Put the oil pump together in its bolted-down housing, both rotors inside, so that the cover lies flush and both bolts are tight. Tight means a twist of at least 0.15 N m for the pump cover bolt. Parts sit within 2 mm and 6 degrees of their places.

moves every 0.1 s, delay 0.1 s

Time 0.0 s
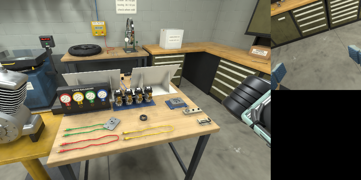C530 R606568304584552515516502401138e522520211 E494530

hold
B504499497
B513497490
B525494480
B537491469
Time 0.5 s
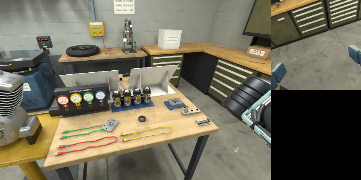C530 R606568304584552515516502401138e522520210 E494530

B547488461
B554486456
B559485452
B561484450
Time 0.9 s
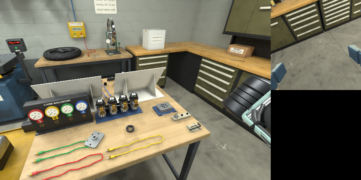C530 R606568304584552515516502401138e522520210 E494530

B560484450
B556485453
B549487459
B541489466
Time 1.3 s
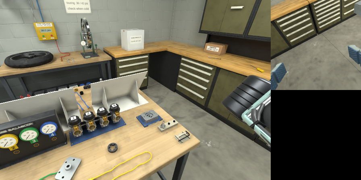C531 R606568304584552515516502401138e522520210 E494530

B530492475
B517496486
hold
hold
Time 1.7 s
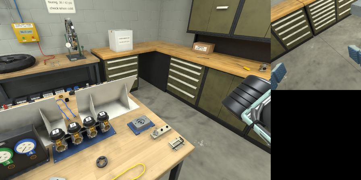C531 R606568304584552514516502401138e522520210 E494530

hold
hold
hold
E503504
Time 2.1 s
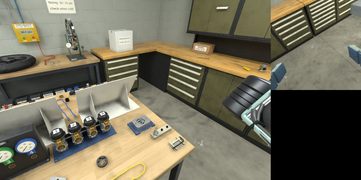C531 R606568304584552515516502401138e522520211 E494530

E516521
E533543
E543558
E538551
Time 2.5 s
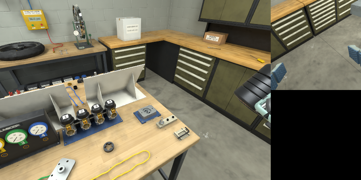C539 R613565293585552506505502400138e520517209 E500538

hold
hold
hold
hold
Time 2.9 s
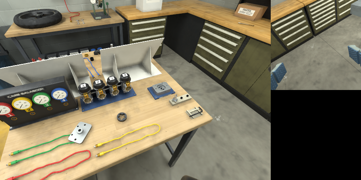C545 R618563284585552499497502400138e519514208 E505544

hold
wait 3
Re510501495
Re516502492
R500500500500500500460e517502492
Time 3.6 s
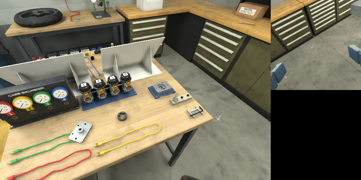C545 R618563284585552499497502400138e522515207 E505544

R493503503501500501460e512502495
R485507507502500504460
R474512513502500507460
R465516518503500510460
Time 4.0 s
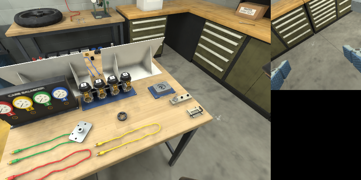C545 R612566288583556500497504400108e526515206 E505544

R459519522505501512462
R455520523506501514500
R455521522506501514500
R455521522506501515500
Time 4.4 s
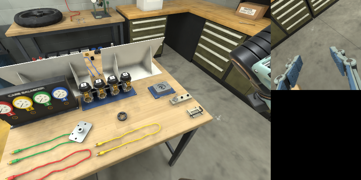C545 R593574297571570504494512401070e529513209 E505544

R454521523506502517500
R454521523506502517500
R454521523505502516500
R454520523505503516500
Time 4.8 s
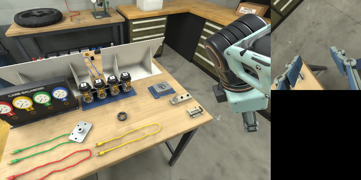C545 R573583307554584509488518402070e532510215 E505544

R453521524506503517500
R455521523505503517500
R455520523505504517500
R454520524505504517500
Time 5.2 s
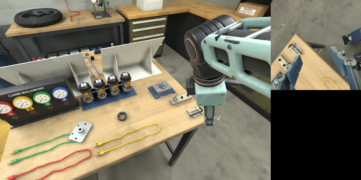C545 R554592317534593513477522405070e534506223 E505544

R453521523504504517500
R454520522504504517500
R454520523504504517500
R454520523503504518500e506495526
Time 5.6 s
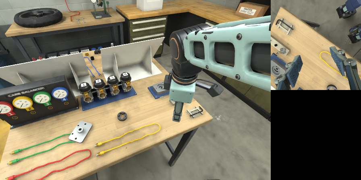C545 R533601327512598517466520408070e535503234 E505544

R454520523502503518500e506495529
R455520524502503517500
R454522523502503517500
R456524522502503516500
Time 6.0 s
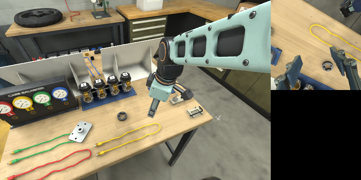C545 R514610337488597519457512410070e535501248 E505544

R457527522502503516500
R459529521502503516500
R465534519501502515500
R472537516501502513500
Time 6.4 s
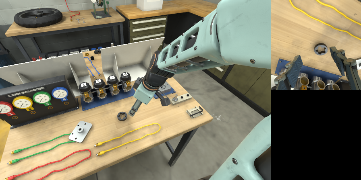C545 R496623346468592521452503412070e531502266 E505544

R481535512501502509500
R488528508
R493520505
R494515503
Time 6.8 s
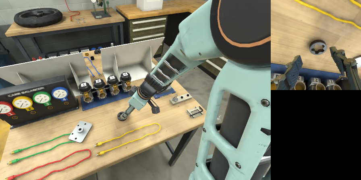C545 R489635350461590522451500413070e527505280 E505544

R497508502
R499503501
hold
hold
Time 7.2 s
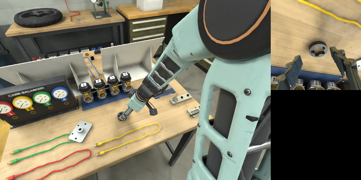C545 R489637351461589522451500413070e527506283 E505544

R491507502500500501500
R483513503
R484516504
R489515504
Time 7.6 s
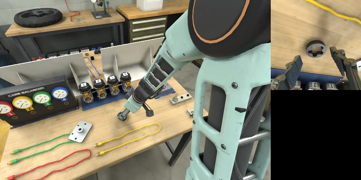C545 R484642352460589522451499413070e525508288 E505544

R494512503
R496508502
R498503501
R500501500
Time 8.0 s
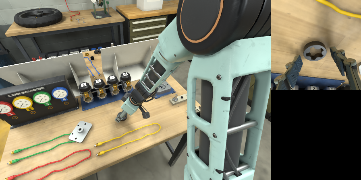C545 R481646353460589522451500413070e525510292 E505544

hold
hold
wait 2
R500500500500500500460
R500500500500500500460
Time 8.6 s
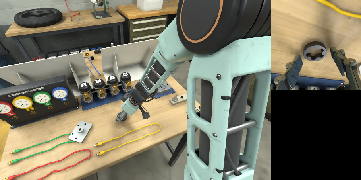C545 R482646353460589522451500413070e525510293 E505544

R500500500500500500460
R500500500500500500460
R500500500500500500490
R500500500500500500490
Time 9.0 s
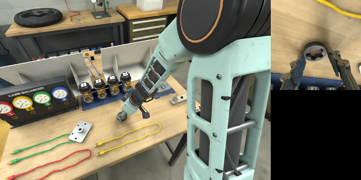C545 R482646353460589522451500413053e525510293 E505544

R500500500500500500490
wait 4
R502494500
R506488501500501500500
R510480501500503500500
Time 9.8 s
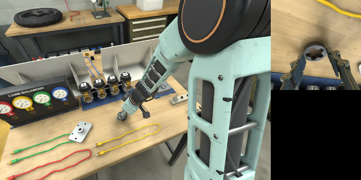C545 R483643353461589523450500413053e525509290 E505544

R513474502500505500500
R523470509499510498500
R531470516498515498500
R537477525497519498500
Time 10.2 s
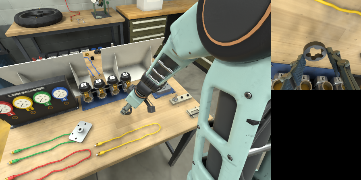C545 R492631356465590527438499422053e527505279 E505544

R540486531498521498500
R539494534499522498500
R539497535499523498500
R540499536500524498500
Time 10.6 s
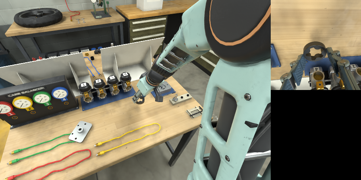C545 R507627368476591532418499442053e527505280 E505544

R540500537501524499500
R539500536502524499500e489508518
R539500535503523499500e488509520
R537502536504521500500e490511523
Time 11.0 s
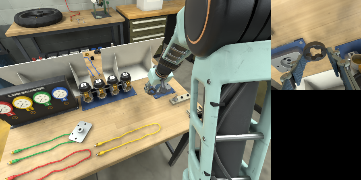C545 R527627386491591540402500479053e523509290 E505544

R537504537504520500500e492514526
R530507533503516500500e495516526
R522509528503511500500e497515523
R514509520502506500500e499512519
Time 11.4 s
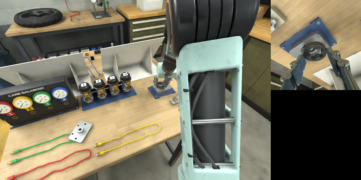C545 R540630400501590544400500503053e520515301 E505544

R509508514501503500500e501509514
R506505510e502506510
R504504507e502504506
hold
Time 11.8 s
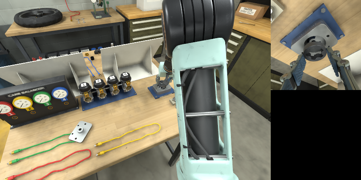C545 R544633405502589545400500506053e521519306 E505544

hold
hold
hold
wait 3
R497504497
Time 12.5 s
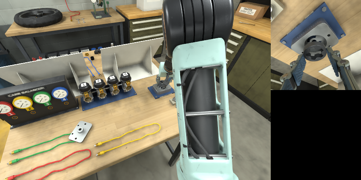C545 R544633405502589545400500506053e521519306 E505544

R494507494501501500500
hold
hold
R500500500
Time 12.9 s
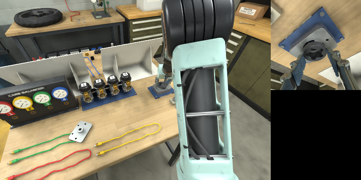C545 R542635404503589546400500506053e521518306 E505544

hold
hold
R501501500
R501502501499500500500
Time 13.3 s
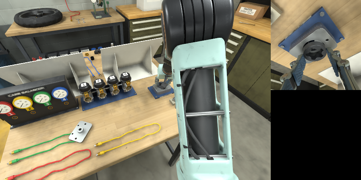C545 R542635404503589546400500506053e521518306 E505544

R500502501
R500503500
R500505500
R500505500
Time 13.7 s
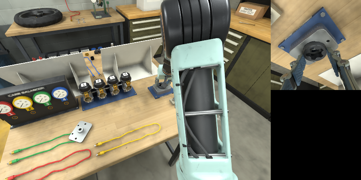C545 R542637404503589545400500506053e520519307 E505544

R500503500
hold
hold
R500501500500500500514
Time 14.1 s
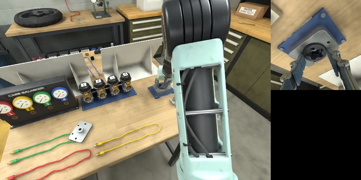C545 R542638404503589545400500506053e521520307 E505544

R500501500500500500508
hold
hold
hold
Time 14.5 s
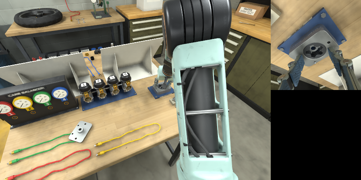C545 R542638404503589545400499506061e521520308 E505544

hold
R500490499
R501478498
R506468490500498500500
R511467479500496500471
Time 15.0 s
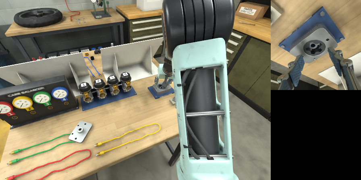C545 R542632403502589545400500506061e521516302 E505544

R519476466500494500500
R523488457500492500500
R526497452500491500500
R526503454500492500500
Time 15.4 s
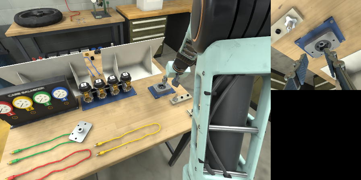C545 R550623387498589546400500496032e531507287 E505544

R522514462499493500500e515495486
R516523475499494500500e511501503
R509527490
R504523502
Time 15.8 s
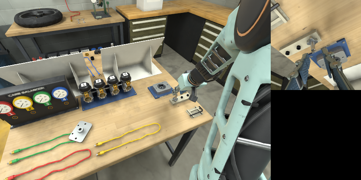C545 R559630373493589546401500486032e538506285 E505544

R500517505
R499511504
R500505502
hold
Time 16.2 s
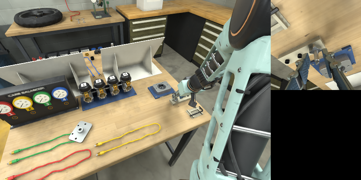C545 R559636374493589545401500486032e539509290 E505544

R500500500
hold
R500501500
R499505502500499500500
R499508504
R500506503
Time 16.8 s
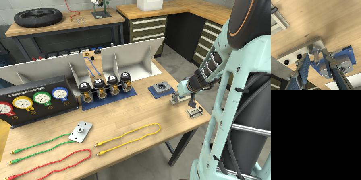C545 R559638375493589545401500485032e540509292 E505544

hold
hold
R500500500500500500468
hold
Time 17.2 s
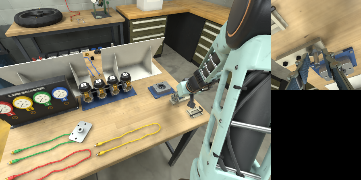C545 R559639375493589545401500485032e540510292 E505544

hold
hold
hold
hold
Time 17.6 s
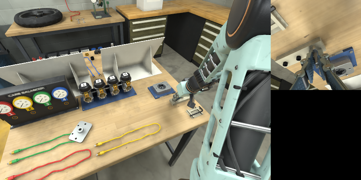C545 R559639375493589545401500485011e540510292 E505544

hold
hold
R500494500
R500486500
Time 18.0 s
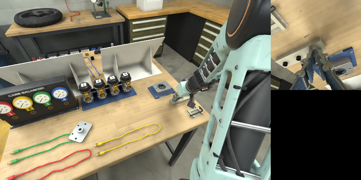C545 R559638375493589545401500485011e540509292 E505544

R499477502500503500500
R497472505500506500500
R488474518500512500500
R478480532499518500500
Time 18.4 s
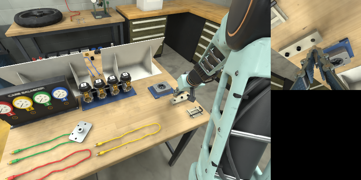C545 R558629377496589546400500491011e536507287 E505544

R471488542499521500500
R471496542501521499500
R474500537502518499500
R478503530502514500500
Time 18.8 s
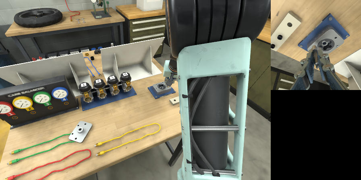C545 R545624396511589543403501524011e514514296 E505544

R486509519502508501500
R494512509
R498511503501501500500e494507507
R499508500
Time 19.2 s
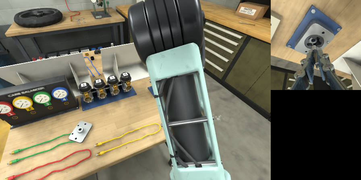C545 R542629402514589544405500531011e508519302 E505544

R499504500
hold
hold
hold
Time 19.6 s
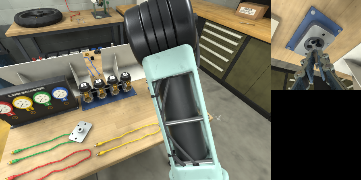C545 R542630402515589544405500532011e508519302 E505544

R501505499
R501510498
R501510498500500501500
R500507499
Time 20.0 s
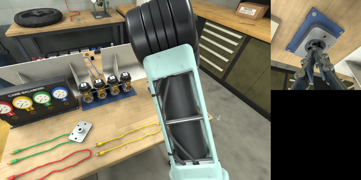C545 R542633401514589544405500532011e508520303 E505544

R500505500
R500505500
hold
hold
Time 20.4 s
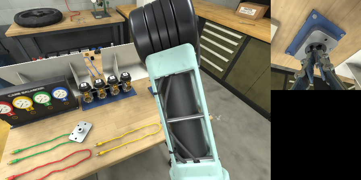C545 R542635401514589544405499532011e509520304 E505544

hold
R500502500
R500506500
R500507500
R500504500
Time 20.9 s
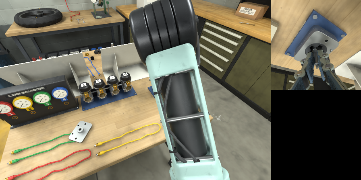C545 R542637401514589544405499532011e509521305 E505544

hold
hold
R499501500499500500517
hold
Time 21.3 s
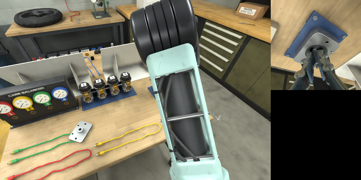C545 R542637402514589543405499532011e509521306 E505544

hold
R500501499500500500500
hold
hold
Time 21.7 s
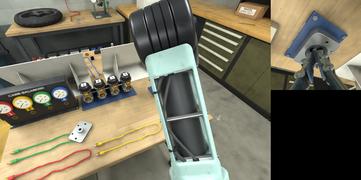C545 R542638401514589543405499532013e509521306 E505544

hold
hold
hold
hold
R496492494
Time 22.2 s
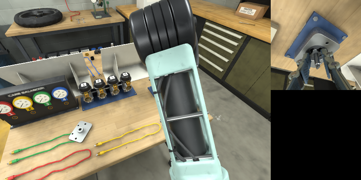C545 R542638401514589543405499532028e509521306 E505544

R492482487
R488472478500497500500
R486470474498494500500
R490480482498495500500e509485477
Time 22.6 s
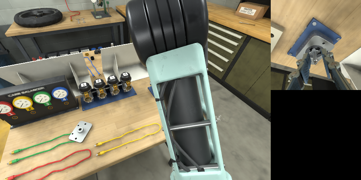C545 R537627393512589543404499527028e509514294 E505544

Re515492493
Re518495500
Re519496501
Re519496500
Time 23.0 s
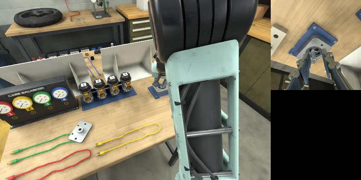C545 R536626391511590543403500526028e516511292 E505544

Re518497500
Re517497501
R500500500e517497501
Re517498501
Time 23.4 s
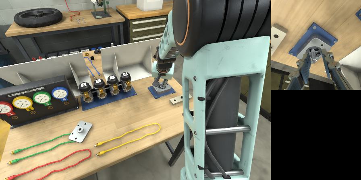C545 R536625391511590543403500526028e522510292 E505544

Re517499501
Re517499501
Re517500501
Re517500501
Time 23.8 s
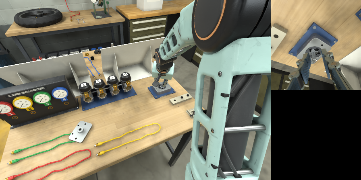C545 R536625391511590543403500525028e531509292 E505544

Re517501501
Re518501502
R500501500e518501502
Re519502502
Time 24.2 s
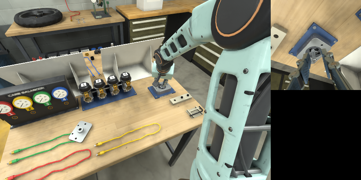C545 R536625391512590543403500525028e538510293 E505544

Re520503502
R500500500500501501500e520503502
Re522504503
Re524506503
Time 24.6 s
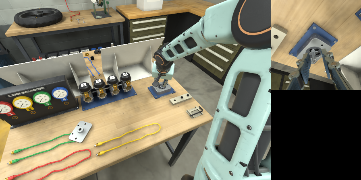C545 R536626391512590543403500526028e547511294 E505544

Re525507503
R494496493500497500526e519503496
R480486479499492500500e506492481
R468482466498488500500
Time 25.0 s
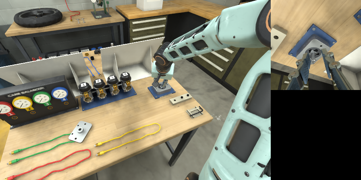C545 R532623387509590543402500521039e554511290 E505544

R462487463497487500500
R459494464497486500500
R456499465497484501500
R455500464498483501500
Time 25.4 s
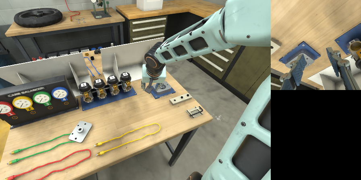C545 R514619372500591541400501499054e548506280 E505544

R456501465498483501500e494495486
R456501465498483501500e496496489
R456501465499482501500e496497490
R455501465500482501500e497498491
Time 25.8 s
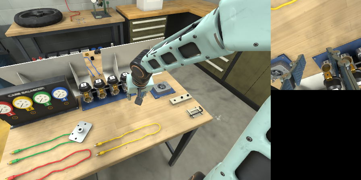C545 R495620357490592538404500474054e544503273 E505544

R456501465500482501500e499499494
R456501465500483502500
R456501465500483502500
R456502466500483502500
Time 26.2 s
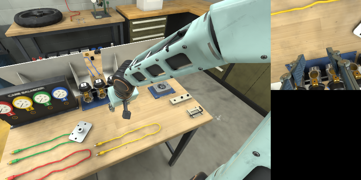C545 R479620343481591536412500453054e543503270 E505544

R455503466501484502500
R458505471501486502500e488501507
R462508477501489502500e489503517
R465510484501491502500e490505525
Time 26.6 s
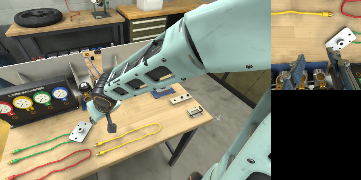C545 R458622329471590532426500433054e537503273 E505544

R467513489501492501500e488508532
R467518495501492501500e484513539
R468521500501493501500
R473519501500495501500
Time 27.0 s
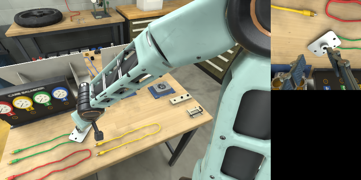C545 R444629327466589530434500425054e529508288 E505544

R479515500
R486510502
R491506501
R495502501
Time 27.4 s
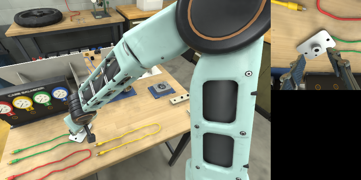C545 R437634327465589529435500424054e524511294 E505544

R499500500501500500500
hold
hold
R496510503
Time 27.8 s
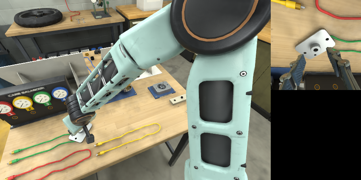C545 R436634328465589530435500424054e522511294 E505544

R493520506
R492521506
R494516505
R496511504
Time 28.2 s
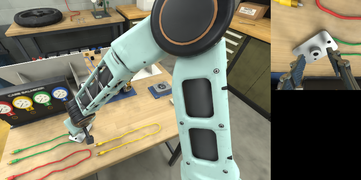C545 R433642330465589530436500424054e516516300 E505544

R498508503
R499504501
hold
hold
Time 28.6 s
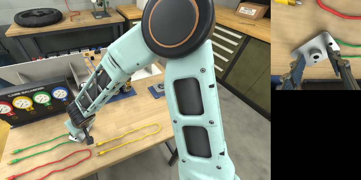C545 R433645331465589530436500424054e515517302 E505544

hold
R500500500500500500460
R500500500500500500460
R500500500500500500460
R500500500500500500460
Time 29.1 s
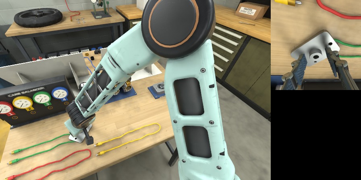C545 R433644331465589530435500424036e515517302 E505544

R500500500500500500463
hold
hold
hold
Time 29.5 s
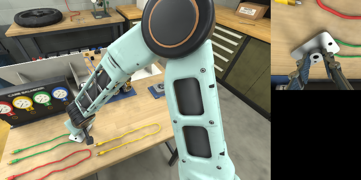C545 R433644331465589530435500424029e515517302 E505544

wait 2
R504494500
R508487500
R512478500500501500500
R516471501499503500500
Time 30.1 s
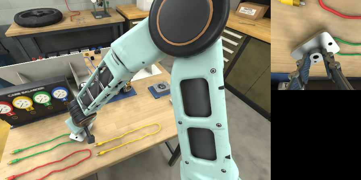C545 R436639331465589530435500424029e519514298 E505544

R523462503499505500500
R531458506499507500500
R537463511499508499500
R542471519499509499500e521486459
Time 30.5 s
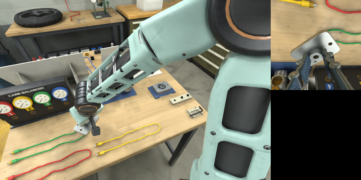C545 R448623333469589532428499431029e533506284 E505544

R545482525499510499500e511489464
R545490528500511499500e510495478
R547495531500512499500e510498488
R547498532500512499500e510500495
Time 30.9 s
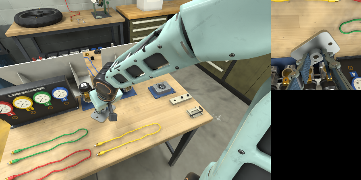C545 R468618344475590535418499443029e538503273 E505544

R547498533500512499500e509500499
R546499532500512499500
R547499532500513500500
R546499532501513500500
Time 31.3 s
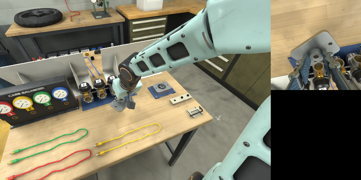C545 R486618356481591538410499457029e542503273 E505544

R547499532501512499500
R546499531501512499500
R546499531501512500500
R546499531502512500500
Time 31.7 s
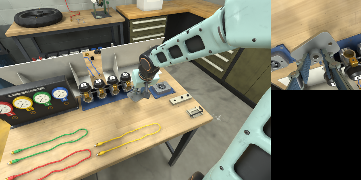C545 R509618372489590542403499476029e549505278 E505544

R545500531502511499500e514507513
R545500533502510499500
R544502535501510500500
R541505536502509500500
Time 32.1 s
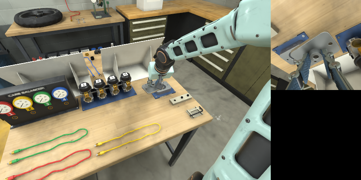C545 R526618384496590544401500490029e554508283 E505544

R534508534502508500500
R525509530502506500500
R517508524501504500500
R510506517
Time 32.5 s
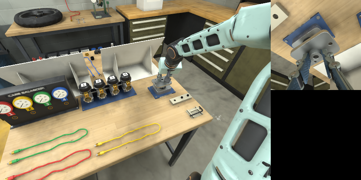C545 R540622398500589545400499500029e560514293 E505544

R506504512
R503503507501500499500
R501501503
R500499501
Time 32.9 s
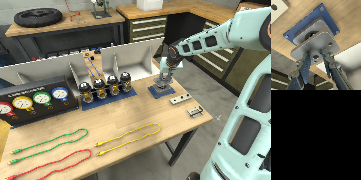C545 R543624403501589546400500501029e562517298 E505544

hold
hold
R500500499
R500502499501500501500
R500509499
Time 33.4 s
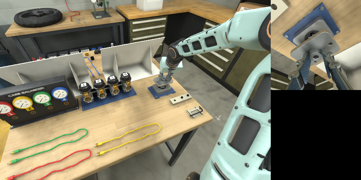C545 R543624403500588547400500501029e562517298 E505544

R500515499
R499517500
R500516500e500506509
R499512500e501505506
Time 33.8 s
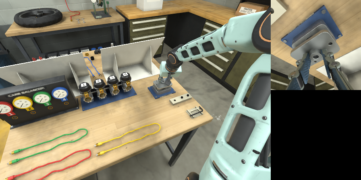C545 R543631403500588547400499501029e561519301 E505544

R500508499
R500506499
R500505500
R500504500
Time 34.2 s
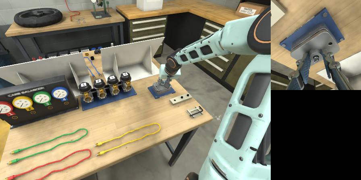C545 R543634403500588547400499501029e561520302 E505544

hold
hold
R500501499500500500515
R500501499500500500513
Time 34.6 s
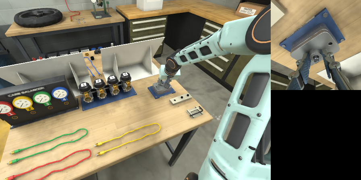C545 R543635402500588547400500501032e561520303 E505544

hold
hold
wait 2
R500490501
R501480500499499499500
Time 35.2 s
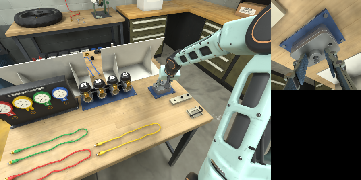C545 R543635402500588547400500501042e561520302 E505544

R509472494495496497500
R518471488491491496486
R530481480488486495500
R539494474485482494500
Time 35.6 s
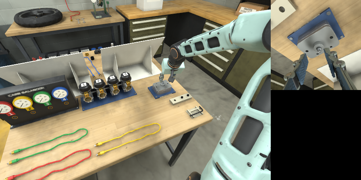C545 R548623399501592539400504492040e568519296 E505544

R542505472483480494500e533517499
R540512473482480495500
R534522477483481497500
R526530482485482498500
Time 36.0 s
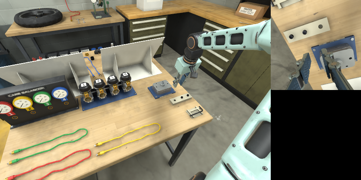C545 R565626387500599516408506462028e580527297 E505544

R515532490489487498500
R505527497493492499500
R500519499496495499500
R500513499498498499500
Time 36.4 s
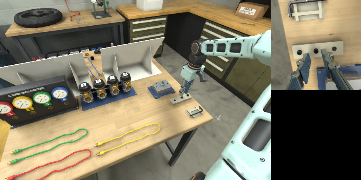C545 R570638383499600501416500446028e584535304 E505544

R500506499
R500502500
hold
hold
R500500500
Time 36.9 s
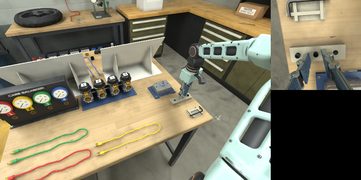C545 R570640383500600500416500445028e584536305 E505544

R500501500
R500506500
R499510500500499500500
R499508501
hold
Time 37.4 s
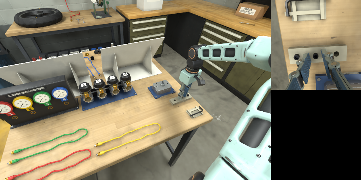C545 R570643383500600500417500444028e584537305 E505544

hold
R500500500500500500472
hold
hold
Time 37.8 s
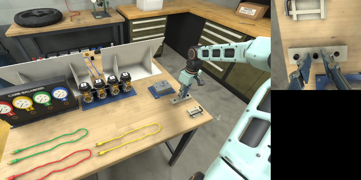C545 R570643383500600500417500444018e584537306 E505544

hold
hold
hold
hold
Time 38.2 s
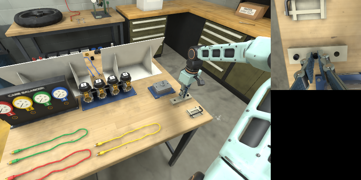C545 R570643384500600500417500444012e584537306 E505544

hold
R500494500
R501487500500499500500
R501479500500495500500e502495493
R499474500500488500500
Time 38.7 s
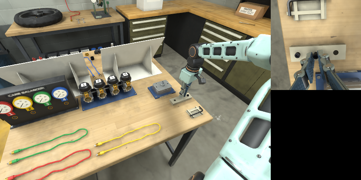C545 R570638384500600500419500442012e584535304 E505544

R494471502500474500500
R487472506500462500500
R482479509499458500500
R477487510499457500500e501511511
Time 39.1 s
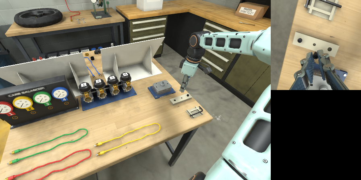C545 R565626386500600500457500410012e584535304 E505544

R476493511500457500500e501513513
R476496511500457500500e498513514
R476498511500457500500e497513515
R475499511501456500500e497514515
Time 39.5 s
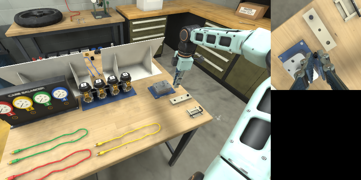C545 R555624391500600499522499402012e583541310 E505544

R475500511500456500500
R475501511500456500500
R474502512500456500500
R474502512501458500500
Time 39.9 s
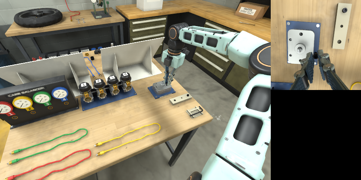C545 R544624396501600499577499436012e580546317 E505544

R472504512501460501500e490517518
R475507511500464500500
R483510508500473500500
R491511504500483500500
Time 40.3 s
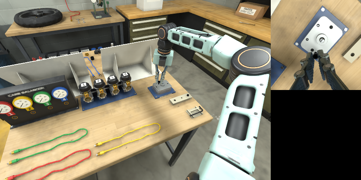C545 R534627400501600499599499484012e575553324 E505544

R497510501501492501500
R500509500
hold
R500501500
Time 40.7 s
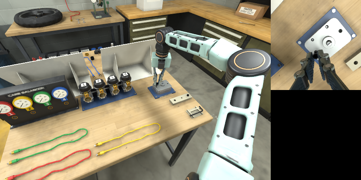C545 R533630401500600500600500491012e576555325 E505544

hold
hold
R500503500
R500505500
R500507500
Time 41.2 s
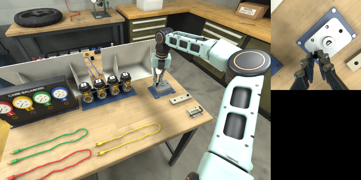C545 R533631401500600500600500491012e576555325 E505544

R500508500
R500507500
R500506500
hold
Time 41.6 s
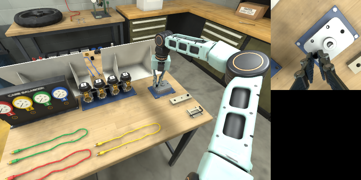C545 R533634401500600500600500491012e576556325 E505544

R500501500
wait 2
R500501500500522500500e498498501
R500501500500544500500
R500501500500551500500e494491499
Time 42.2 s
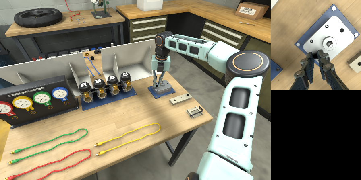C545 R533635401500600500595500468012e575554325 E505544

R500501500499551500500
R500501500499552500500
R500501500500552499500e493490499
R500501500500553499500
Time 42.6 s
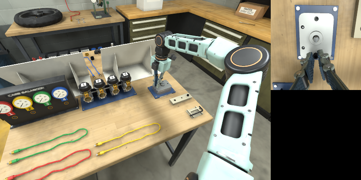C545 R533635401499600500545500410012e572550324 E505544

R501501500499551500500
R501501500500553500500
R501501500500553500500e491491499
R500501500499552500500
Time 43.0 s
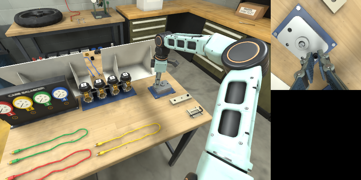C545 R533635401500600500467500405012e569545323 E505544

R500501500499551500500
R500500500500552499500e490491499
R500500500500552499500
R500500500500553500500
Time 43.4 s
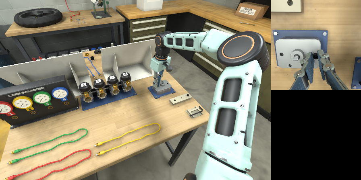C545 R533635401500600500410500456012e564541323 E505544

R500500500500551500500
R500500500500551500500
R500500500500552500500e490494499
R500500500500553500500
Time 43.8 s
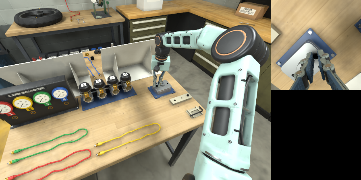C545 R533635401500600500406500533012e559538322 E505544

R500500500500551500500
R500500500500551500500
R500500500500552500500
R500500500500551500500e488495499
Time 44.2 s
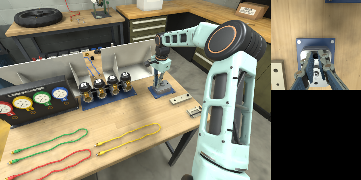C545 R533635401500600500457500590012e553534321 E505544

R500500500500552499500
R500500500500552499500
R499500500500552500500e488496499
R499500500500551500500
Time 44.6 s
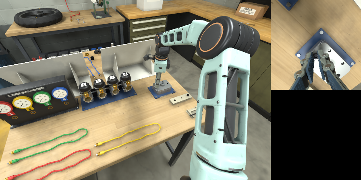C545 R533635401500600500534500594012e547532321 E505544

R500500501500548499500
R500500501500530499500
hold
R500500501501501500500
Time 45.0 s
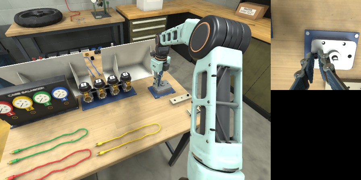C545 R533635401500600499579500562012e543532321 E505544

hold
hold
R500500501500500500514
R500500501500500500507
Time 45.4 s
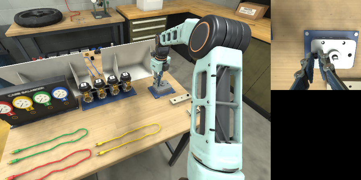C545 R533635401500600500579500561012e543532321 E505544

hold
hold
R500500499500496500500
R500500499500477500500
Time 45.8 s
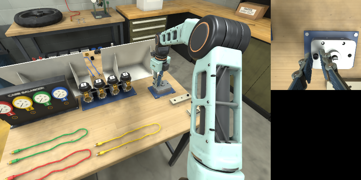C545 R533635401500600500579500562019e543532321 E505544

R500500500500457500500e515502500
R500500500500448500500
R501500500500446501500
R500500499500446501500
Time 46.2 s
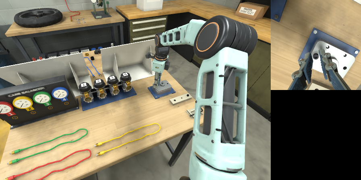C545 R533635401500600500527500596019e549533321 E505544

R500499499500446500500
R500500500500446500500e515507502
R499500500500445500500
R501500500500446500500
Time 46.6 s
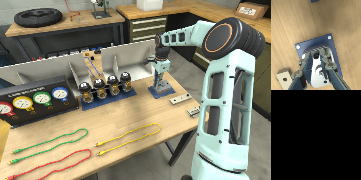C545 R533635401500600500456500590019e554534321 E505544

R500500500500447500500e514510503
R500501500500445500500
R500500500500447500500
R499500500500447500500e512510503
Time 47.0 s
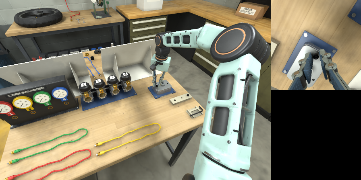C545 R533635400500600500402500519019e561538322 E505544

R500500501500445499500
R501501500500446500500
R500500500500446500500e513511503
R500500500500446500500
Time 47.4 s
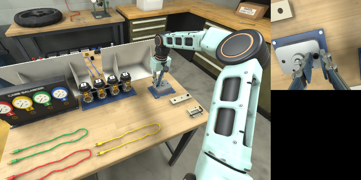C545 R533635401500600500419500441019e567543323 E505544

R500500500500446500500
R500500500500445500500e509512503
R500500500500447500500
R500500500500446500500e509513503
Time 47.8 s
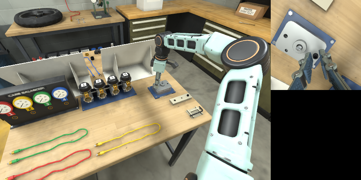C545 R533634401500600500489500401019e571548324 E505544

R500500500500447500500
R500501500500445500500
R500501500500445500500e507511503
R499500500500446500500
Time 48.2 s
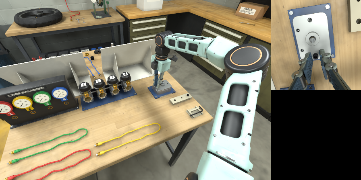C545 R533634401500600500565500424019e574553325 E505544

R500500500500450500500e507512502
R500500500500470500500
R501500500500489500500
R500500500
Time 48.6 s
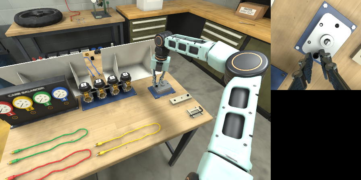C545 R533634401500600500596500472019e576556325 E505544

R499500500500501500481
hold
R500500500
hold
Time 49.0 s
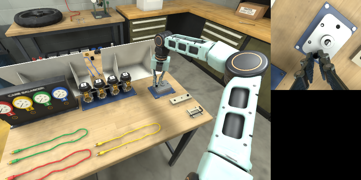C545 R533634401500600500596500472011e576556326 E505544

R500501500500503500500
R500501500500522500500
R500501500500543500500
R500501500500553500500e494490498
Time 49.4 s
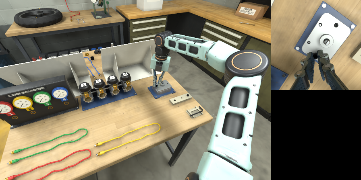C545 R533634401500600500591500459010e575555325 E505544

R500501500500555499500
R500501500500554499500
R500501500500554500500e493490498
R500501500500554500500
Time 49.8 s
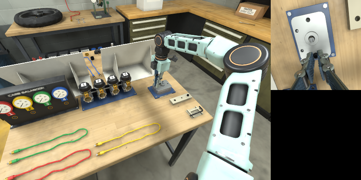C545 R533634401500600500534500406010e572550324 E505544

R500501500500554500500
R500501499499555500500e491490499
R500501499499555500500
R500501499500555500500
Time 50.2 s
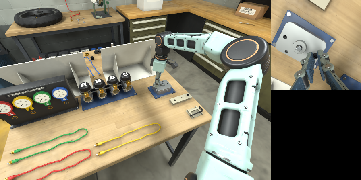C545 R533635401500600500445500416010e567544323 E505544

R500501499500555499500e490491498
R500501499499554500500
R500501499499553500500
R500501499499553500500
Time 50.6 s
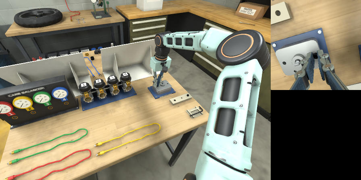C545 R533635401499600500401500484010e562540322 E505544

R500501499500554500500
R500501499500554500500e489493498
R500501499499554500500
R500501499499554500500
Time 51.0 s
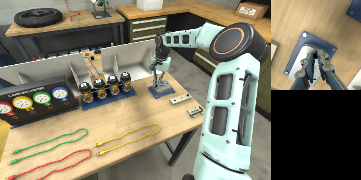C545 R533635401499600500421499562010e557536322 E505544

R499501499500553499500
R499501499500555499500e487493499
R499501499500555500500
R500501499500554500500
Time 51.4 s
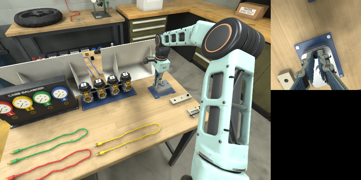C545 R533635401500600500491500600010e551533321 E505544

R499502499500555500500
R499502499500555500500
R499502499500551500500e488498500
R499502499499531500500
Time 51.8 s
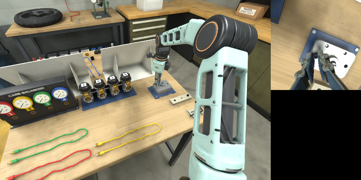C545 R533635401500600501566500575010e545531321 E505544

R500501499499511500500
hold
hold
R500501499500499500514
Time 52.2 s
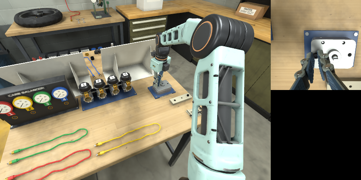C545 R533635401500600500579500561010e544531320 E505544

R500501499500499500508
hold
R499501501
R499500501500487500500
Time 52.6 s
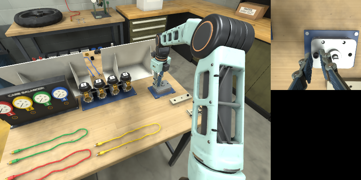C545 R533635400500600500579500561019e544531321 E505544

R500500500500466500500
R501500500500451500500
R500500500500447500500e515505502
R500500500500445500500
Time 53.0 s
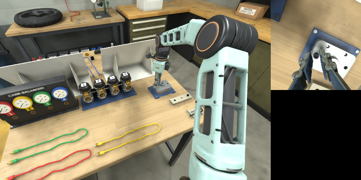C545 R533635400500600500537500593019e547532321 E505544

R500500500500445500500
R500500500500446500500
R500500501500446500500e515508502
R501500501500446500500
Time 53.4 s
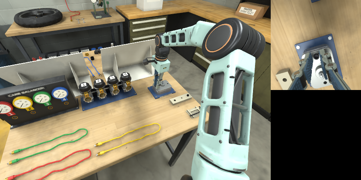C545 R533635400500600500455500590019e553534321 E505544

R501500500500447500500
R499500500500446500500e514509503
R499500500500447500500
R500501500500446500500
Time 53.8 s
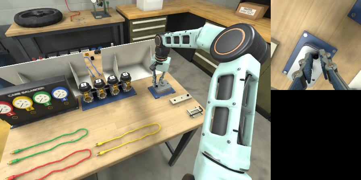C545 R533635401500600500402500519019e561539322 E505544

R500500500500446500500e513511503
R500500500500446500500
R501500500500445500500
R500500499500446500500e511511503
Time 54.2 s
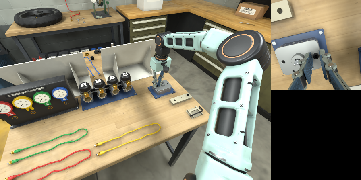C545 R533635401500600500413500450019e565542323 E505544

R500500500500446500500
R500501500500446500500
R500500501500446500500e509512503
R500500500500446499500
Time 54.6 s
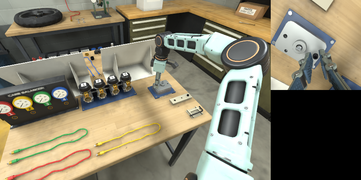C545 R533635401500600500488500401019e570548324 E505544

R500500500500445500500e509512503
R499500500500447500500
R500501500500446500500
R500501500500447500500e508512502
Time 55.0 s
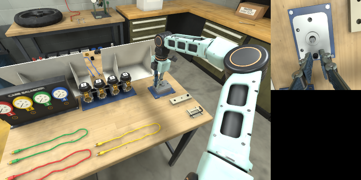C545 R533635401500600500564500423019e573552325 E505544

R500500500500445500500
R500500500500458500500
R500500500500480500500
R500500500500495500500
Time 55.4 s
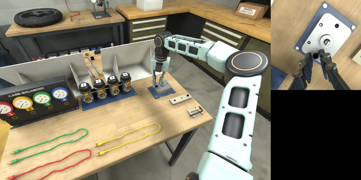C545 R533635401500600500596500472019e576556325 E505544

hold
R500500500500501500481
hold
hold
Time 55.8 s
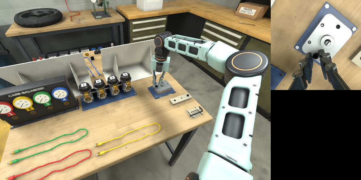C545 R533635401500600500596500472014e576556325 E505544

hold
hold
hold
R500500500500512500500
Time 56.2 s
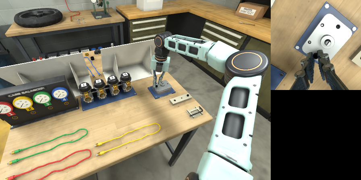C545 R533635401500600500596500472011e576556325 E505544

R500500500500534500500e498497499
R500500500500549500500
R500500500500553500500
R500500500500554500500
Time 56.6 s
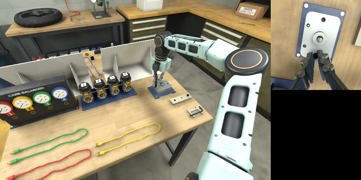C545 R533635401500600500560500420010e574552325 E505544

R500500500500554500500e493490498
R500500500500554500500
R500500500500554500500
R500500499499554499500e490490499
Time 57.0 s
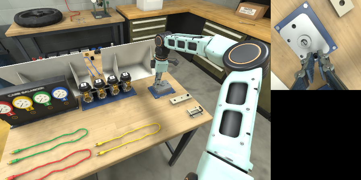C545 R533635401499600500493500400010e571548324 E505544

R500500499499554499500
R500500499500554500500
R500500499500554500500e491490498
R500501499499554500500
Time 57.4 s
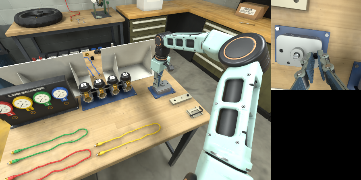C545 R533635401500600500416500445010e566543323 E505544

R500501499499554500500
R500501499500554500500
R500501499500554500500e489492498
R500501499499553500500
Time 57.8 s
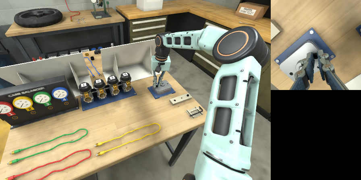C545 R533635401499600501401499515010e562539322 E505544

R500501499499554500500
R500501499500554499500e487493499
R499501499500554499500
R500501499500554500500
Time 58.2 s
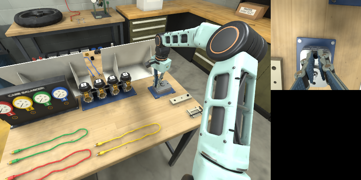C545 R533635401500600500443500582010e556536322 E505544

R499501499500554500500
R499502499500554500500
R499502499500554500500e488496500
R499502499500554500500
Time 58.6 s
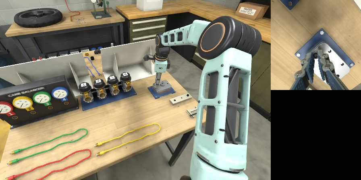C545 R533635401500600501522499598010e550533321 E505544

R500502499499554500500
R499502499499541500500
R499502499500520499500
hold
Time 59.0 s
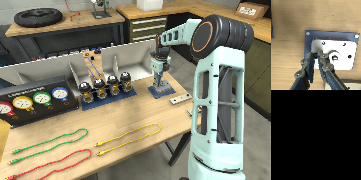C545 R533635401500600500578500562010e544531321 E505544

hold
R500502499499499500514
R500502499499499500508
R500502500
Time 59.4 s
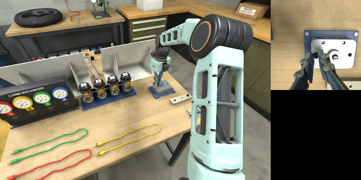C545 R533636400500600500579500561023e544531321 E505544

hold
R500499500500496500500
R500500500500477500500
R500500500500457500500e514503500
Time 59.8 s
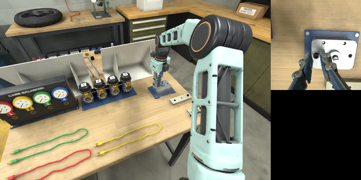C545 R533636400500600500569500572019e545532321 E505544

R500500500500448500500
R500500500500447500500
R500500500500446500500
R500500500500446500500e517507502
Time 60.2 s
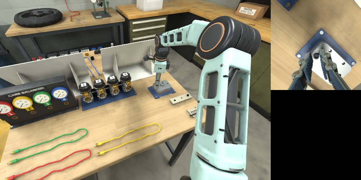C545 R533635400500600500506500600019e549533321 E505544

R500500500499447500500
R500500500499447500500
R499500500500445501500
R500500500500446501500e515509502
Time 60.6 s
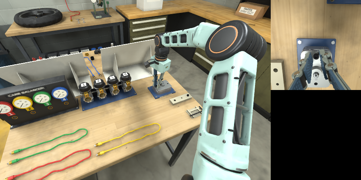C545 R533635400500600500423500564019e557536322 E505544

R501500500500447500500
R500500500500446500500
R499500500500446500500e513510503
R500500500500446500500
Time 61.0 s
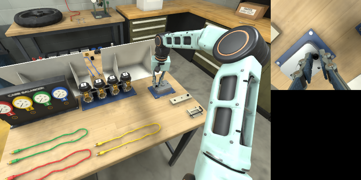C545 R533635400500600500401500488019e563540322 E505544

R500501500500446500500
R500501500500446500500e511512503
R500500500500447500500
R501500500500447500500
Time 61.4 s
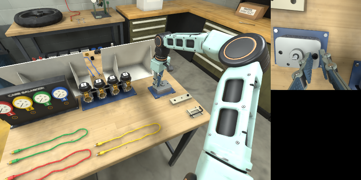C545 R533635400500600500441500419019e568545323 E505544

R500500500500446500500e510512503
R500501500500445500500
R500500500500446500500
R499500499500446500500e509512502
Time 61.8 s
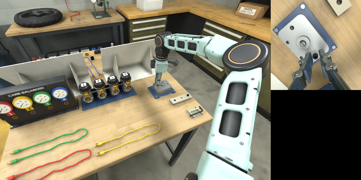C545 R533635400500600500520500402019e572549324 E505544

R499500500500447500500
R500501500500446500500
R500500500500446500500e507511502
R501500500500449500500
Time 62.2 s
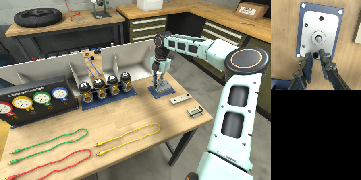C545 R533635400500600500585500447019e575555325 E505544

R500501500500469500500
R499500500
hold
R500500500500500500481
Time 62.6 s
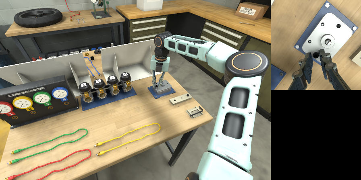C545 R533635400500600500596500472019e576556326 E505544

hold
hold
hold
hold
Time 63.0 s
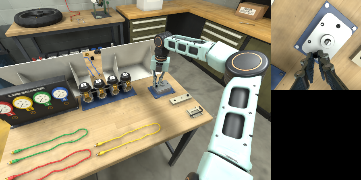C545 R533635400500600500596499473011e576556326 E505544

hold
R500500500500504500500
R500500500500523500500e500498499
R500501500500543500500
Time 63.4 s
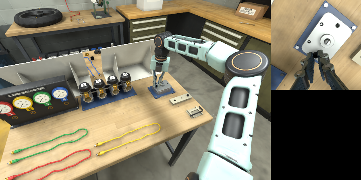C545 R533635400500600500591500458011e576556325 E505544

R500501500500552500500
R500501500500554500500e493489498
R501501500500553500500
R501501500500555499500e492490498
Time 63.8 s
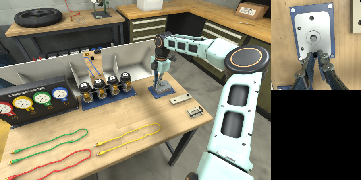C545 R533635401499600500534500406010e573551324 E505544

R501501499499555499500
R501501499499553500500
R502501499499555500500
R501501498499555499500e491490498
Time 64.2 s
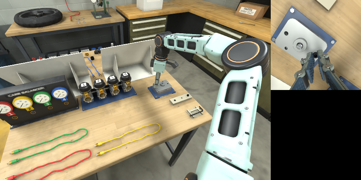C545 R533635401499600500454500411010e569546324 E505544

R501501498499555499500
R501501498499554500500
R501501497499555500500e489491498
R501501497499554500500
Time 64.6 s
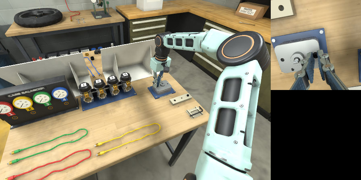C545 R533635401499600501403500474010e564541323 E505544

R500501497499554500500
R500501497499554500500e487491499
R499501497499554500500
R499502497499555500500
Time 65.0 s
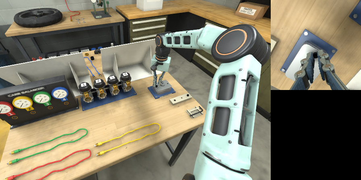C545 R533635401499600501415499553010e559537322 E505544

R499502497499554500500e487494500
R499502498499554500500
R498502498499553500500
R498502498499554500500
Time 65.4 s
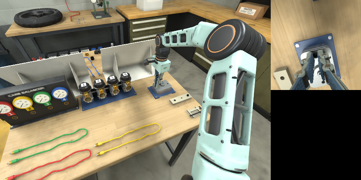C545 R533635401500600501481499598010e552534321 E505544

R498502499499554500500e488497500
R498502499500553500500
R498502500500554500500
R498502500500550500500
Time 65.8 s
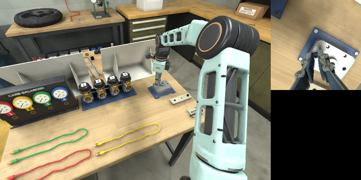C545 R533635401500600500559500581010e547532321 E505544

R498502501500532500500
hold
R499502501500501500500
hold
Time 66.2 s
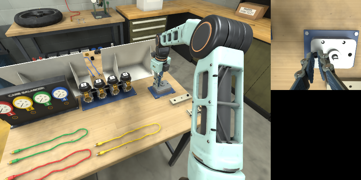C545 R533635401500600500579500561010e544532321 E505544

R499502501500499500514
R499502501500499500508
hold
hold
R499500500500496500500
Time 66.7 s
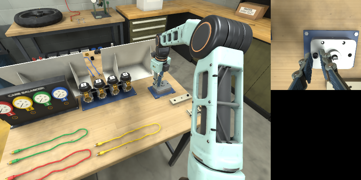C545 R533636401500600500579500561019e544532321 E505544

R499500500500477500500
R500500500500456500500e514503500
R501500500500447500500
R501500500500445500500
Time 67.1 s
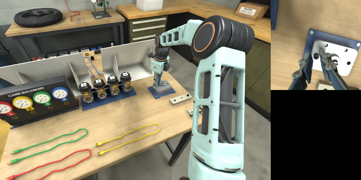C545 R533636401500600500544500590019e548533321 E505544

R499500500500445500500e516506501
R499500500500445500500
R501500500500445500500
R500500500499446500500
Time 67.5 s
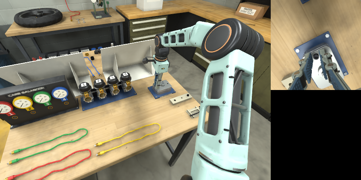C545 R533636401500600501463500593019e554535321 E505544

R500500499499445500500e515509503
R500501500500446500500
R501500500500445501500
R500500500499445500500e514511503
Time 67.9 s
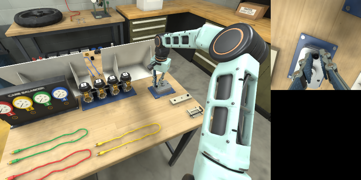C545 R533636401500600500407500536019e561539322 E505544

R500500501500445500500
R500501500500445500500
R500500500500445500500e512511502
R500500500500445500500
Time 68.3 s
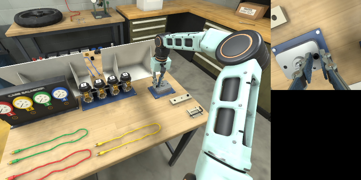C545 R533636401500600500411500455019e566543323 E505544

R500500500500445500500
R499500500500444500500e510512503
R500501500500446500500
R501501500500445500500
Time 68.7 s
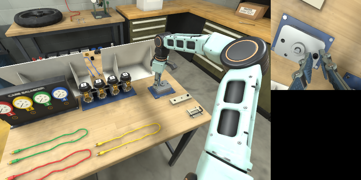C545 R533636401500600500474500403019e571548324 E505544

R499500500500446500500e508512503
R499500500500445500500
R501500500500445500500
R500500500500445500500e507512502
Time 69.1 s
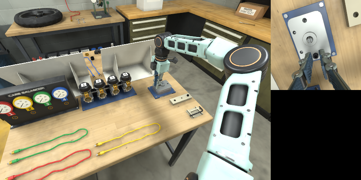C545 R533636401500600500554500416019e574553325 E505544

R499500500500445500500
R500501500500449500500e506512502
R500500500500469500500
R500500500500489500500
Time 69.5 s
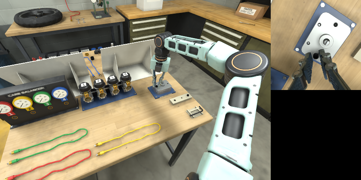C545 R533635401500600500597500477019e576557326 E505544

hold
R500500500500500500481
hold
hold
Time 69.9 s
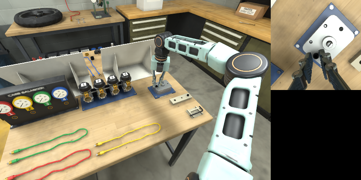C545 R533635401500600500598500481015e576557326 E505544

hold
hold
hold
R500500500500504500500
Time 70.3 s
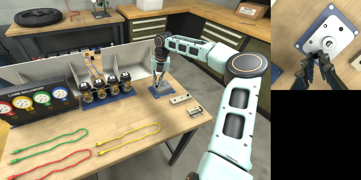C545 R533635401500600500598500481012e576557326 E505544

R500500500500523500500
R500500500500544500500e496492499
R500500500500553500500
R500500500500555500500
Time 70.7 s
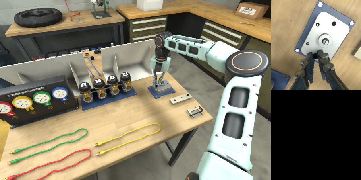C545 R533635401500600500586500449011e576555325 E505544

R500500500500555499500e493491499
R500500500500556499500
R500500500500555500500
R500500500500555500500
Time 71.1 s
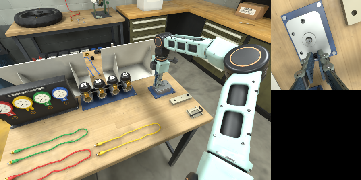C545 R533636401500600500510500401011e571549324 E505544

R500500499499556500500
R500500499499555500500e491491498
R500501499500555500500
R500501499500554500500
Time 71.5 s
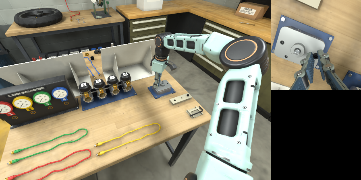C545 R533636401500600500433500426011e567544323 E505544

R500501499499556500500e489490499
R500501499499556500500
R500501499499555500500
R500501499500555500500e489492498
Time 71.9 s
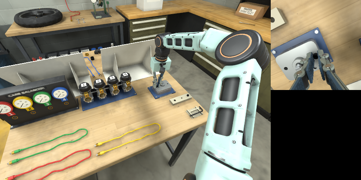C545 R533636401499600500400499501011e562540323 E505544

R500501499500555499500
R500501499500554500500
R500501499499554500500
R500501499499556500500e487494499
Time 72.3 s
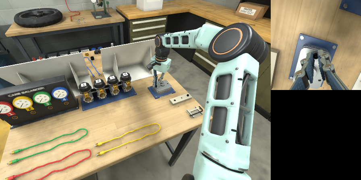C545 R533636401499600501433499574011e556536322 E505544

R500501499500555500500
R500501499500555500500
R500502499500556499500e486495499
R500502499499555499500
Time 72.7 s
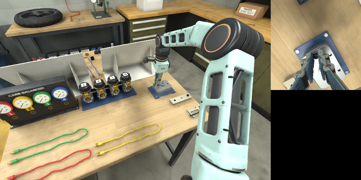C545 R533636401499600501510500600012e550533321 E505544

R500502499500555500500
R500502499500552500500
R500502499500531500500
R499503500499511500500
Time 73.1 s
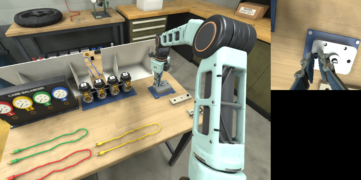C545 R533636401500600501576500565011e545531321 E505544

hold
hold
R500503500500500500515
R500503500500500500507
hold
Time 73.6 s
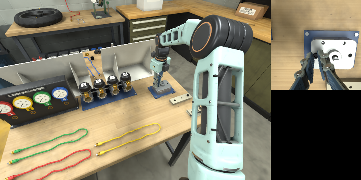C545 R533636401500600500579500561011e544532321 E505544

hold
R499502500
hold
hold
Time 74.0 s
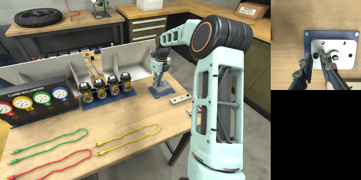C545 R533636401500600500579500561019e544532321 E505544

R500501500
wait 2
R500491500
R501480500500498500500
R509470498500488500500e509491490
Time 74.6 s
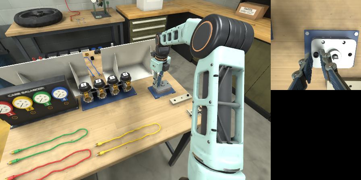C545 R533633400500600500579500562019e544531320 E505544

R520469495500476500509e517490487
R534479492500465500500e523491486
R541491489499459500500e527495487
R543499489499457500500
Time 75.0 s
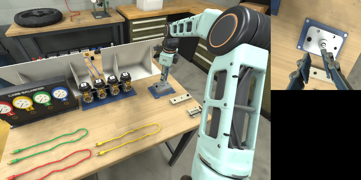C545 R544623398500600501548499588028e550527315 E505544

R542502490500456500500
R540503490500456500500
R539504489499456500500
R540506490499456500500e530507491
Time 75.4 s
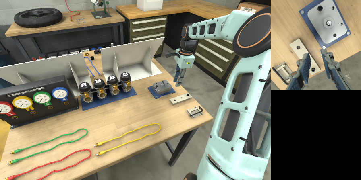C545 R564624392500600500474500597028e565527309 E505544

R540510490500456500500
R536519491500458500500
R527526493500462500500
R515528496500471500500
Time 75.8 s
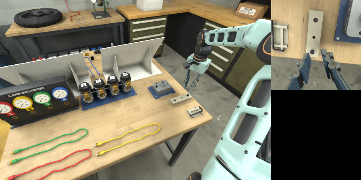C545 R579631388499600500422499562028e577531306 E505544

R505525498500481499500
R500518500500489499500
R499513500500494500500
R500507500
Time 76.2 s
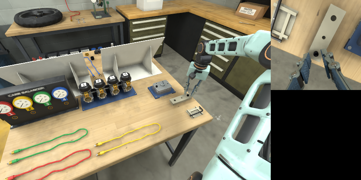C545 R580640387500600500411500545028e580535307 E505544

hold
hold
R500504500e503503501
R500508500500500499472e503505503
R500506501
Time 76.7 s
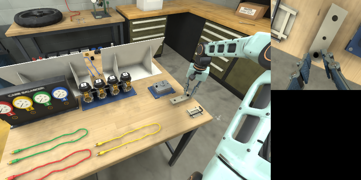C545 R581642387500600500411500545027e581537308 E505544

R499501501
hold
hold
hold
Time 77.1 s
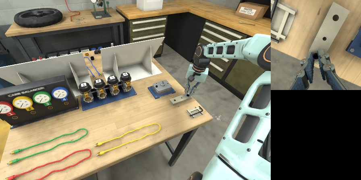C545 R580643388500600500411500545012e581537308 E505544

R500500500
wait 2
R500494500
R500487500500499500500
R500479500500491500500
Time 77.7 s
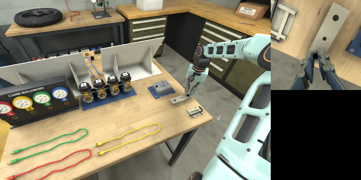C545 R580641388500600500411500545012e580535307 E505544

R500475500499481500500
R498475501499469500500
R495477504499460500500
R491482507500456500500e507506501
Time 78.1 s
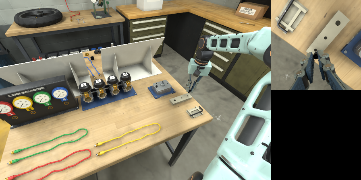C545 R580631388500600500401500511012e581534305 E505544

R488488509500454501500
R487492509499454500500
R485494510500454500500
R486496510500455500500
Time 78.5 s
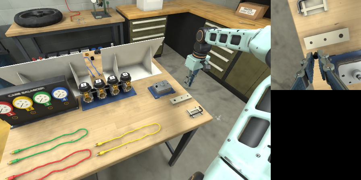C545 R574625392500600500417500444012e582538308 E505544

R487498509500455500500e504513509
R486499510500454500500e504515510
R486499510500454500500
R486499510500455500500
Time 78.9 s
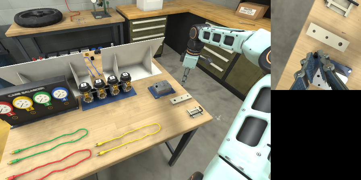C545 R569625396500600500464500407012e584542311 E505544

R486501509500455501500
R486501510500455501500e499514511
R485501510500455500500e498515511
R484501511501455500500e496513512
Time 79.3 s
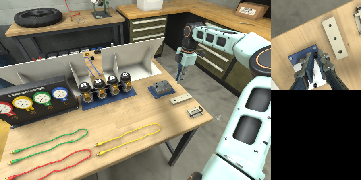C545 R563624400500600499531499405012e583548316 E505544

R484502511501455500500e494512512
R483503512500455500500e492513513
R482505512500456500500e491514514
R487509509500463500500
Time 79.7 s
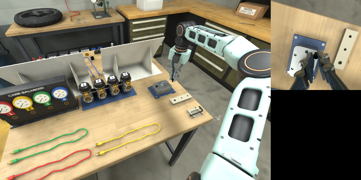C545 R555625406500600500588500453012e579555323 E505544

R492512506501473500500
R496511503501485500500
R499508500
hold
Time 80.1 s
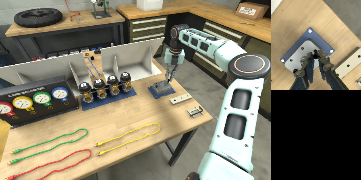C545 R552629408500600500599500485012e578558325 E505544

R501501500
hold
hold
R499502501
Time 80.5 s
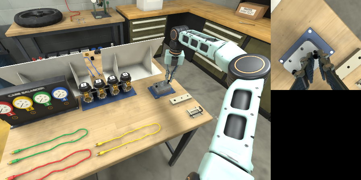C545 R552630408500600500599500485012e579558325 E505544

R499504502
R499506502
R500508501
R500508500
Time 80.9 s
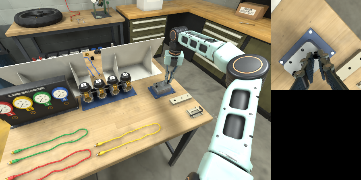C545 R552632409500600500599500485012e578559326 E505544

R500506499
hold
R500502500
hold
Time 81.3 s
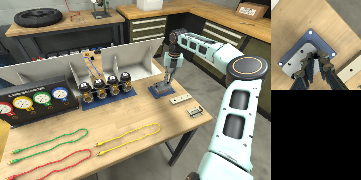C545 R552634409500600501599500485011e579560326 E505544

hold
R500502500500522500500
R500502500500544500500e497497501
R500502500500553500500
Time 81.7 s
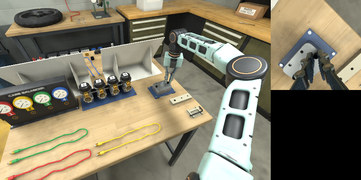C545 R552634409500600501593500463011e578559326 E505544

R500502500500554500500
R500502500500554500500
R500502500499554500500e495495500
R500502500499553500500
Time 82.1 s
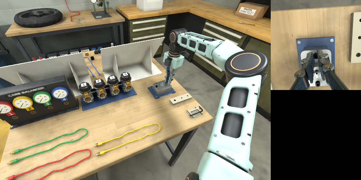C545 R552634409500600500539500408010e576555325 E505544

R499502500500555500500
R499502500500554500500
R499502500500554500500e494494500
R499502500500553500500
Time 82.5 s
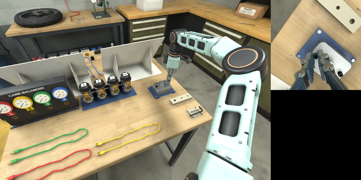C545 R552634409500600500458500409010e573552325 E505544

R499502500500553500500
R499502501500554500500
R499502501500553500500e492494501
R499502501500554500500
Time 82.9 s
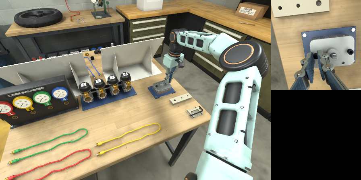C545 R552634409500600500405500467010e569548325 E505544

R499502501500554500500
R499502501500555500500
R499502501500554500500e492494500
R500502501500553500500
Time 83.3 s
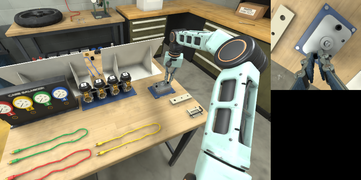C545 R552634409500600500411500546010e565545325 E505544

R500502501500553500500
R500502501500553500500
R500501501501554500500e490494500
R500501501500554500500
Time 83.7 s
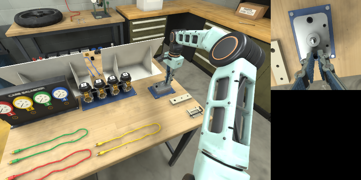C545 R552635409500600500473500596010e560542325 E505544

R500501501500553500500
R500501501500554499500
R500501501500553499500e489496501
R500501501500554499500
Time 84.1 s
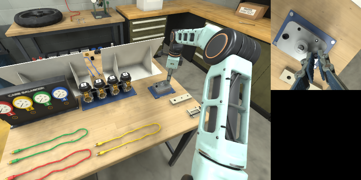C545 R552634409500600500551500586010e555540325 E505544

R500501501501550500500
R500501501501531500500
R500501501500511499500
hold
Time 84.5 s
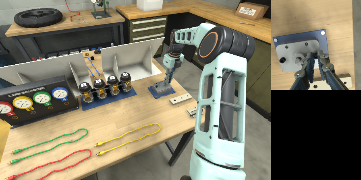C545 R552635409500600500590500544010e552539325 E505544

hold
R500501501500500500514
R500501501500500500507
hold
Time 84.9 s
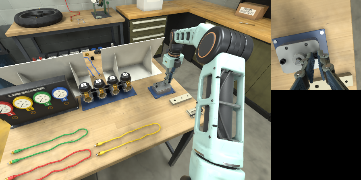C545 R552635409500600500590500543012e552539325 E505544

hold
R500500499500496500500
R500500499500477500500
R500501500500457500500e513503498
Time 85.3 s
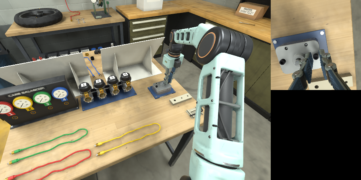C545 R552635409500600500587500549018e553539325 E505544

R500501500500447500500
R501501499500446500500
R500500499500447500500
R500501499500447500500e514506499
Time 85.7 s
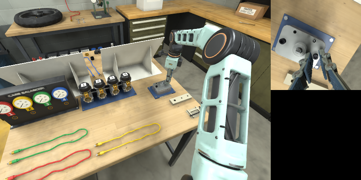C545 R552635408500600500527500596018e558541325 E505544

R500501499499446500500
R501500500499446500500
R500499501500446500500
R499501500500447501500
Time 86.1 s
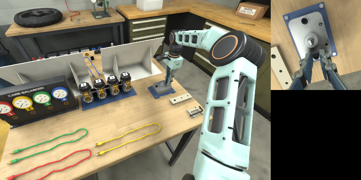C545 R552635408500600500457500590018e562543324 E505544

R500501500500446501500e513509501
R500500500500446500500
R500500500500446500500
R499500500500445500500e510509501
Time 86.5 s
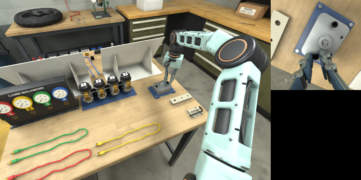C545 R552635408500600500402500522018e567546324 E505544

R500500499500446500500
R500500500500446500500
R499500500500446500500e509510502
R500501500500447500500
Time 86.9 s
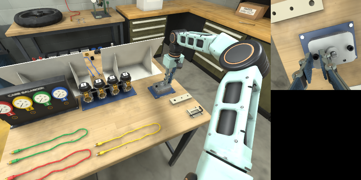C545 R552635408500600500418500443018e572550325 E505544

R500500500500446500500
R500500500500447499500
R500500500500447500500e507510501
R500501500500446500500
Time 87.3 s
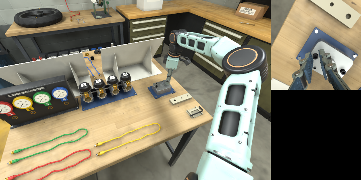C545 R552635408500600500485500401018e575554325 E505544

R500500500500447500500
R499500500500446500500e506509501
R500500500500447500500
R500500500500451500500
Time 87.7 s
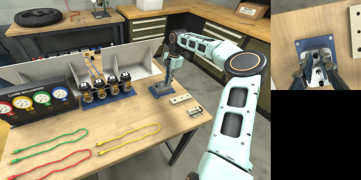C545 R552635408500600500562500422018e577558325 E505544

R499500500500469500500
R500500500500489500500
hold
R500500500500500500482
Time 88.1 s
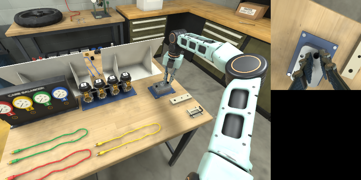C545 R552635408500600500587500450018e578558325 E505544

R500500500
hold
hold
R500500500500504500500e502502500
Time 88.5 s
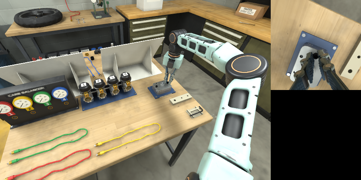C545 R552635408500600500587500450012e578558326 E505544

R500500500500523500500
R500500500500543500500
R500500500500552500500e495493499
R500500500500553500500
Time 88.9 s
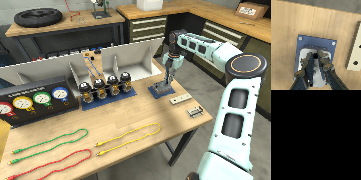C545 R552635408500600500557500418011e577557325 E505544

R500500500500554500500
R500500500500554499500e495492499
R500500499500555499500
R501500499500554500500
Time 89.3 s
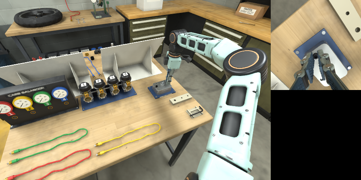C545 R552635409500600500479500402011e574553325 E505544

R501500499500553500500
R500500499499553500500e492493500
R500500499499554500500
R500500498499553500500
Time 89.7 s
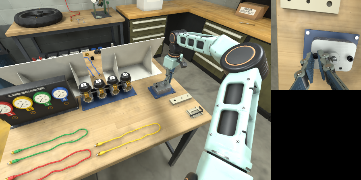C545 R552635409500600500420500440011e572550325 E505544

R500499498500553500500e493493500
R500499498500553500500
R500499498499555500500
R500499498499554500500
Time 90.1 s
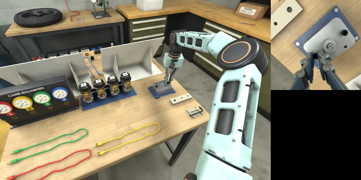C545 R552635409500600501401500516011e568547324 E505544

R499499498500553500500e491493500
R499499498500553500500
R499499498500554500500
R499499499500553500500
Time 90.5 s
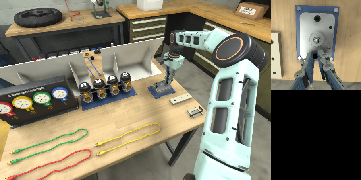C545 R552635408500600501453500588011e562543324 E505544

R499499499500553500500e490495501
R499499499500554500500
R499499499500554500500
R499499499500553500500
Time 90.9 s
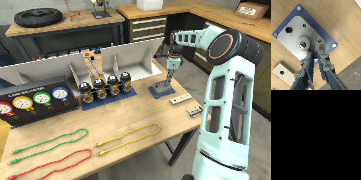C545 R552636408500600500533500594011e557540325 E505544

R499499500500553500500
R499499500500549500500e491497500
R499499500500531500500
hold
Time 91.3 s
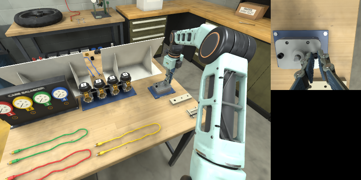C545 R552636408500600500588500547011e553539325 E505544

hold
hold
R500499500500500500514
R500499500500500500506
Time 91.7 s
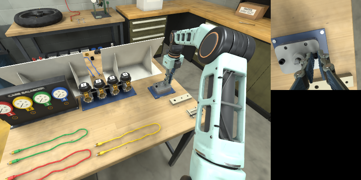C545 R552636408500600500590500544012e553539325 E505544

hold
hold
R500500500500488500500
R500500500500466500500
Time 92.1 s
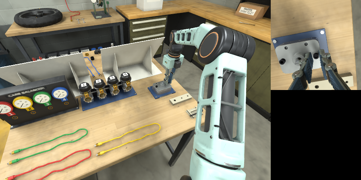C545 R552635408500600500589500546018e553539325 E505544

R500501500500451500500
R500501500500447500500
R500500500500447500500e514506499
R500499500500447500500
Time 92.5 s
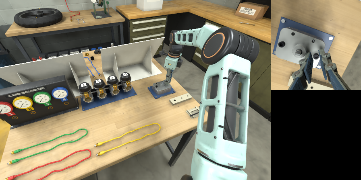C545 R552635408500600500536500593018e558541325 E505544

R501500500500447500500
R500500500499446500500
R500500500499446500500e513508501
R500500500500447500500
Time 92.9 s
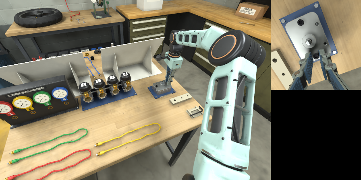C545 R552635408500600500457500590018e563543325 E505544

R500501500500447501500
R499500500500446500500
R500500500500447500500e511509500
R500500500500447500500
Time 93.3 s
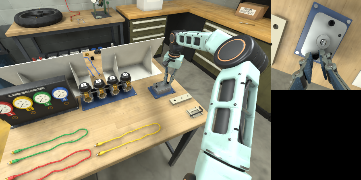C545 R552635408500600500405500531018e568546324 E505544

R500501500499446500500
R499500500500447500500
R499500500500447500500e510509500
R501500499500447500500
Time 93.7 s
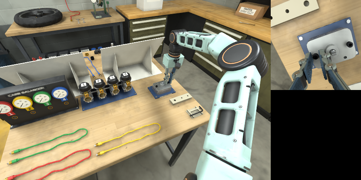C545 R552635408500600500412500452018e571550325 E505544

R500500500500446500500
R499500500500447500500
R500500500500447500500e508510501
R501500500500447500500
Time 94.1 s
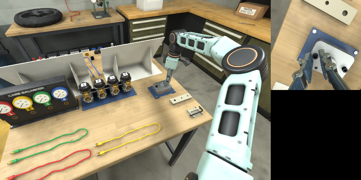C545 R552635408500600500475500403018e575554325 E505544

R500501500500446500500
R499500500500447500500e506509501
R500500500500446500500
R500500500500447500500
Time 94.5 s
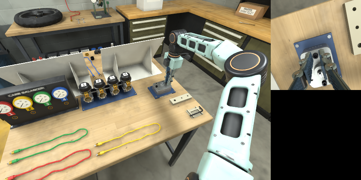C545 R552635408500600500554500416018e577558325 E505544

R500501500500459500500
R500500500500480500500
hold
R500500500
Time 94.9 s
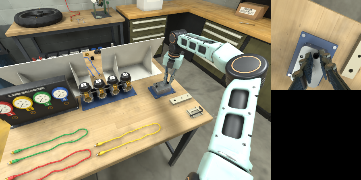C545 R552635408500600500587500450018e578559325 E505544

R500500500500500500482
Re502503500
hold
hold
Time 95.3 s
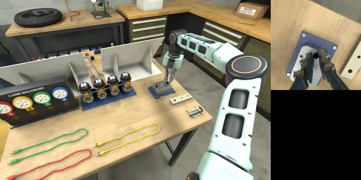C545 R552635408500600500587500450012e578559326 E505544

hold
hold
R500500500500513500500
R500500500500534500500
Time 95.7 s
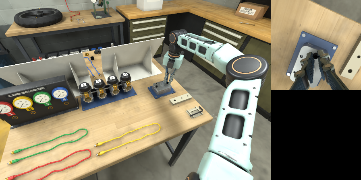C545 R552635408500600500586500448011e578559325 E505544

R500500500500549500500e495493500
R500500500500553500500
R500500500500553500500
R500500500500554499500e494493500
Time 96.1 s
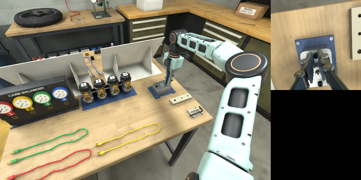C545 R552635409500600500530500405011e576555325 E505544

R500500500499554499500
R500500499499553500500
R501500499500554500500
R500500499500554500500e494492499
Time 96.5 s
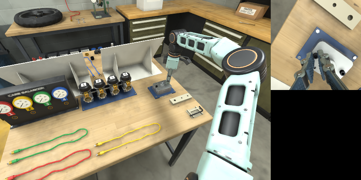C545 R552635409500600500451500413011e573551325 E505544

R500500499500554500500
R500500498500553500500
R500500498499553500500
R500500498499554500500e492494500
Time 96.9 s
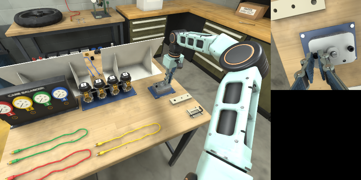C545 R552635409500600501403500476011e569548324 E505544

R500500498499554500500
R500500498499554500500
R499500498500553500500
R499500498500554500500e491493500
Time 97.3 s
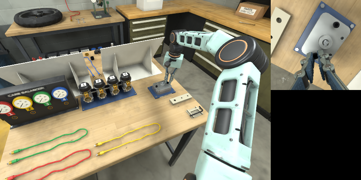C545 R552635409500600500411500545011e566545324 E505544

R499500498499554500500
R499500499499553500500
R499500499500553500500
R499500499500554500500e490494500
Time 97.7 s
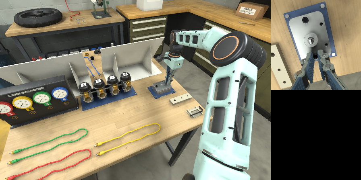C545 R552635409500600500482500598011e560542324 E505544

R499500499500554500500
R499500499500554500500
R499500499500553500500
R499500500500554500500e489497501
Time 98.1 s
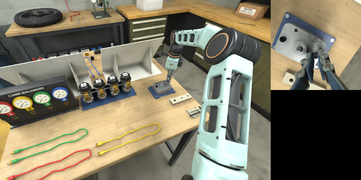C545 R552635408500600500551500586011e556540325 E505544

R499500500500541500500
R500500500500520500500
hold
hold
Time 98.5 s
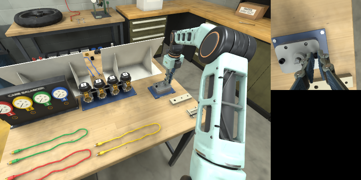C545 R552635408500600500590500544010e553539325 E505544

R500500500500500500514
R500500500500500500507
hold
hold
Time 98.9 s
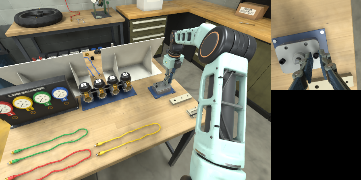C545 R552635408500600500590500544018e553539325 E505544

R500500500500496500500
R500500500500477500500
R500500500500457500500
R500500500500449500500e513505500
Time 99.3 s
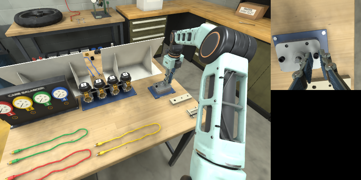C545 R552635408500600500577500564018e555539325 E505544

R500499500500447500500
R500499500500447500500
R500500500500446500500
R500501500500447500500e513507500
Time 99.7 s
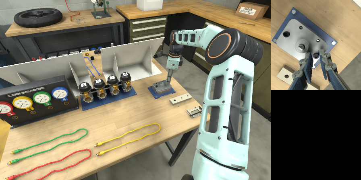C545 R552635408500600500507500600018e560541324 E505544

R501500500500447500500
R501500500500447500500
R499500500500446500500e511508501
R500500500500447500500
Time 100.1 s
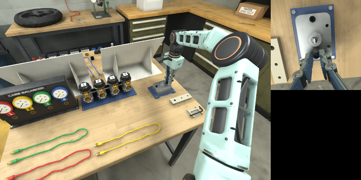C545 R552635408500600500433500574018e565544324 E505544

R500500500500445500500
R500500500500447500500e510508501
R500500500500446500500
R500501499500446500500
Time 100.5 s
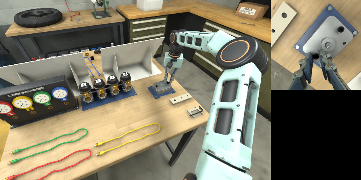C545 R552635408500600500400500501018e570548324 E505544

R499500500500446500500e509510502
R500500500500446500500
R501501500500447500500
R500500500500447500500
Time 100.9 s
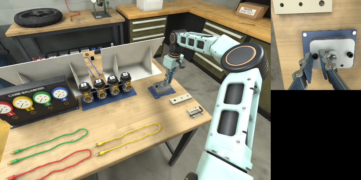C545 R552635408500600500431500428018e573551325 E505544

R499500500500446499500e507511502
R500500500500446500500
R500501500500446500500
R500500501500446500500
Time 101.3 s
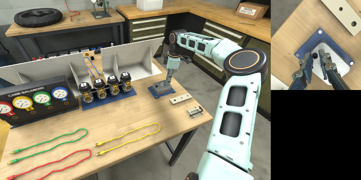C545 R552635408500600500505500400018e576555325 E505544

R499500500500446500500e506509501
R500500500500446500500
R500501500500451500500
R499500500500469500500
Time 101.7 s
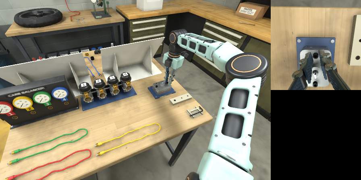C545 R552635408500600500569500428018e577558325 E505544

R500500500500489500500
hold
R500500500500501500482
R500500500500501500500
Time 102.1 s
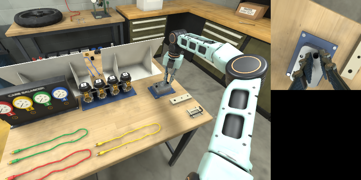C545 R552635408500600500587500450017e578559326 E505544

hold
hold
R500500500500504500500
R500500500500523500500e500500500
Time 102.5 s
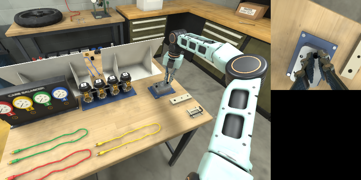C545 R552635408500600500586500449011e578559326 E505544

R500500500500543500500
R500501500500551500500
R500501500500554500500
R500501500500554500500e495493499
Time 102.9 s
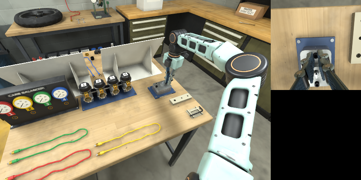C545 R552635409500600500540500408010e576556325 E505544

R501501499500554499500
R501500499499554500500
R501500499499554500500e494493500
R501500499499553500500
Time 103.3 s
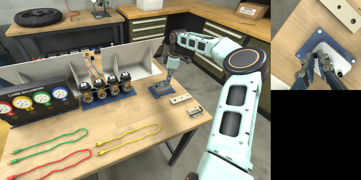C545 R552635409500600500469500405010e574553325 E505544

R501500499500553499500
R501500498499554499500e492492499
R501500498499554500500
R500500498499554500500
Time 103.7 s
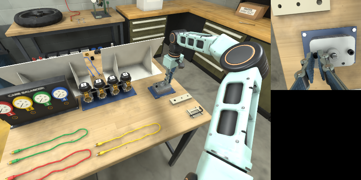C545 R552635409500600500406500466010e570549324 E505544

R500500498499554500500
R500500498499553500500e492494500
R500500498499553500500
R500500498499553500500
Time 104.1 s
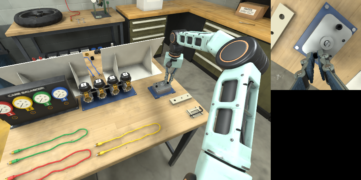C545 R552635409499600500411499546010e566545324 E505544

R500500498500554500500
R499500498500554499500e490493500
R499500498499553500500
R499500499499553500500
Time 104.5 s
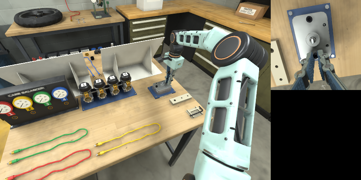C545 R552635408500600501473499596010e562542324 E505544

R499500499500553500500
R499500499500554500500e489495500
R499500499500554500500
R499500499500553500500
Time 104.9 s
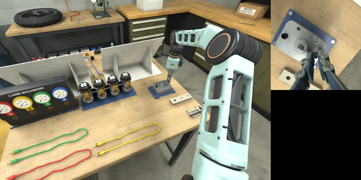C545 R552635408500600500551500586010e556540324 E505544

R500500500500549500500
R500500500500531500500
R500500500500511500500
hold
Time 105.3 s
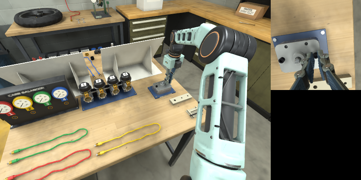C545 R552635408500600501590500544010e553539325 E505544

hold
R500500500500500500514
R500500500500500500507
hold
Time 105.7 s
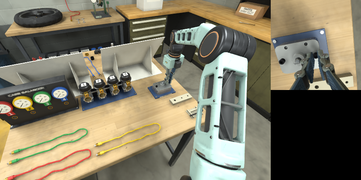C545 R552635408500600501590500544017e553539325 E505544

hold
R500500500500496500500
R500500500500477500500e508503500
R500500500500456499500
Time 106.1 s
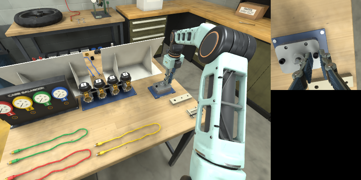C545 R552635408500600500587500550018e554539325 E505544

R501500500500447499500
R500500500499445500500e514506500
R500500500499445500500
R501501500500445500500
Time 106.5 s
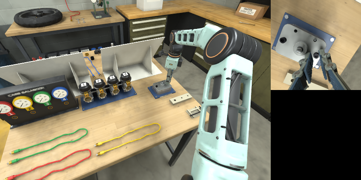C545 R552635408500600500525500597018e559541325 E505544

R499500500500445501500
R499500500500444501500e513508500
R500500500500446500500
R500500500500445500500
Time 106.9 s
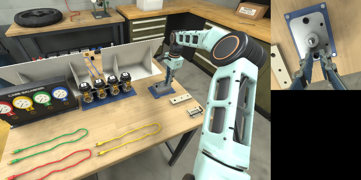C545 R552635408500600500445500583018e564544324 E505544

R499500500500445500500e512509501
R500501500500445500500
R501500500500446500500
R500500500500445500500
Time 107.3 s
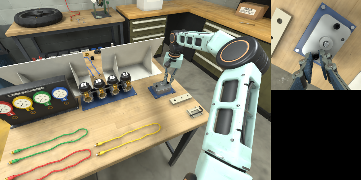C545 R552635408500600500401500515018e569547324 E505544

R499500500500446500500e509510502
R500500500500445500500
R501500500500446500500
R499500500500444500500e508510502
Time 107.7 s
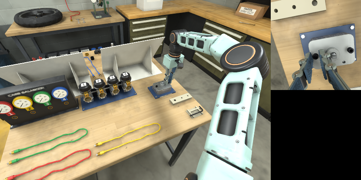C545 R552635408500600500422500437018e572551324 E505544

R500501500500446500500
R500501500500445500500
R499500500500444500500e506509501
R500499500500445500500
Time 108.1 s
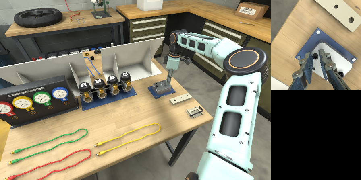C545 R552635408500600500495500400018e576555325 E505544

R501500500500446500500
R500500500500444500500e506510501
R499501500500445500500
R500501500500448500500
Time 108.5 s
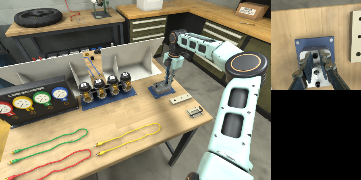C545 R552635408500600500571500429018e578559326 E505544

R500500500500469500500
R499500500500489500500
hold
R500500500500500500482
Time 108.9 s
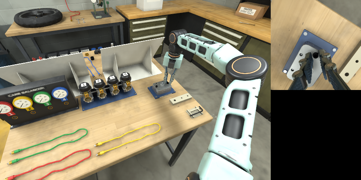C545 R552635408500600500592500462018e578560326 E505544

hold
hold
hold
R500500500500504500500
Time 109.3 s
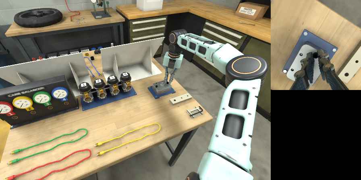C545 R552635408500600500592500461011e578560326 E505544

R500500500500524500500e500499499
R500500500500544500500
R500500500500553500500
R501500500500554499500e496493499
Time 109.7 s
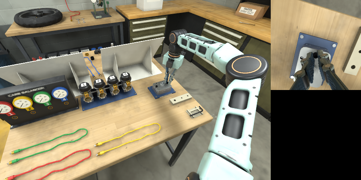C545 R552635408500600500573500432010e578559325 E505544

R501500500500555499500
R501500499500555500500
R501500499500556500500
R501500499499554499500e493493500
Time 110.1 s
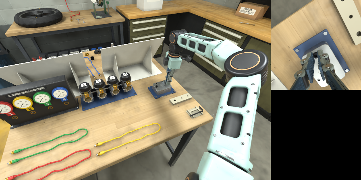C545 R552635409499600501489501401010e575553325 E505544

R501500499499555499500
R501500498499555500500
R501500498499554500500
R501500498499555500500e493493499
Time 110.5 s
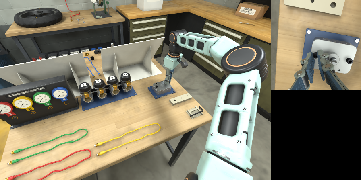C545 R552635409500600500419500441010e571550325 E505544

R501500497499556500500
R501500497499554500500
R500500497499554499500e491492499
R500500497499555499500
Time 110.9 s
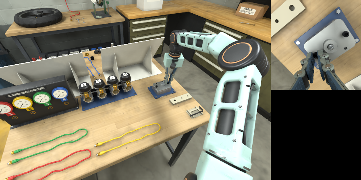C545 R552635409499600501402499521010e568547324 E505544

R500500497499555500500
R500500497499556500500
R499500498499555500500e490495500
R499500498499555500500
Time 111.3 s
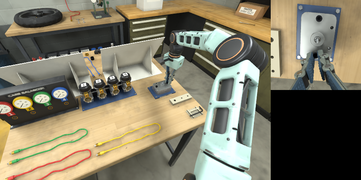C545 R552636409500600501441499581010e564544324 E505544

R499500498500554500500
R499500498500555500500
R499500499500554500500
R499500499499555500500e489497501
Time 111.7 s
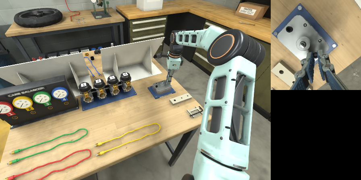C545 R552635408500600501530499595011e558540324 E505544

R499500499500556500500
R500500499500551500500
R500500500500531500500
R500500500500511500500
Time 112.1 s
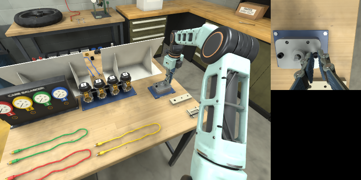C545 R552635408500600500588500548011e553539325 E505544

hold
hold
R500500500500500500514
R500500500500500500507
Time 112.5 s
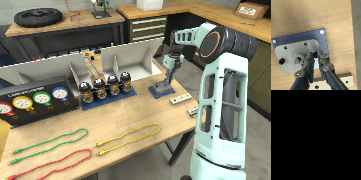C545 R552635408500600500590500544011e553539325 E505544

hold
hold
hold
hold
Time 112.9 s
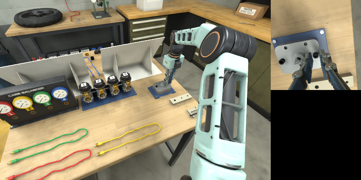C545 R552635408500600500590500544018e553539325 E505544

R500489500
R501478499500501500500
R504469493504507502500
R510468484509515504494e511463464
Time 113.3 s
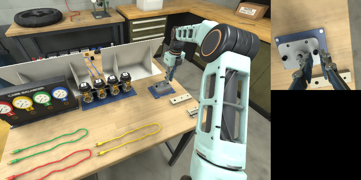C545 R553628407499600503592500540018e553534320 E505544

R518477470512522507500e513455450
R523491460512526510500e505456444
R526501455511530512500e497462446
R526505454510532514500e497471452
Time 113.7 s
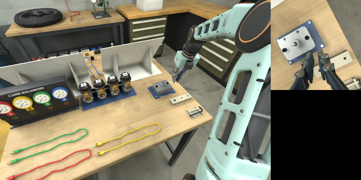C545 R562622391491597523600508503012e555515298 E505544

R527507455508533515500
R528508454506533516500
R526508454503532517500
R525507456501531517500
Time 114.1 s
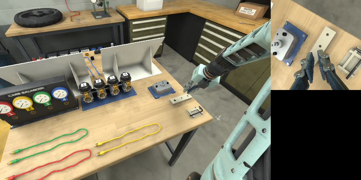C545 R573625371485590540584533457012e556508280 E505544

R526508456499530516500
R525511457497527515500
R522518462496524514500
R519524469496521512500
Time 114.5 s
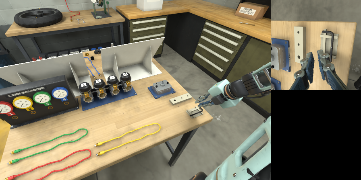C545 R583629354483588545554547430012e557506274 E505544

R510526486496516508500
R500523503497510504500
R495518508498505502500
R497511506
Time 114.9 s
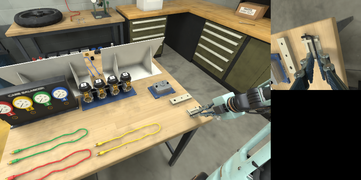C545 R585640350482588545532548418012e565510276 E505544

R499505503
hold
hold
R500500500
R500501500
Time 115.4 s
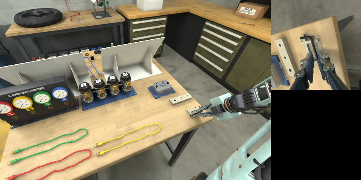C545 R585642351483588545532548418012e566510278 E505544

R499506503e507503501
R498510505
R498510506
R498508505
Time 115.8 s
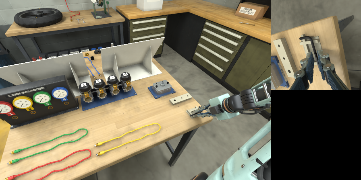C545 R585645352483588545532548418012e569512279 E505544

R498506503
R499504502
hold
hold
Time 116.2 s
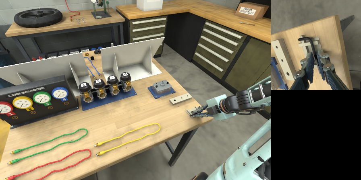C545 R584646354483588545532548418012e571513280 E505544

R500501501500499500488
hold
R500502500500500500500
hold
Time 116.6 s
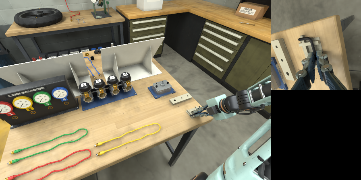C545 R584647354482588545532548418006e571513281 E505544

hold
hold
R501500500
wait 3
R500494500
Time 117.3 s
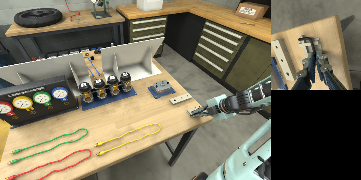C545 R584647354482588545532548418005e571513280 E505544

R500487500500499499500
R500479500500495496500
R499471501502489493500
R498463504504478486500
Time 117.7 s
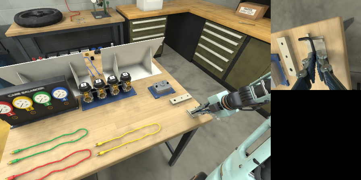C545 R584638354484588544542547422005e563509277 E505544

R496458509505469480500
R492464518505465478500
R489472526506463477500
R487481531507463476500
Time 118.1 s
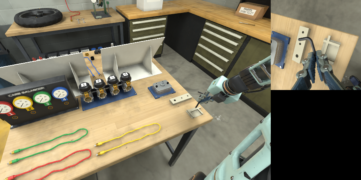C545 R581622361490589544586530459005e553505273 E505544

R486486532508464476500
R485490533508464475500
R486493533509465475500e505502505
R485493534509465474500
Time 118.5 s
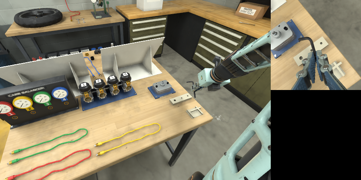C545 R575618375498586551599494514005e552505275 E505544

R486493534510466473500
R484494534510467472500
R484494536510467470500
R483496538511469468500
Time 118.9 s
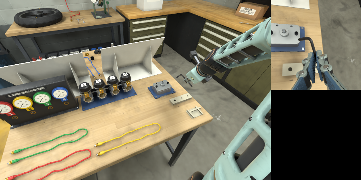C545 R569615391504578562568452555005e553507279 E505544

R483501539511471468500
R486512530510476472500
R491520519508482477500
R496521508506489485500
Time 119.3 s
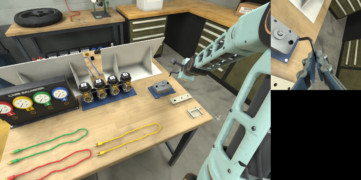C545 R563619404510565575518425563005e550511291 E505544

R500518501503494492500
R502513499501498496500
R501509499
hold
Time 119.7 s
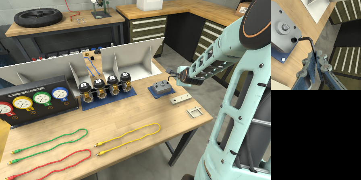C545 R563625405511562577508422562005e550513297 E505544

hold
R500500500
hold
R500501500
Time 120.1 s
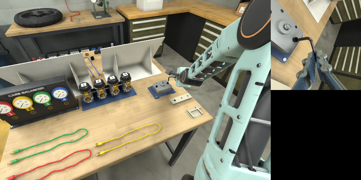C545 R563626405511562577508422562005e550513297 E505544

R500507501500500501500
R501512501
R501511501501500501500
R500506500
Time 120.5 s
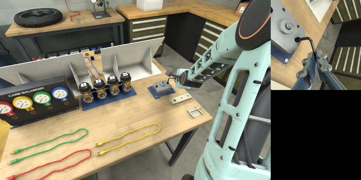C545 R563629405510562577509422562005e551515299 E505544

R500503501
R500502502500499500500
R501502502502498499500
R500502501506498499500
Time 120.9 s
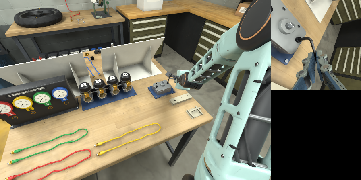C545 R563630406509561578509421561005e552516300 E505544

R500502499510499498500
R499502497511500498500
R498502496508503498500
R498503496503506499500
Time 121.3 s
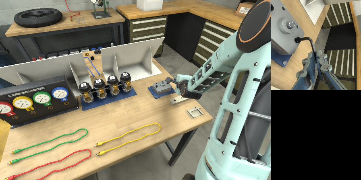C545 R563630404512548587507412547005e554519304 E505544

R498503496500507500500
R498501497500507500500
R498501498500505500500
R499501499
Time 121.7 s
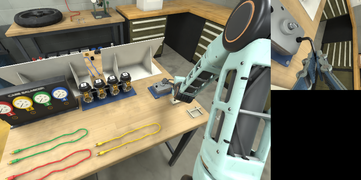C545 R563631403521547586511412546005e550519306 E505544

hold
hold
R498500499500503500500
R497500497500507500500e484499503
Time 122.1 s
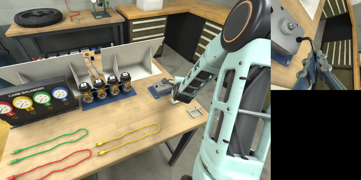C545 R562631403522547585513412545005e549519306 E505544

R497500497500509500500
R497500497500508500500
R497500496500508501500
R496500495500509501500
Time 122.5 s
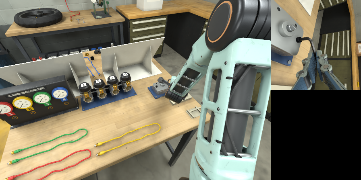C545 R562631401534547581517412544005e542519307 E505544

R496500495500509501500
R495500495500509502500
R495500495500508502500
R494500494500508502500
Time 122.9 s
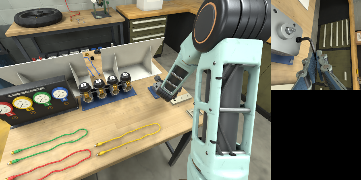C545 R561631400544548576523412542005e536519308 E505544

R495501495501505501500
hold
R496501497500500502500
hold
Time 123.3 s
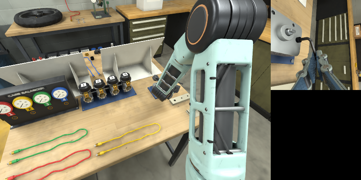C545 R560631400548547574525412540005e535520309 E505544

hold
R499500500500495502500
R502500502500491502500
R502500503500493501500
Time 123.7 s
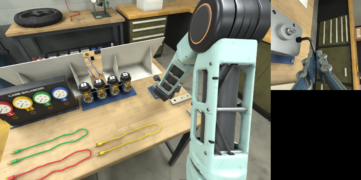C545 R561631400543548577524412541005e536520309 E505544

hold
R499498501
R500497501
R500495501
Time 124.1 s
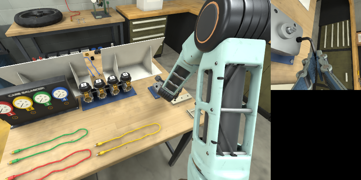C545 R561631400541548578522412543005e538519308 E505544

R500494501
R500496501
hold
hold
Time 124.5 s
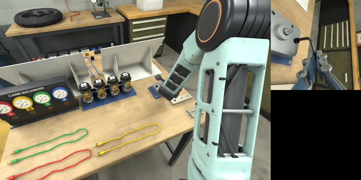C545 R561629401540548578522412542005e538518307 E505544

hold
R500493500
R499485499499501501500
R492479495496503502500
R482479492495505502500
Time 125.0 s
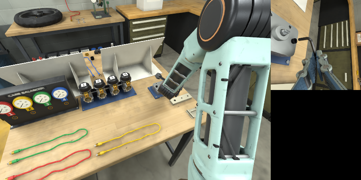C545 R561625400541549577524413543005e536514301 E505544

R469485488493506503500
R461494485492507503500
R463502486493506503500
R473509489495505502500
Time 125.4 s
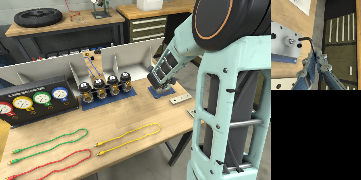C545 R547620395545558568532419549005e528511295 E505544

R486513494497503502500
R495515498498502501500
R500511500
R500508500
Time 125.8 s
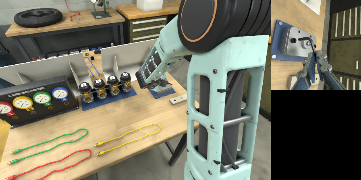C545 R541625393547562563535422551005e526513299 E505544

hold
hold
hold
R501504500500499502500
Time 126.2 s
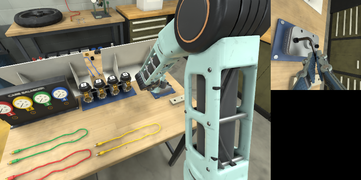C545 R541627393547562563535422551005e526513299 E505544

R502508499499499502500
R502508499
R500506500500500501500
R501504501
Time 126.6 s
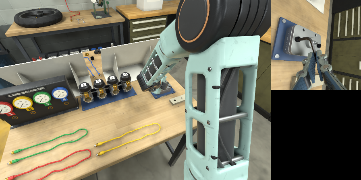C545 R542629393545563563536423552005e527514300 E505544

R502502501500499500500
R502502501502498498500
R501501500504498496500
R500501499507500494500
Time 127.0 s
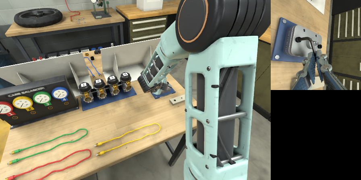C545 R542630393544561566535421550005e527515302 E505544

R498502497509502492500
R497502497507504494500
R497501497502506497500
R497500497501507499500
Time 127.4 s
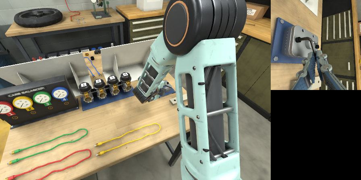C545 R541631392552550570529413540005e522519306 E505544

R497501497501508500500
R498502498500505500500
hold
hold
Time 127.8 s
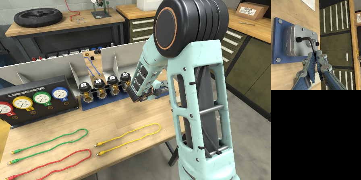C545 R540631391558549565532413537005e520520308 E505544

R498500499500504500500
R497500498500508500500
R496500498500508500500
R496501497500508501500
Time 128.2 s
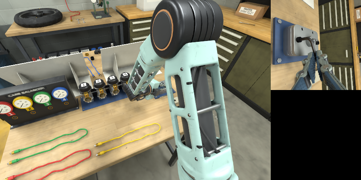C545 R540631391563549561534413535005e518522310 E505544

R495501497500509501500
R495501496501509501500
R494501496501509501500
R494501496501510501500
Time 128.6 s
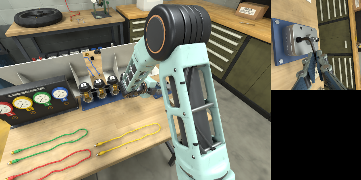C545 R539631390569549554537413531005e516524311 E505544

R494501496501510501500
R494501496500508502500
R495501497500505502500
hold
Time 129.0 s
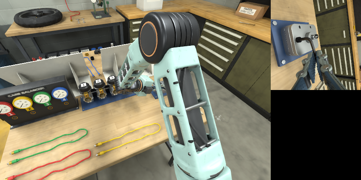C545 R537631389576549543541413526005e513528314 E505544

R496501497501501501500
hold
R497501498
R500501499500496501500
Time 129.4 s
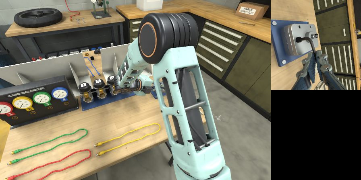C545 R537631389576548543541413525005e513528315 E505544

R503500501500491501500
R503500501500493501500
hold
R500498500
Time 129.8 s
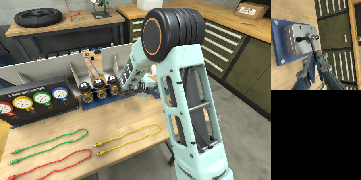C545 R538631390571549550540413529005e515525313 E505544

R500496500
R500495500
R500496500
R500497500
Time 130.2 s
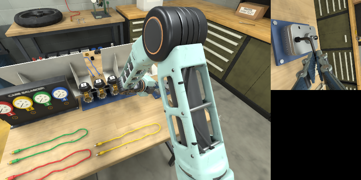C545 R538630390572549549540413529005e515524312 E505544

R500499500
hold
hold
R500490500502501501500
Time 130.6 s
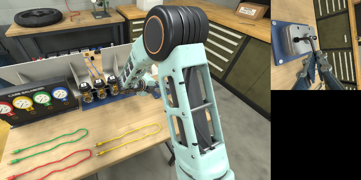C545 R538629390572549549540413529005e516524312 E505544

R502480499505502504500
R512476491511506512500
R525480482517510519500
R535488475522514526500
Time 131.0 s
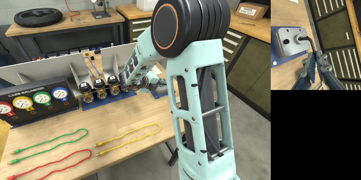C545 R542621387569551551552416515005e519519305 E505544

R539498472523517531500
R539503472522518535500
R538504472520519538500
R534504474516519537500
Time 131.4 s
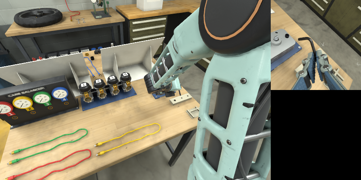C545 R560621373552565556586459468005e532505282 E505544

R530504478512518535500
R526504480508516533500
R525505481505514531500
R524506482503513530500
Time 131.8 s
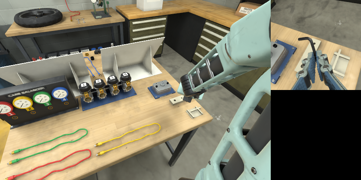C545 R572623364529577556582510444005e537502269 E505544

R521507484501512528500
R519510485499511527500
R518513485496510526500
R516517487495510525500
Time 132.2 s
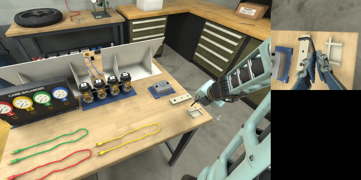C545 R580626357504585553561540431005e543503272 E505544

R513522489494509524500
R507526494493508523500
R502528497493507520500
R500525499496505512500
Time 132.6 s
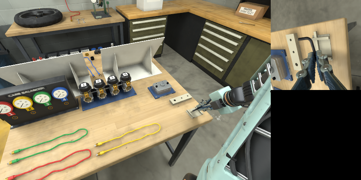C545 R584637354480587545536549421005e554509286 E505544

R500518500499502504500
R499512500
R500508500
R500505500
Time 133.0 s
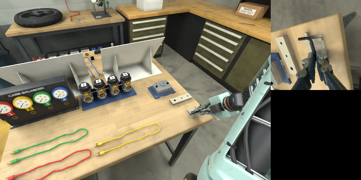C545 R584643354478587545532550419005e558512290 E505544

hold
hold
hold
R500504501
R500508502500500501500
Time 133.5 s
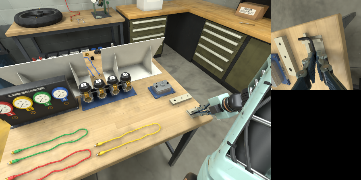C545 R584644354478587545532550420005e559513291 E505544

R500508501
R500505500
hold
R500502500
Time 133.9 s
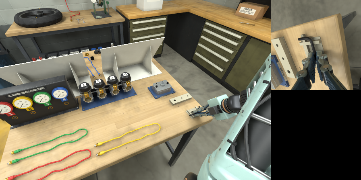C545 R584647354477586545532550420005e560514293 E505544

hold
hold
R500502500500500499514
R500502500500500499507
hold
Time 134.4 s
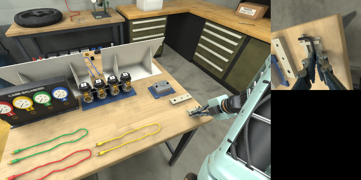C545 R584647354477586545532550420007e560514293 E505544

R500501500500500500500
R501498499
R502493496
R505484495
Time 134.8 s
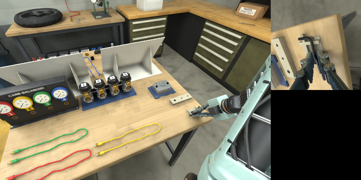C545 R584646354477586545532550420013e560513292 E505544

R507475497
R509466502500500500540
R510458508500500500540
R511456510500500500540
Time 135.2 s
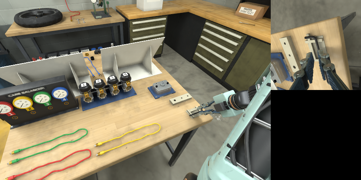C545 R587634353477586545532551420017e554509285 E505544

R509465508500500500538
R506477506
R502491503
hold
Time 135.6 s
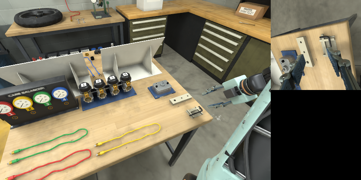C545 R591620357478586545532550420060e552507282 E505544

hold
hold
R500500500
hold
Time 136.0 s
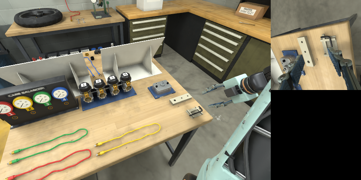C545 R591620357478586545532551420060e552507282 E505544

hold
hold
hold
hold
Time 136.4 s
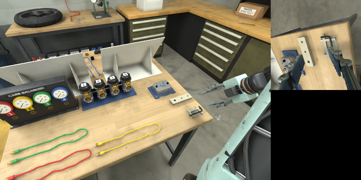C545 R591620357478586545532551420060e552507282 E505544

done
